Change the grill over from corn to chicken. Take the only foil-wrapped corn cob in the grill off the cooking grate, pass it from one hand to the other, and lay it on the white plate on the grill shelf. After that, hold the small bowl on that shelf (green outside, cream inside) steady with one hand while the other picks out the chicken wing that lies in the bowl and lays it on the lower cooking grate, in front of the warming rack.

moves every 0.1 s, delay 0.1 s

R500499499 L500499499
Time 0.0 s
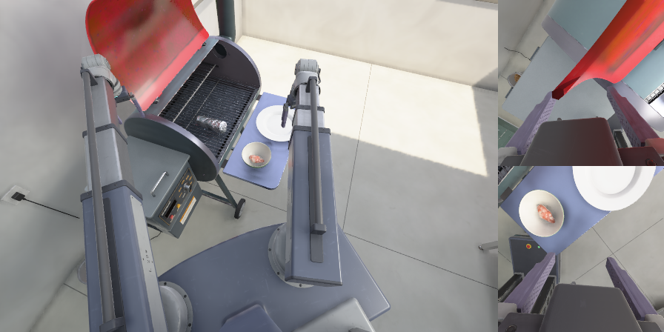C560 R540675403500600500591500541080e537613378 L372675407500600500591500541080e382613384

R500499500502498499500 L498499494503500501500
R502499501505494499500 L496498485508500503500
R503498501508490498500 L496496475515500506500
R504497502510487498500 L499491469521500509500
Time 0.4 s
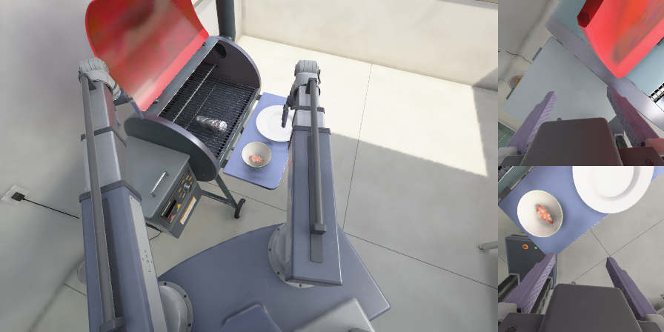C560 R540675403501600504589498545080e537613377 L371675404497600506591500541080e383613379

R503496503512485497500 L505485470525500512500
R503495504513484498500 L512478475528499513500
R503494503513484499500 L525473490527496513500
R503493503513484500500 L539470505525492512500
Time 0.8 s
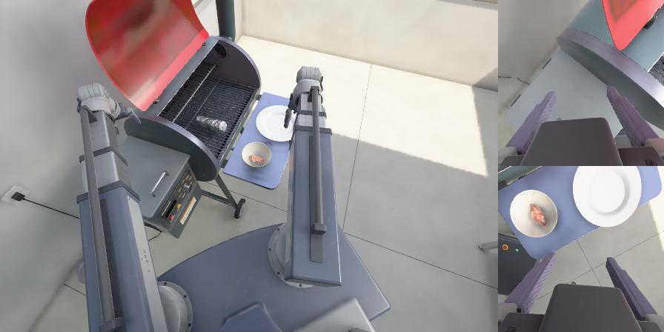C560 R542674405501598522577486563080e538613367 L376668394480588542591500542080e399613344

R503492504513484500500 L549474521519488510500
R502491504513484500500 L553480531513486507500
R501490504512484501500 L553486538508484505500
R501489503512484501500 L552490540506484504500
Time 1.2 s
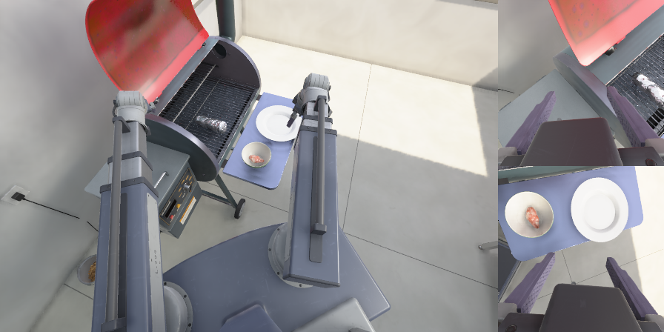C560 R542671407495593535564476573080e540613361 L392661402464577553583500555080e418613343

R501488503512483502500 L552491540505483503500
R501487502511483503500 L551492539504484503500
R501487502511483503500 L551492538503484503500
R500486502511483503500 L551492538503484503500
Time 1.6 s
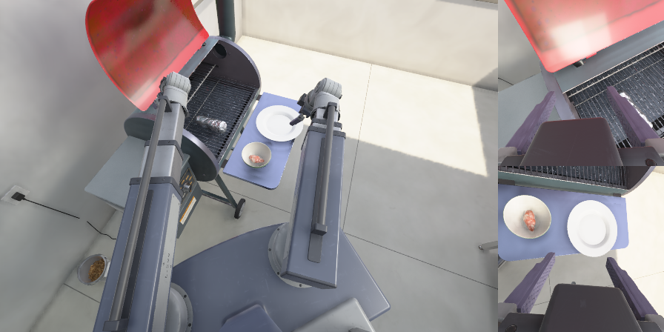C560 R543666408481586548545464582080e548613354 L415657420447571547567501574080e448613365

R500485501511483504500 L550492537503484503500
R499485501510483504500 L550492537503484503500
R499484501510483505500 L551492537503484504500
R499484501510483505500 L551492537502484504500
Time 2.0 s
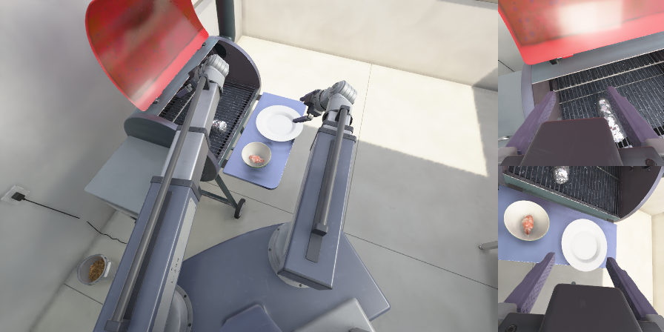C560 R543661408465577553528455585080e556613352 L435654434435566537549500587080e471613386

R499485500508484505500 L545492533502486504500
R499488500506487504500 L537494527501489503500
R498491499504491502500 L523495516501493502500
R499495499502496501500 L510497507
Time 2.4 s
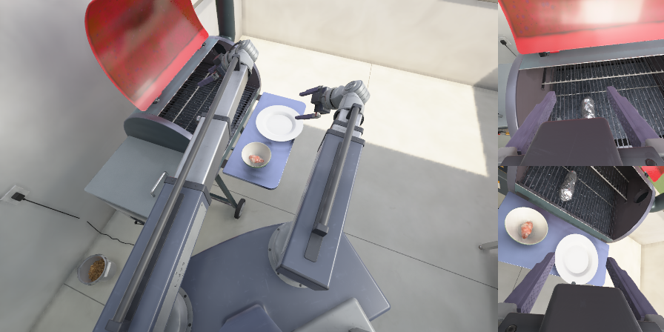C560 R543657409452571552516449584080e561613353 L449652445427563528536500593080e487613401

R498497499
hold
hold
hold
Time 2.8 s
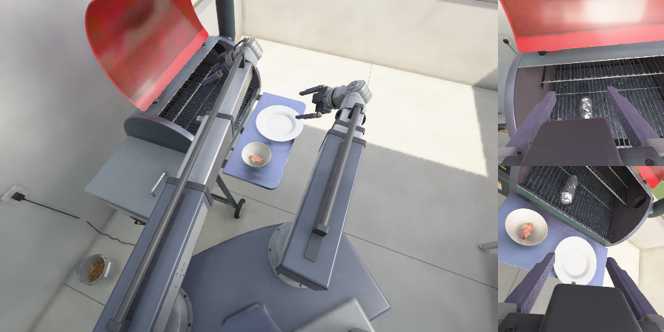C560 R543656409451570552515448584080e563613353 L451652446427562527535500594080e490613404

hold
L498499499
R498498498 L497499499
hold
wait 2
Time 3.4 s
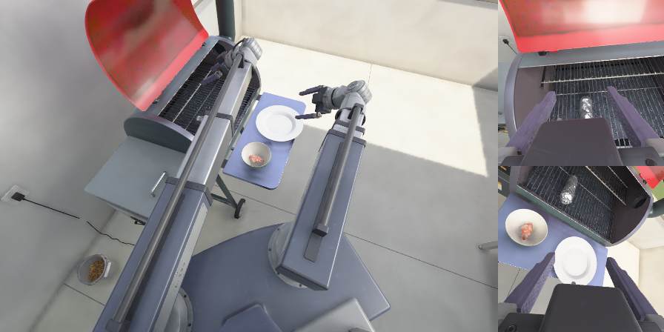C560 R543656408451570552515448584080e563613353 L450652446427563527535500594080e490613404

R499499500
R499501500 L499502499
R499506499e500507500 L499506499e500507500
R499511499e500513499 L499512499e500513500
R499516499e500518499 L499517499e500518501
R499521499e499521500 L499521499e500521501
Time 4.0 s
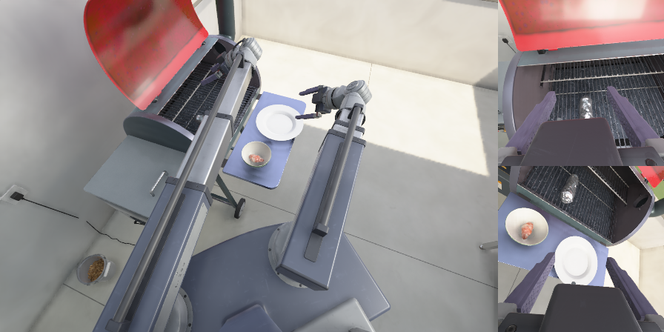C560 R543657408451570552515448584080e563613353 L450652446427563527535500594080e490613404

R499525499e499524501 L499526499e499524501
R499529499e498525502 L499530499e498525502
R499529500e498525502 L499529500e498525502
R499528500e499525501 L499528500e499525502
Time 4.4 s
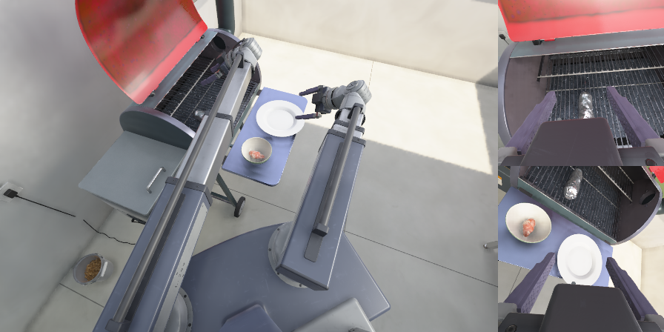C560 R543657408451571551515449585080e562614354 L450653445428564527535500594080e489614404

R499526499e500525500 L499527499e500525501
R499527499e499525500 L499528499e499525501
R499527499502500501500e499525500 L499527499e499525501
R499527499e499525500 L499527499e500525501
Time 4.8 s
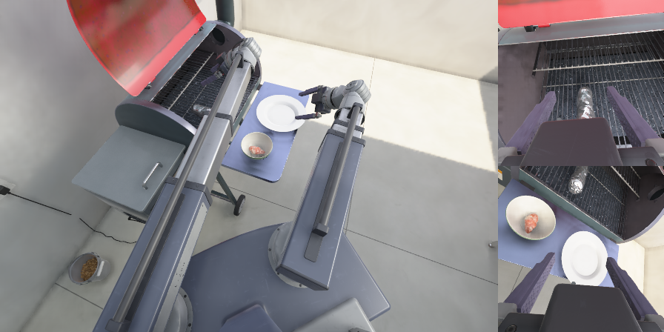C560 R543657409451571551514449585080e562614354 L450653446428564526535500594080e489614405

R499526499e500525500 L499526499e500525501
R499526499e500525500 L499526499e500525501
R499526499e500525501 L499526500e500525501
R499526499e500525501 L499526500e500525501
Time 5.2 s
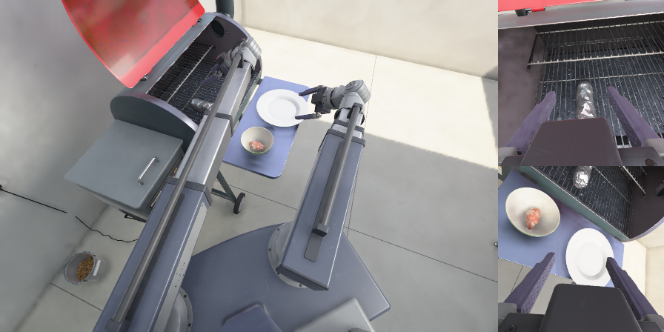C560 R543657408452571551514449585080e562613353 L450653446428564527535500594080e489613404

R499528500e500525501 L499528499e500525501
R499527500e500525501 L499528499e500525501
R499528500e500525501 L499528499e499525501
R500526499e500525500 L499526499e500525501
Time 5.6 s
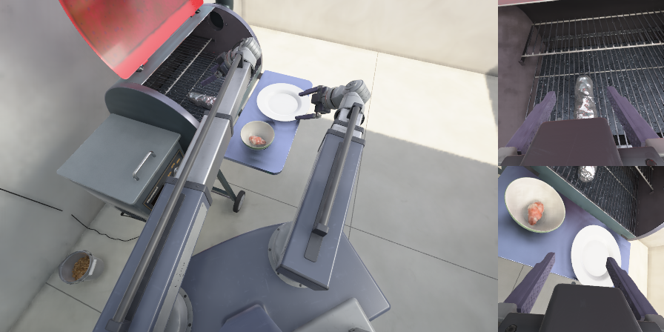C560 R542657409452571551514449585080e562613354 L450653446428564526535500594080e489613405

R500527499e500525500 L499527499e500525501
R499526499e500525500 L500526499e501525501
R499527499e500525500 L500527500e500525501
R499527499e500525501 L499527500e500525501
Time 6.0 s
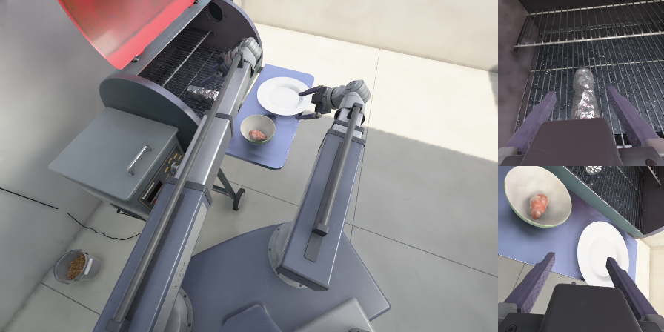C560 R543657409452571551514449585080e562613353 L450653446428564526535500594080e489613405

R499525499e500525500 L499525499e500525501
R499522499e501525499 L499522499e502525500
R499516500e502520499 L500516499e503520500
R499510500e501513500 L499510500e501513501
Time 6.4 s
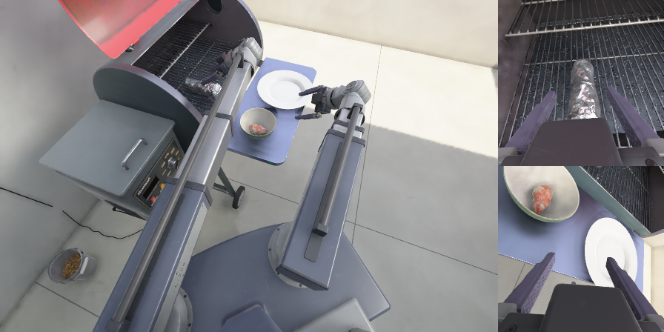C560 R543657408451570552515448584080e562614353 L450652446427563527535500594080e490614404

hold
hold
L499499499
hold
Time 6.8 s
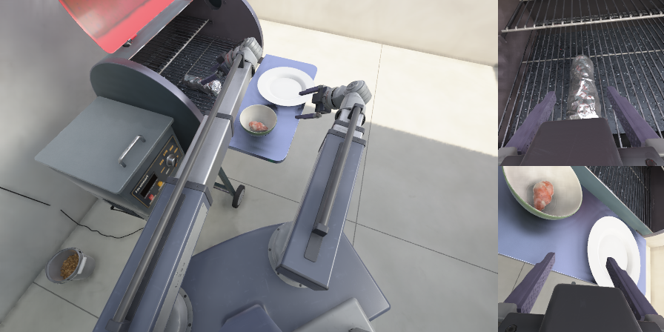C560 R542656409451570552515448584080e562613353 L450652446427563527535500594080e490613404

hold
L492507502499500496500
L484516505497500490500
L478526507494500484500
L479530507493500480500
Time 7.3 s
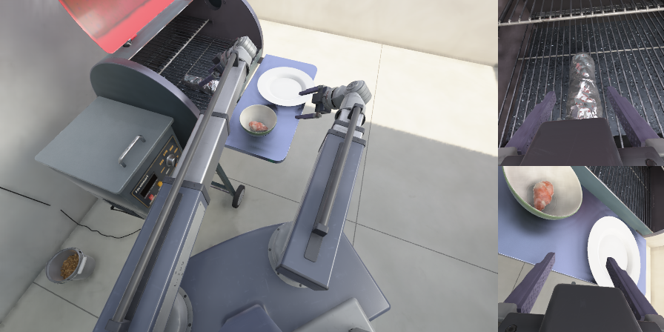C560 R542656409451570552515448584080e562613353 L447656447432569525535500594080e485613406

L483527506493500481500
L488521504494500484500
L492516503495501487500
R500499499 L494512501496500489495
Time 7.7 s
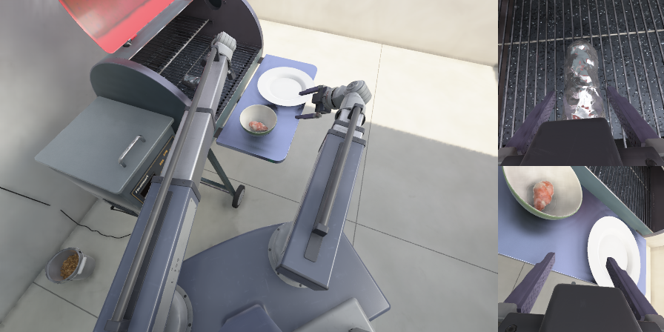C560 R543656409451570552515448584080e563613353 L441666449450585518535500594080e470613412

L495508501497500492500
L497505500498500494500
L498502500499500497495
L498500499500500499495
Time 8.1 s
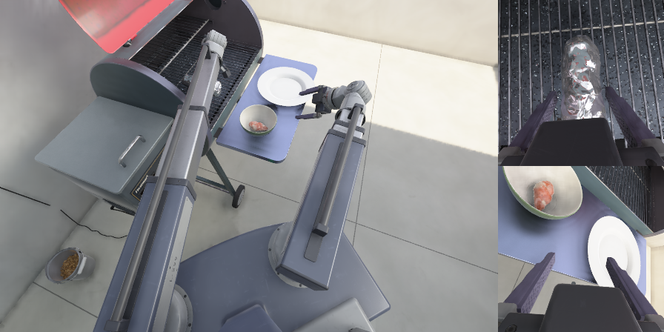C560 R543656408451570552515448584080e563613353 L439669450460590515535500594072e462613415

L499499500500500500495
L499499499500500500495
L500499500500500500495
L500499499500500500495
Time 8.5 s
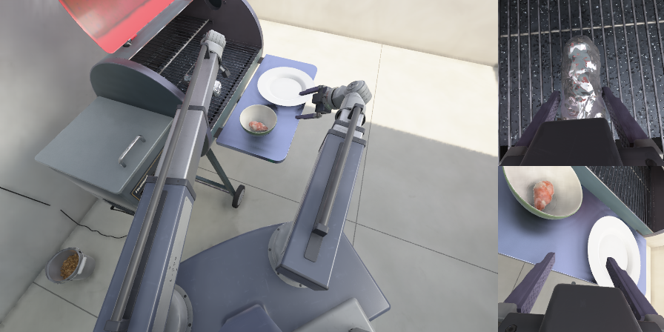C560 R543656408451570552515448584080e563613353 L439669450460590515535500594063e462613415

L500499499500500500495
hold
L499499499500500500495
hold
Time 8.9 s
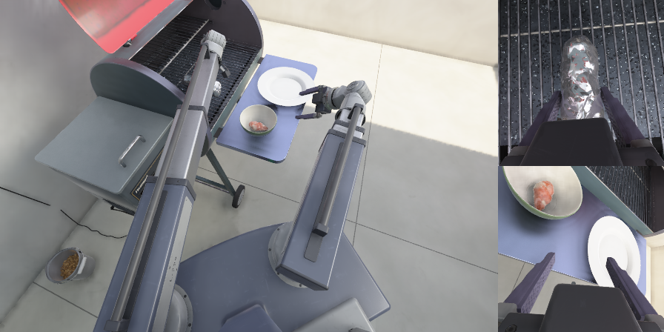C560 R543656408451570552515448584080e563613353 L439669450460590515535500594060e462613415

hold
R499496499 L499497499500500500505
R499490499e500491500 L499490499e500491500
R499481499e500483500 L500481499e500483500
R499473499e501477500 L500473499e501477499
R499471499e501475500 L500471499e502475499
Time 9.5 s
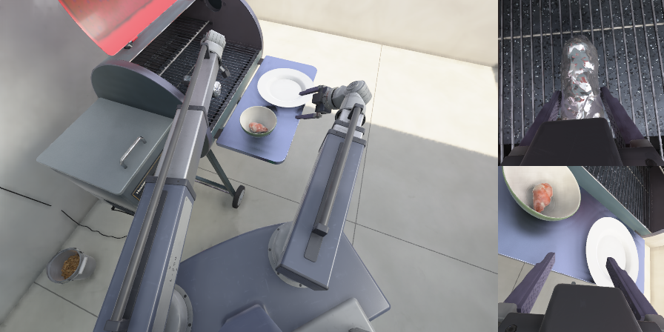C560 R543656408451570552515448584080e563613353 L439669450459590515535500594060e462613415

R500475499e500476501 L500474500e500476500
R500483500e500484501 L500482500e499484500
hold
L499498499
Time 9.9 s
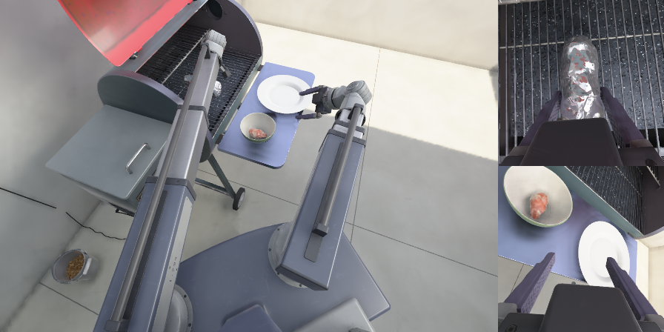C560 R543656408451570552515448584080e563613353 L439669450459590515535500594060e462613415

R499500499
hold
hold
R499496499502497501500 L505499497502505499500
R499493499503494502500 L512499496503510498500
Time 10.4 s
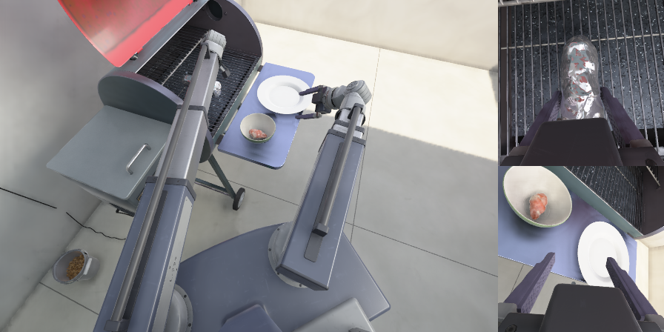C560 R543657408451570552515448584080e563613353 L439669450459590515535500594060e462613415

R500491499504491503500 L520498493505517497500
R500489499505490504500 L526497492506522497500
R499488499505489504500 L532497489507526495500
R499487498506488504500 L537497488507529494500
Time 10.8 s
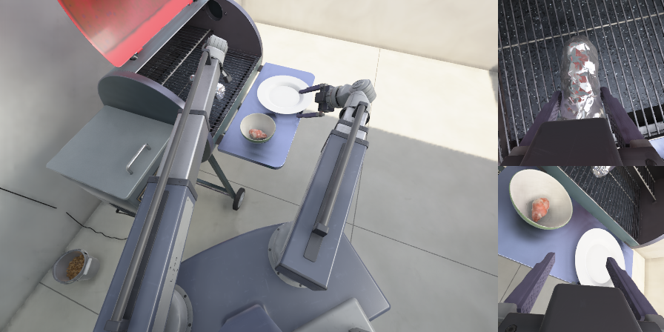C560 R543654408443566550508444583080e567613355 L446669448466590527553494585060e464613406

R499487498505488504500 L539496488507530493500
R500487498505488505500 L539496487506531492500
R499487498505488505500 L539495486505531492500
R499487498505487505500 L539494486504531491500
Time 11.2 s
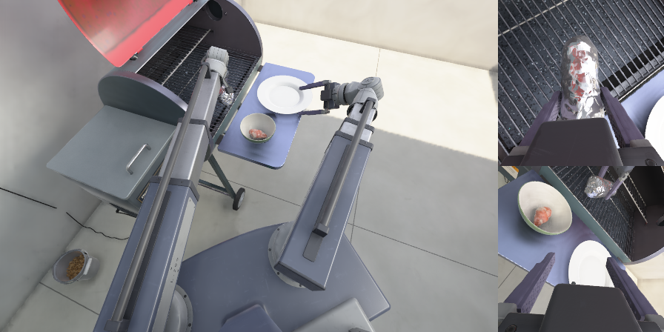C560 R543650408432559544499439579080e573613358 L461668444489589544580482557060e465613391

R499488498505488505500 L540494485504530491500
R500488498504488505500 L540493484503531490500
R500488498504488505500 L540493483501531490500
R500487498504488504500 L540492483500531490500
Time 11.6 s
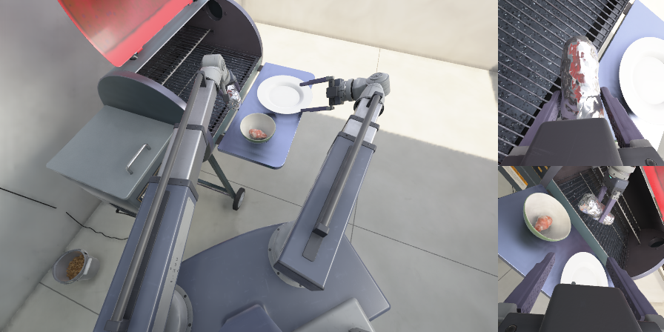C560 R543645408421551535489433574080e580613365 L479666437522585547594468514060e462613383

R499489498504489504500 L539491482499531490500
R499491498503492503500 L539491481498531490500
L538490480497531490500
R499497499500498501500 L538490479496531490500
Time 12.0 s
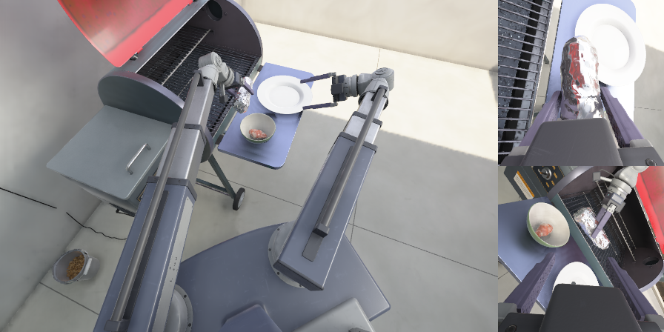C560 R543642407415546527484430569080e583613369 L492664431546582534589458481060e461613385

L537489479495531490500
L537488478494531491500
L536488478493532492500
L535488478492532493500
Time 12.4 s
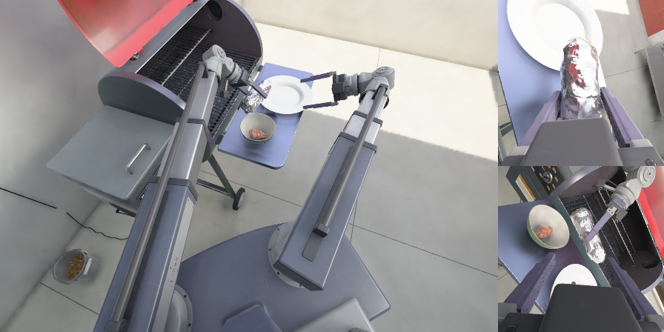C560 R543641407414545525483429569080e583613370 L507661424564576507568446451060e464613394

L534487478492531494500
L532486478491530494500
L528487480492528495500
L523488483493524497500
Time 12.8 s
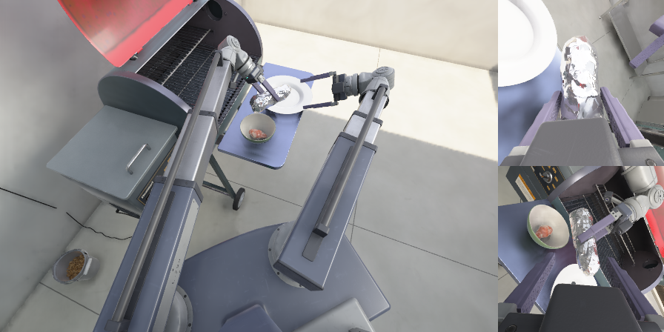C560 R543641407414545525483429569080e583613370 L521656415566569472539436434060e475613408

L518491487494518498500
L512492490495513499500
L506495494497507499500
hold
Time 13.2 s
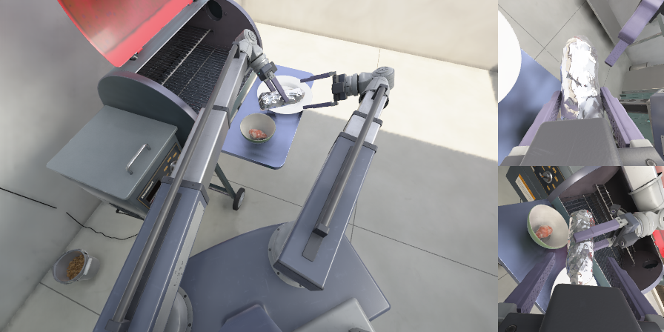C560 R543641407414545525483429569080e583613370 L529653410557564448518429432060e488613417

L499498499
hold
hold
R491505502501504496500
R482511506502508492500
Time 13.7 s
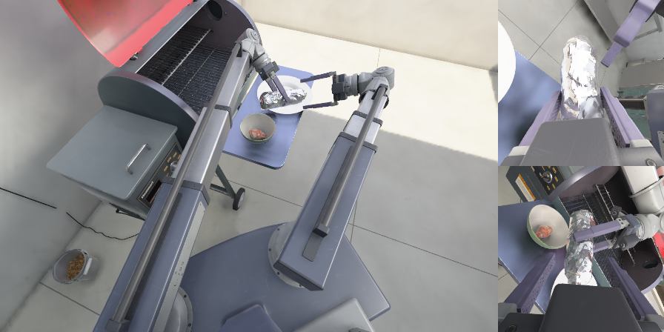C560 R543641407414545525483429569080e583613370 L529653410557564448517429432060e488613417

R471517509503512488500
R468519511504514486500
R471516510504514487500
R477512508503511489500
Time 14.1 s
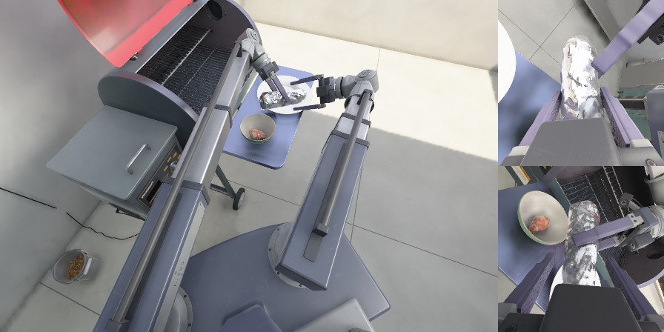C560 R532648411428557540483429569080e564613362 L529653410557564448517429432060e488613417

R483509506502509492500
R486506505502507493495
R489504503502505495500
R492502502501504497500
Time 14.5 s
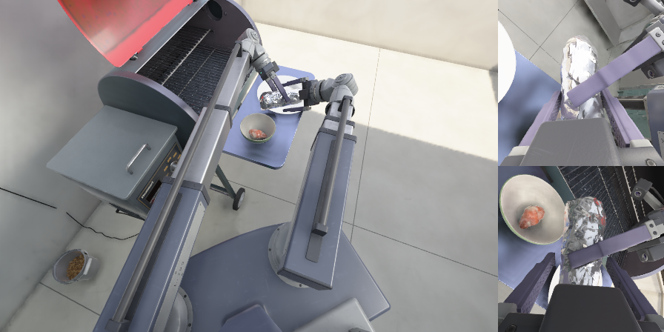C560 R526652414438562548483429569080e556613359 L529653410557564448517429432060e488613418

hold
R498499500501501500495
hold
R498499499500500500495
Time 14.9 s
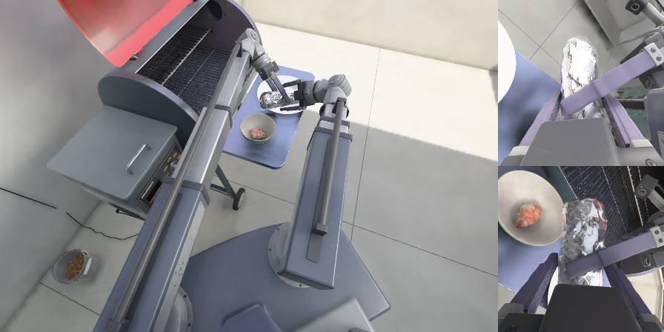C560 R524652414442563551483429568071e553613358 L529653410557563448517429432060e488613418

hold
R499499499500500500495
hold
R499498500500500500495
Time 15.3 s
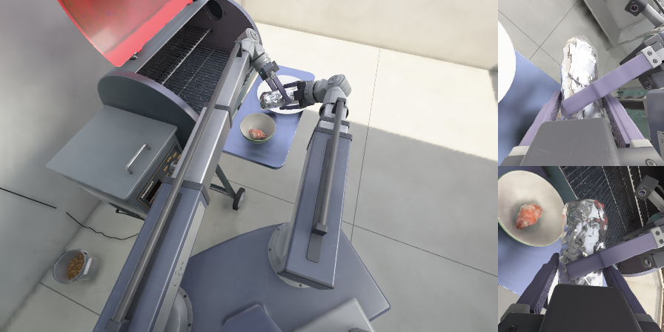C560 R524653414442563551483429569063e552613358 L529652410557563448517429432060e488613418

hold
hold
hold
L499498499
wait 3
L499499499500500500520
hold
hold
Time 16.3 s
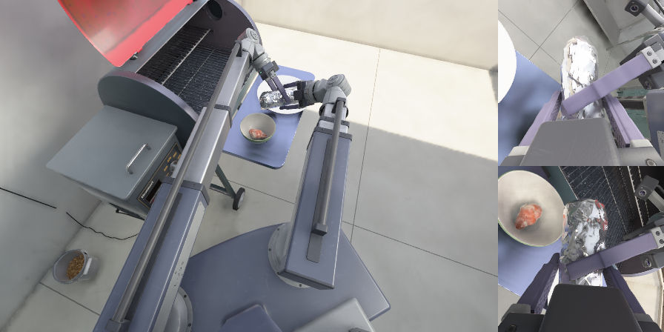C560 R524653414442564551483429569062e552613358 L529652410557563448517428432060e488613418

R500498499501500500505
R500498498501500500505
R499498498500500500500
L496497500501499498500
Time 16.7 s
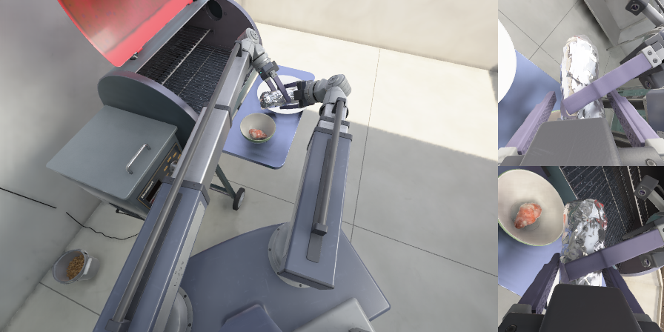C560 R524652414442563552483429568061e553613358 L529652410557563448517429432080e488613418

L488494503502495495500
L478488507503490490500
R499498499500500500505 L467481512503485486500
L459476513504482483500
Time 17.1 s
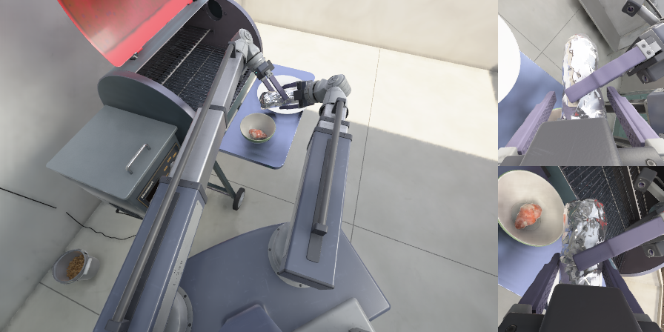C560 R524653414442563551483429569060e552613358 L524650412567559455517429432080e475613415

L450475510504483484500
R500500502499501499500 L448480502505488487495
R502505508496503499500 L450493491510497493500
R504510518492505498500 L462506483516505499500
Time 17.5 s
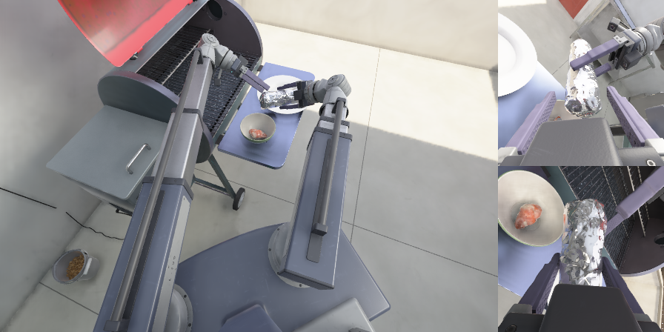C560 R524653415443564551484430569060e552613360 L505642415584547473516430430080e450613406

R507515528487508498500 L481514480522510502500
R510519536483511498500 L497516481526513502495
R511521542480514498500 L506515482528514501500
R511520545478515498500 L507511482529514499495
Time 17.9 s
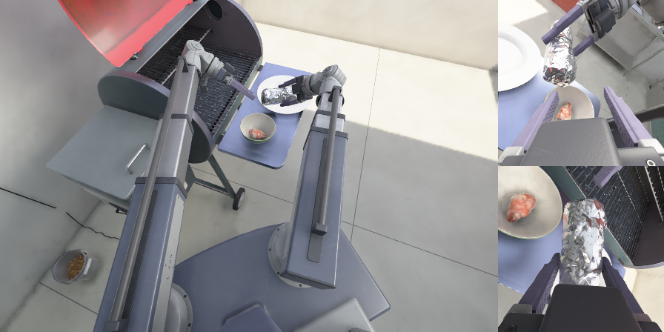C560 R527658424449573546489442581060e552613371 L499647409581554477508450414070e448613398

R511518547478515499500 L508507482529514497500
R511515546478515501500 L507503483526514496495
R510511545478515502500 L506501486522512497500
R509508542479514503500 L504499490516508497495
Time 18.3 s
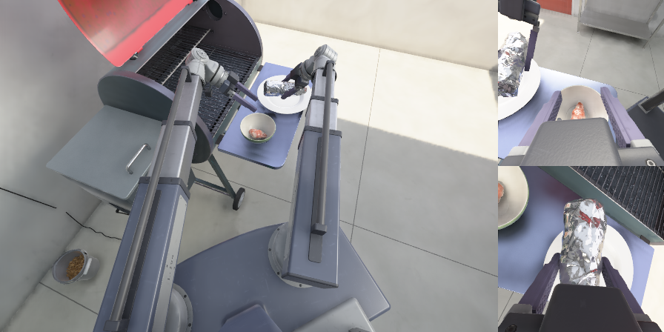C560 R531666443458585532506468595060e552613398 L502650402579560483490486402060e452613387

R507505537482512503500 L502498494508504498500
R506502530486510503500
R504500522490507502500
R503498515493505502500 L499499499500500500500
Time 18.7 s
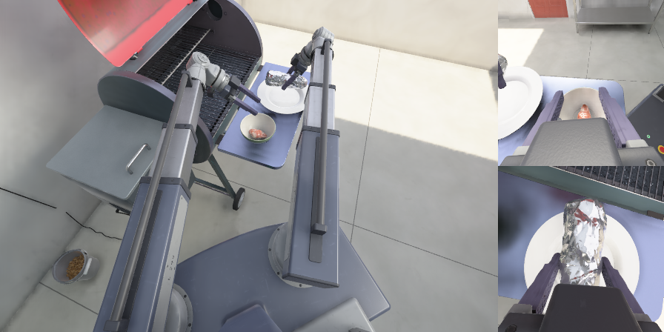C560 R534669458459590516523493597060e555613423 L503650400579560486482500402055e452613383

hold
L499499498500500500497
R499498498500500500500
hold
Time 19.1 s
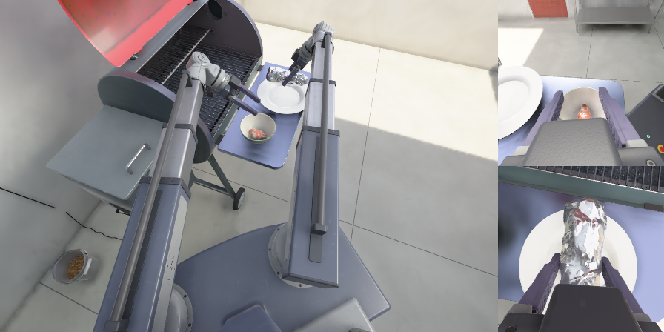C560 R535669462458590512528500596060e556613429 L503650399579560485482500402054e452613383

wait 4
L500498499
hold
hold
R500498499
hold
hold
R499499499 L499500498
R499505499e500507500 L499505498e500507499
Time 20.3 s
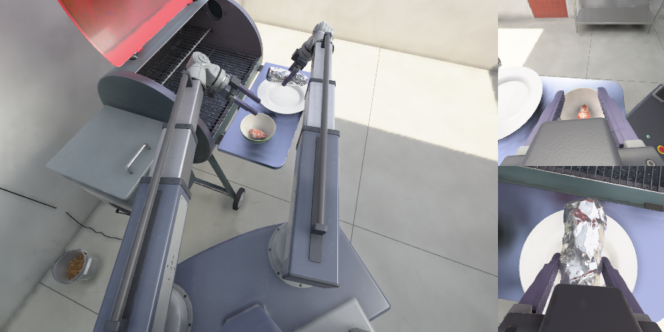C560 R535669462458590512528500596060e556613429 L503650399579560485482500402052e453613383

R499513499e500515500 L500514499e500515499
R500522499e499522500 L500522499e501522500
R500528499e498525501 L500529499e502525499
R500530499e497525501 L499530499e502525499
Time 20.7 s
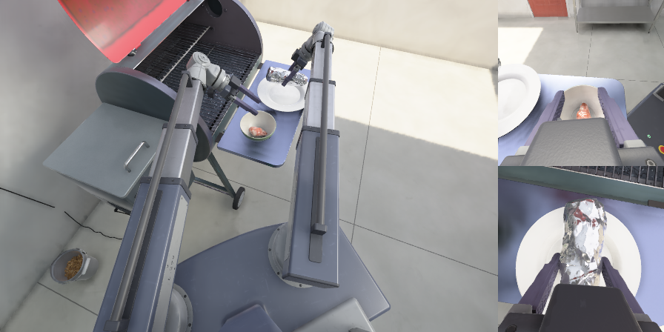C560 R535669462458590512528500596060e556613429 L503650399579560485482500402052e453613383

R499528499e498525501 L499528499e501525499
R499527499e499525500 L499526499e500525500
R499524499e502525499 L499523499e499525500
R499517499e504521499 L499516499e498521500
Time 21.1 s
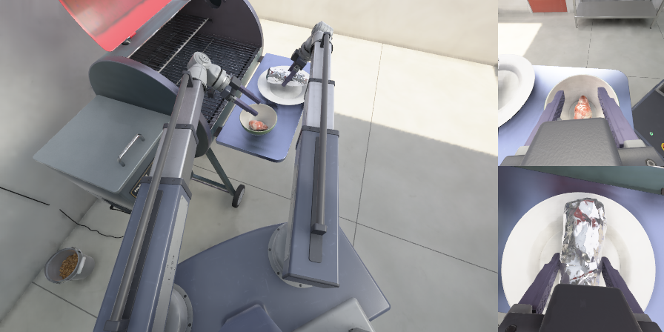C560 R535670462459591512528500596060e555613430 L503651399578561486482500402052e453613383

hold
R500500499
hold
hold
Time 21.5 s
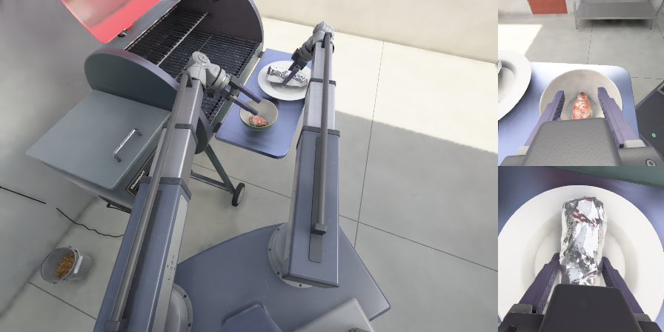C560 R535669462457590512528500596060e556613430 L503650399579560485482500402052e453613383

R500499499500500499520
hold
hold
R500499499500500500500
hold
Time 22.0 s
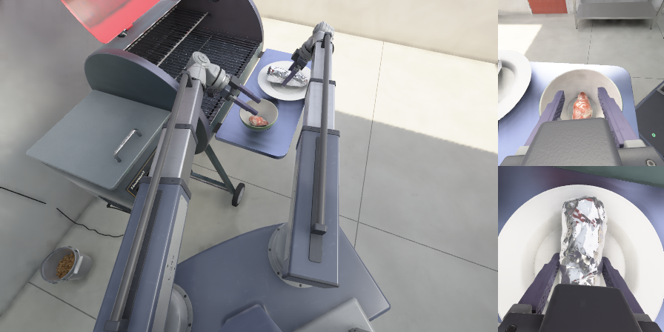C560 R535669462458590512528500596065e556613429 L503650399579560485482500402052e453613383

hold
hold
hold
hold
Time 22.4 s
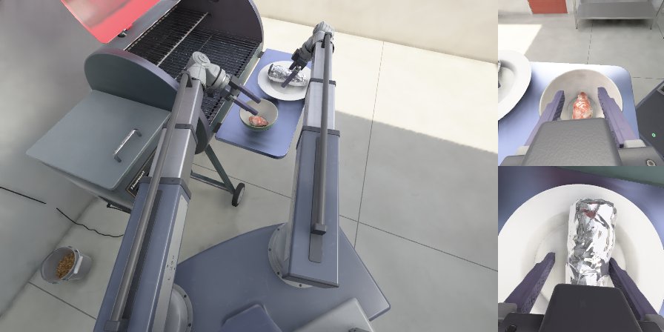C560 R535669462458590512528500596080e556613429 L503650399579560485482500402052e453613383

R500491499502500507500
R501482499504500514500
R504470497507501523500
R502461493508502527500
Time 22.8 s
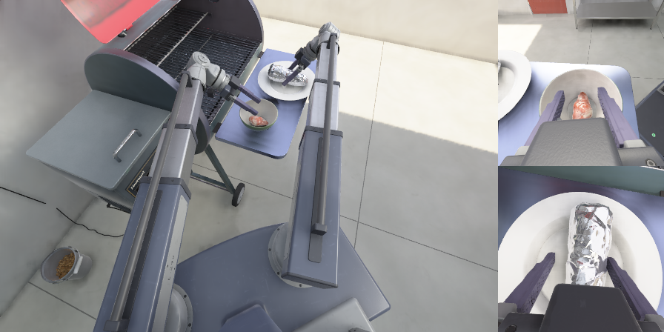C560 R535665462447584515528500596080e561613428 L503650399579560485482500402052e453613383

R498459478506507526500
R491464463502513522460
R485476450498518515460
R481487444495520509460
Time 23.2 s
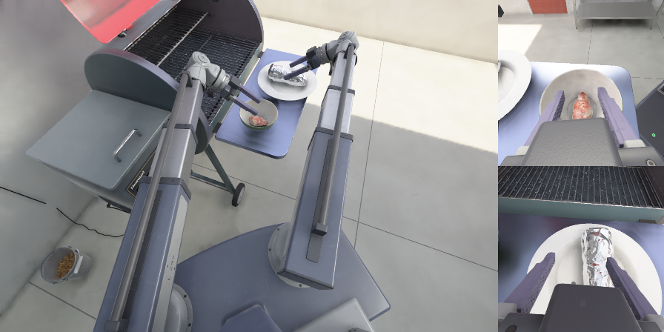C560 R534652452427562527539505592080e572613415 L503650399579560485482500402052e452613383

R479495442493520505500
R479498442492520504500
R479498443493520505460
R481498444493520505465
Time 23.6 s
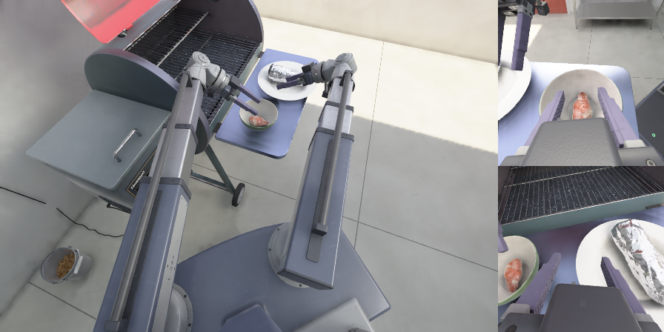C560 R527650430431560542561517577059e563613384 L503650399579560485482500402052e453613383

R484498452495516505500
R487498463496512504500
R492498479498507502500
R496499491499503501500
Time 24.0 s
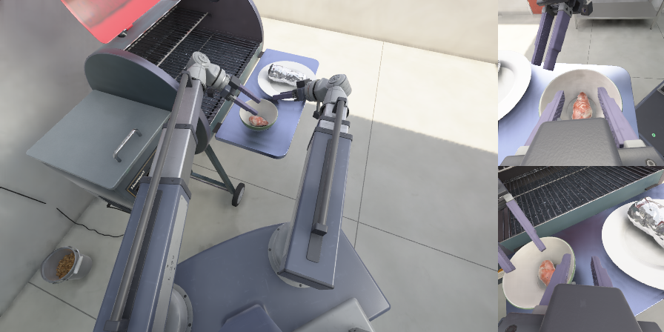C560 R521650413437559551575525562028e553613359 L503650399579560485482500402052e453613383

hold
hold
hold
hold
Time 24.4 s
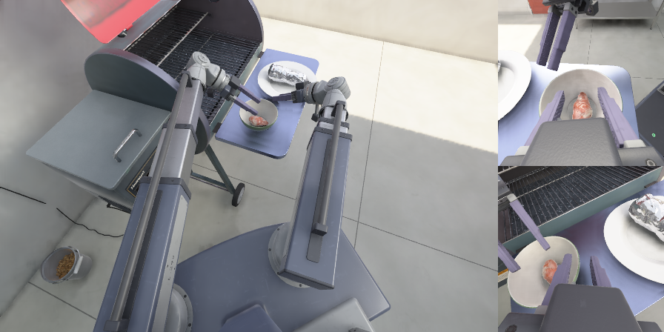C560 R521650412438559552575526561028e552613356 L503650399579560485482500402052e453613383

hold
R500497500 L500497499
R500491500e500492500 L500491499e500492499
R499486500e500487500 L500486499e500487500
R499485499e500486500 L499485500e500486500
R499491499e500492500 L499491500e500492500
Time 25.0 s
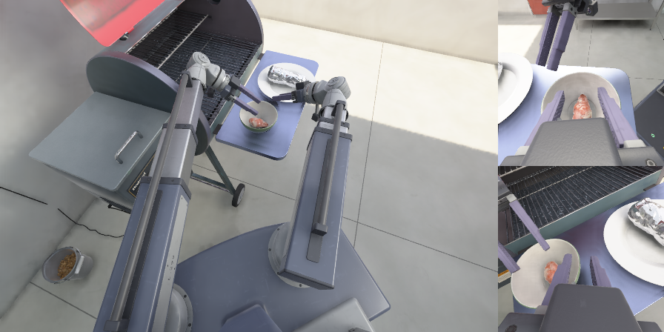C560 R521650412438559552575526561028e552613356 L503650399579560485482500402052e453613383

hold
hold
R497508499496499497500
R494517499491497493497
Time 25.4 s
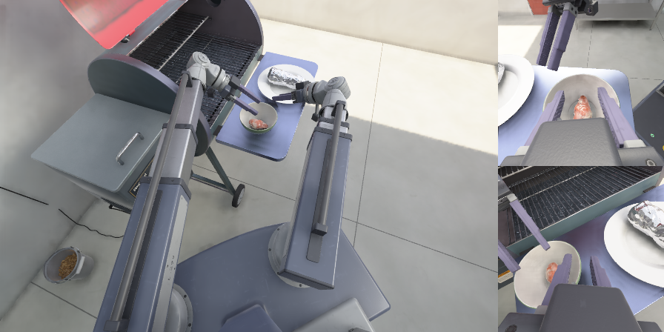C560 R521650412438560551575526561028e551613356 L503650399579560485482500402052e453613383

R492526499486495489500
R491530499484494487500
R492526499485495488500
R493519499488496490497
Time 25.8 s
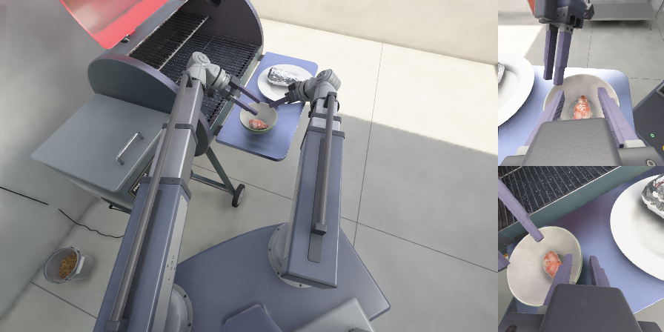C560 R517661412446577534575526561025e546613366 L503650399579560485482500402052e453613383

R496512498492498493500
R497507498494498495497
R498503499
R499501500499499499497
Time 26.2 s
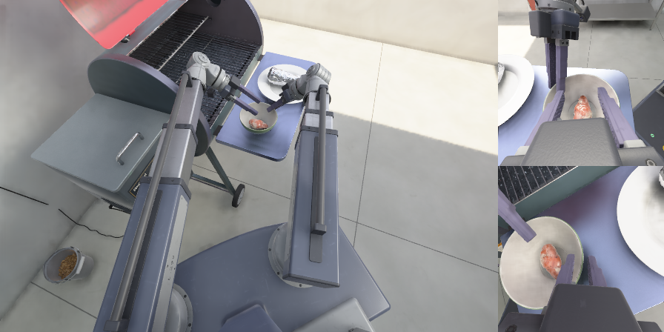C560 R516665412450583526575526561020e543613370 L503650399579560485482500402052e453613383

R499499499
R499499499500500500497
hold
R500499500500500500497
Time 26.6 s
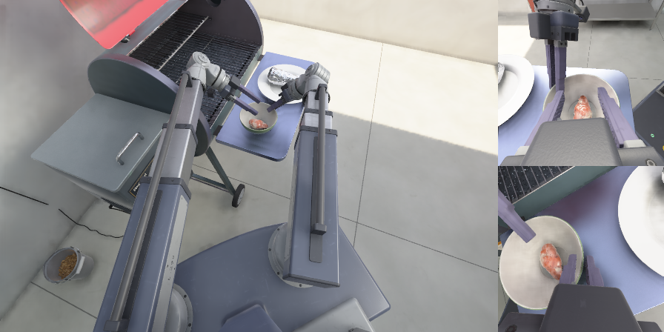C560 R516665412451583525575526561014e542613371 L503650399579560485482500402052e453613383

hold
R500498500500500500497
hold
R499499499500500500497
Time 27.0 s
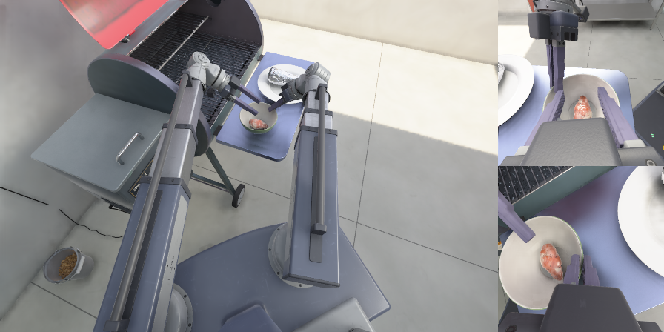C560 R516665412451583525575526561006e543613371 L503650399579560485482500402052e453613383

hold
hold
R499499499500500499507
hold
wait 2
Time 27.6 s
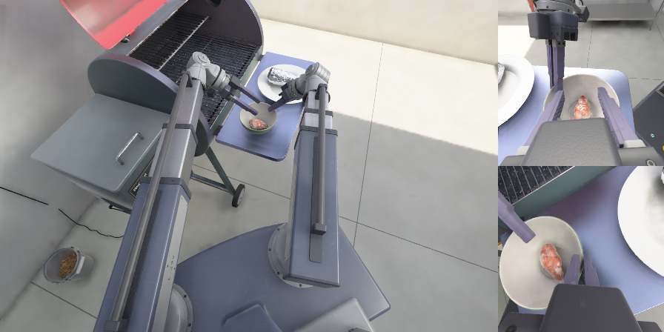C560 R516665412451583525575526560006e542613371 L503650399579560485482500402052e453613383

hold
hold
L500511499502502507500
L500523499503504514500
L501534499505508522500
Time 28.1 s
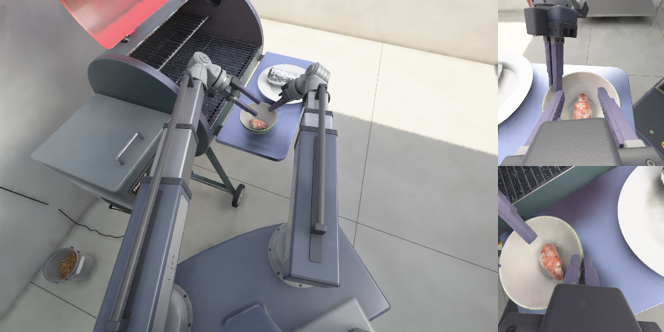C560 R516665412451583525575526561006e543613371 L503654399573566485480500402052e456613384

L500537499507510526500
L500537499509512529500
R499499500500500500500 L499533500510510528500
L499525500509507525500
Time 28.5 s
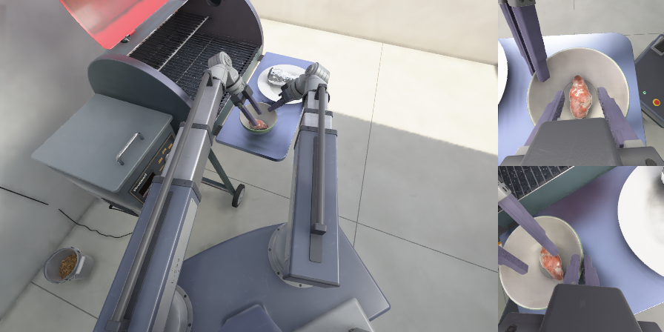C560 R516665412451583525575526561006e542613371 L503667399547587484467500405052e468613384

L499517500508503521500
L499510500506501517500
L499506500505500513497
L499503499504500509500
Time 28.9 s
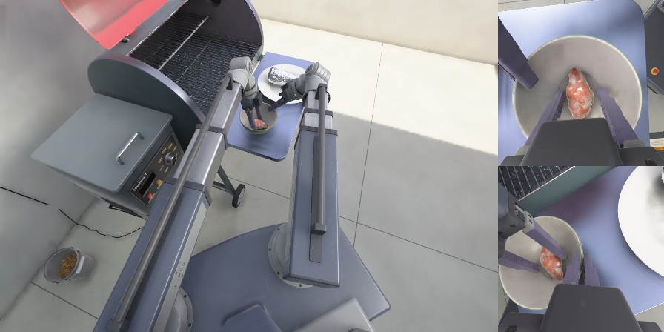C560 R516665412450583525575526561006e542613371 L503674399520598492463500407052e484613380

L499501499503500506500
hold
L500499501501500501497
hold
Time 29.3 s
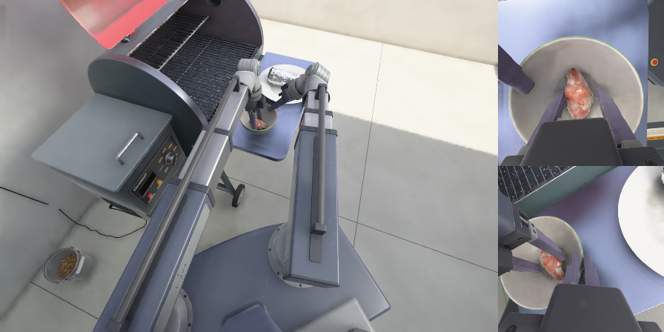C560 R516665412451583525575526561006e542613372 L503675399514599493463499407046e487613379

L500499501501500499497
hold
L499498499500500499497
hold
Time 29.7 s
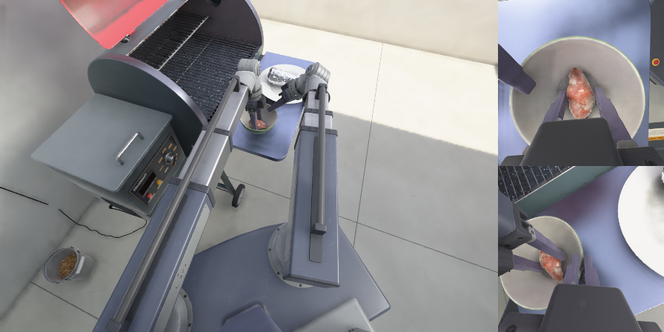C560 R516665412450583525575526561006e543613371 L503675399514599494463500407042e487613379

L499498499500500500497
hold
L499498500500500500497
hold
hold
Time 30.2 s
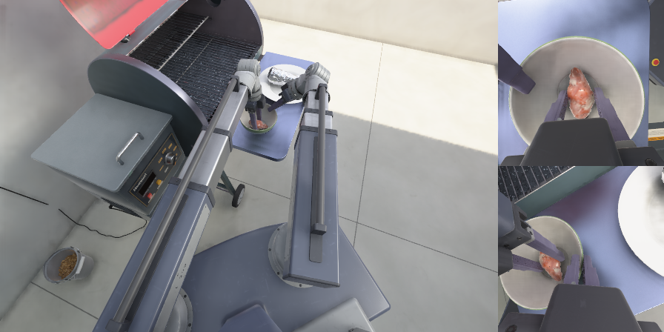C560 R516665412450583525575526561006e542613371 L503675399515599494463500407040e487613379

L499497500499500496497
L499494500496500490500
L499489499493499484500
L500483499492498479500
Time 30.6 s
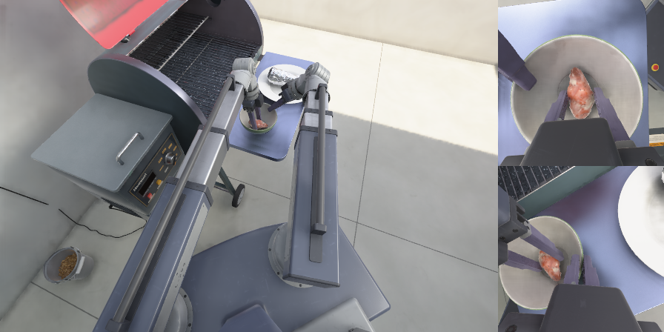C560 R516665412450583525575526561006e542613371 L503673399523597491463500407040e484613380

L500476499491495475500
L499468500491491472500
L499462500491488471500
L499458500493487472500
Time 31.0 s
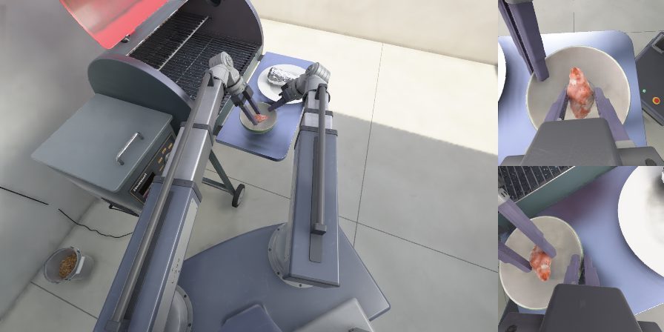C560 R516665412450583525575526561006e543613371 L503664399555582484471500404040e468613384

L499460500494491476500
L499466500496495480500
L500478500498499488500
L500490499499500495500
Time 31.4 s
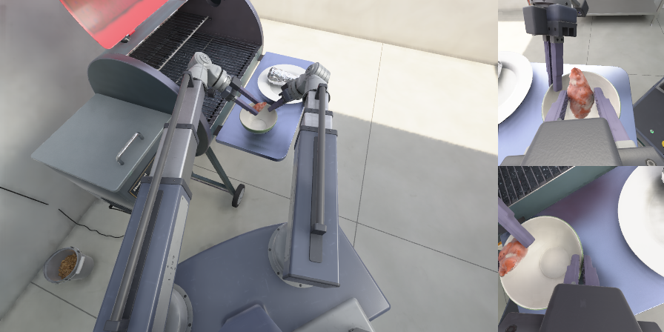C560 R516665412450583525575526561006e543613371 L503651399578560486482500402040e454613383

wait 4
L500499500
hold
hold
hold
L497499511500493500500
L494499523500484500500
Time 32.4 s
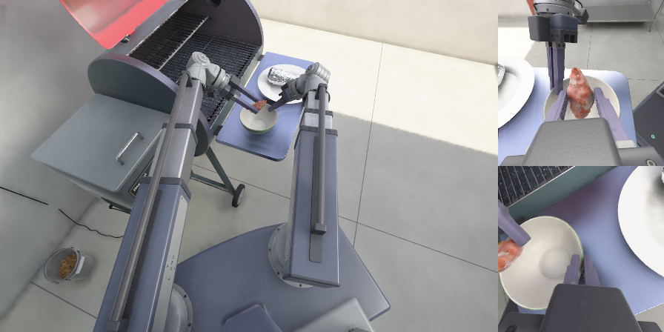C560 R516665412450583525575526561006e543613371 L503650399580559485482500402040e453613384

L490499536500475500500
L487499543500470500500
L485500547500468501500
L483500548500467501500
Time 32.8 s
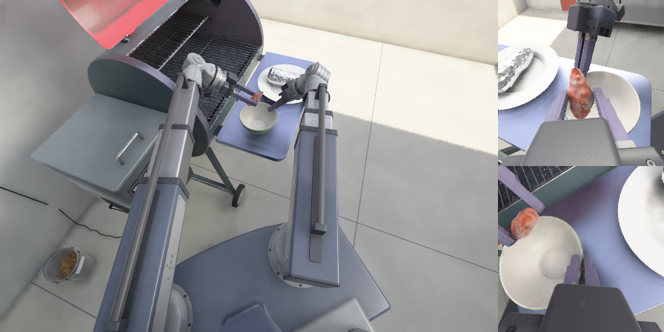C560 R516665412451583525575526561006e543613371 L500650412580559508510500400040e449613382

L480499549500467501500
L476499550500466500500
L470499553500466501500
L464499554500466501500
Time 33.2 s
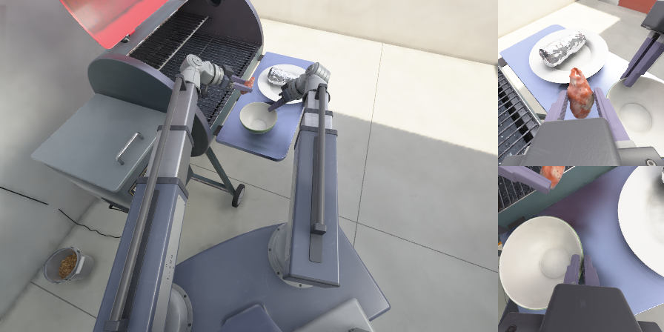C560 R516665412451583525575526561006e543613371 L493650431569559541551499414040e449613380

L458499555500467501500
L454499555500467501500
L451500556500467501500
L450502555498467501500
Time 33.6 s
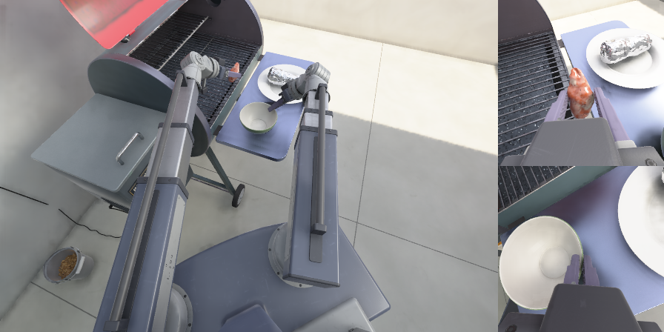C560 R516665412450583525575526561006e543613371 L477650452545560566583500444040e449613385

L453510552494469502500
L457518546489473503500
L471524532484481504500
L485526515482490504500
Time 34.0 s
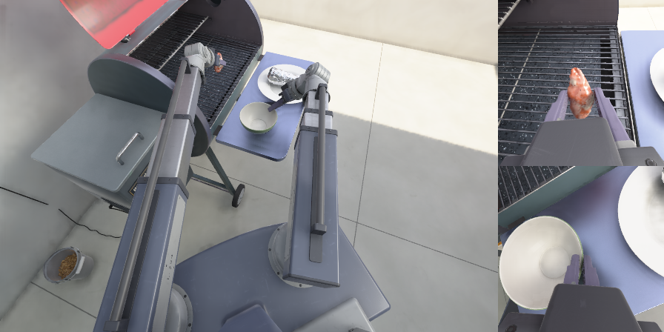C560 R516665412450583525575526561006e543613371 L459654472515566574598499481040e450613400

L496522504483497503500
L498517500486499502500
L499511499490500501500
L500507498493500501500
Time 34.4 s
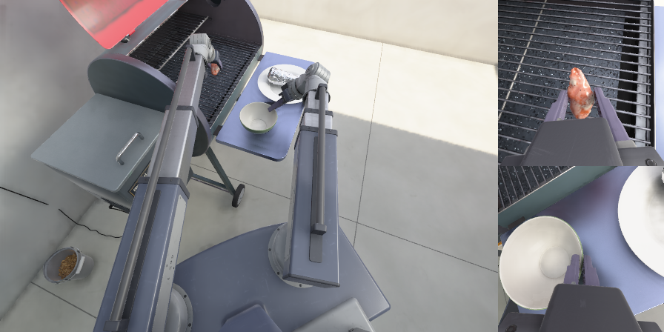C560 R516665412450583525575526561006e543613371 L455663476506580559600500490040e451613414

L500503499
hold
hold
L499499499
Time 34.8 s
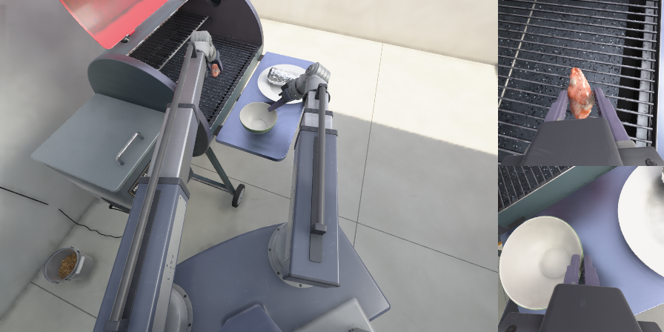C560 R516665412450583525575526561006e543613371 L456665476505584554600500490040e452613417

hold
L499499499500500500520
hold
hold
hold
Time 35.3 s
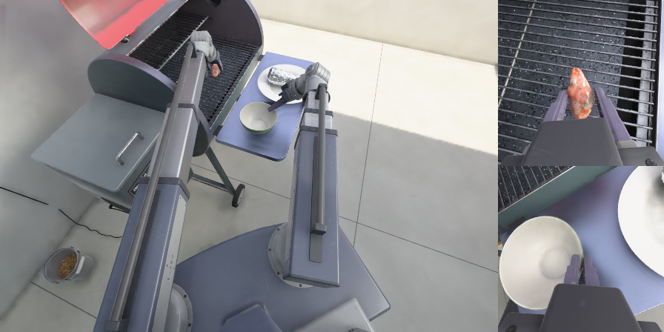C560 R516665412450583525575526561006e543613371 L455665476505584554600500490051e451613417

hold
hold
R500499499500500499523
hold
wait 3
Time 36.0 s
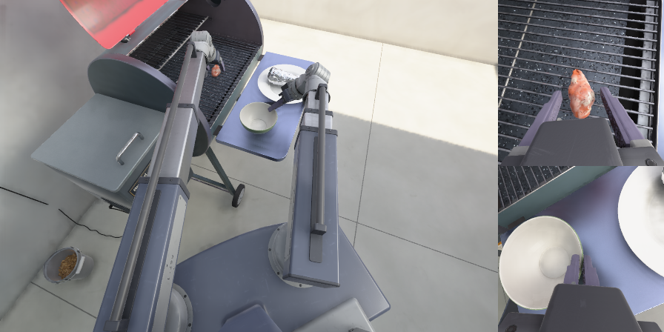C560 R516665412451583525575526561006e543613371 L455665476505584554600500490060e451613417

hold
R499498499
hold
hold
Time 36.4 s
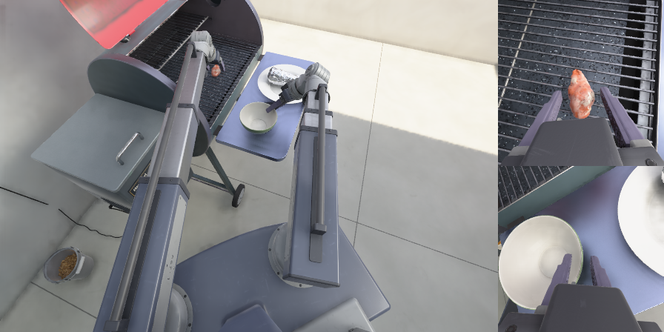C560 R516665412451583525575526561029e542613371 L455665476505584554600500490060e451613417

hold
R499496500 L499497500
R499492500e500494500 L499493500e500494501
R499486499e500487500 L500486499e500487501
R500479499e500481499 L500479499e500481499
R500472499e502477499 L500472499e500477498
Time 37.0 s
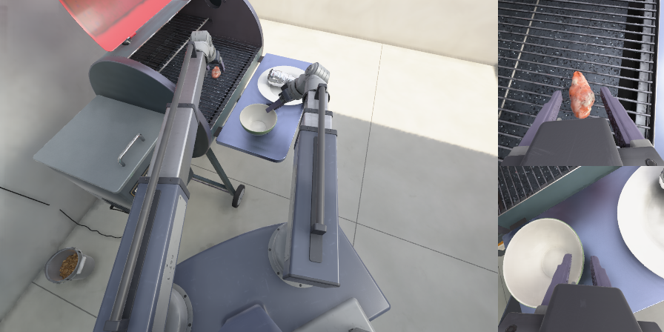C560 R516665412451583525575526561029e542614371 L455665476505584554600500490060e451614417

R500467499e503475498 L499467499e499475496
R499467499e503475498 L499468499e499475496
R499468499e502475498 L499469499e500475498
R499470500e500475500 L500471500e500475500
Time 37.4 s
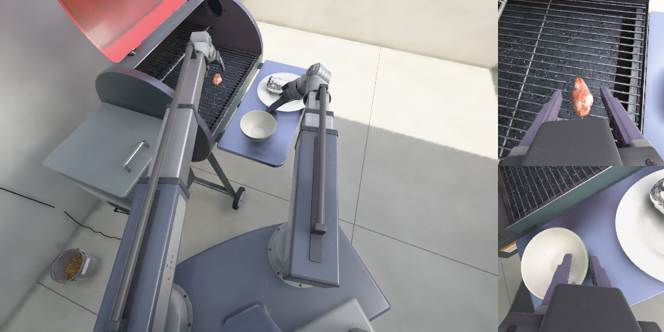C560 R516664412449582526575527561029e543613371 L455665476505583555600500490060e451613416

R500470500e501475499 L500470500e500475499
R499470499e500475500 L500470499e500475500
R499470499e500475499 L499470499e500475499
R499470499e500475499 L499470499e500475500
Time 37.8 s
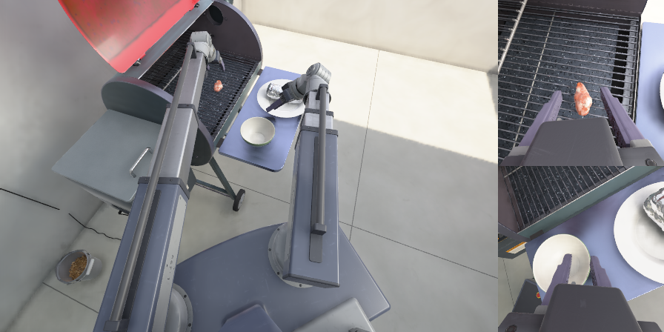C560 R516664412450582526575527561029e543614371 L455665476505583555600500490060e451614416

R500470499e501475499 L499470499e500475500
R500469499e501475499 L500470499e500475499
R499470499e501475499 L500470499e500475500
R499473499e499475500 L500473499e500475502
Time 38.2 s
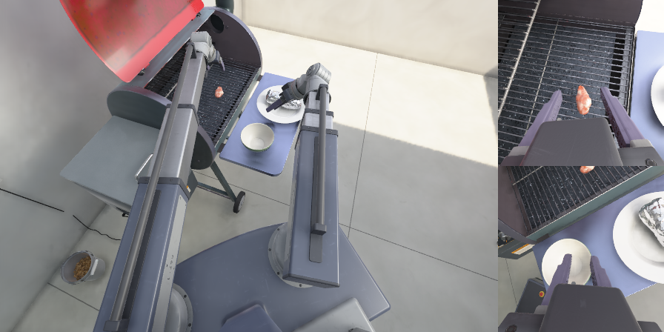C560 R516664412450582526575527561029e543614371 L455665476505583555600500490060e451614416

R499479499e497478501 L499479499e500478505
R499487499e498487501 L499488500e500487504
hold
R500499500
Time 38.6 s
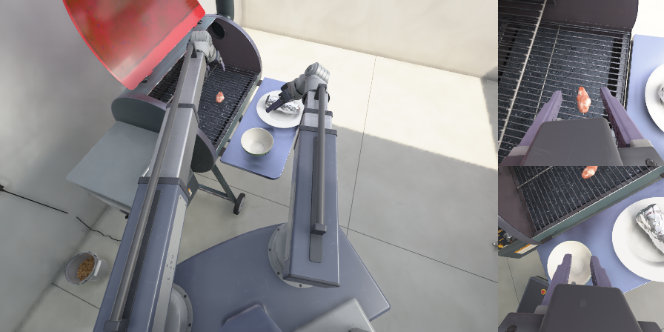C560 R516665412451584525575526561029e542613371 L455665476505584554600500490060e451613417

hold
hold
hold
hold
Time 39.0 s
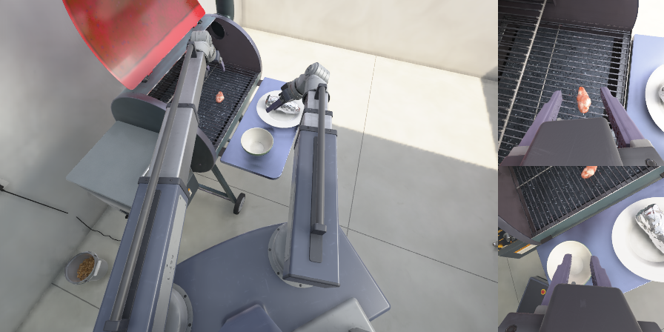C560 R516665412451583525575526561029e542613371 L455665476505584554600500490060e451613417

hold
hold
hold
hold
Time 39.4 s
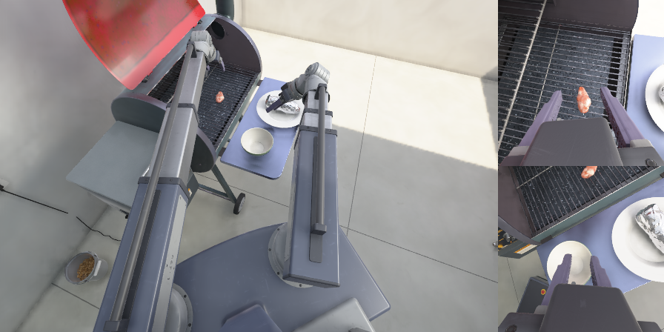C560 R516665412451583525575526561029e542613371 L455665476505584554600500490060e451613417

hold
hold
hold
hold
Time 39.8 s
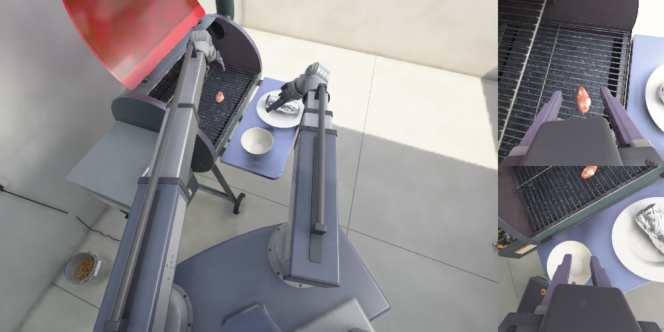C560 R516665412451583525575526561029e542613371 L455665476505584554600500490060e451613417

done
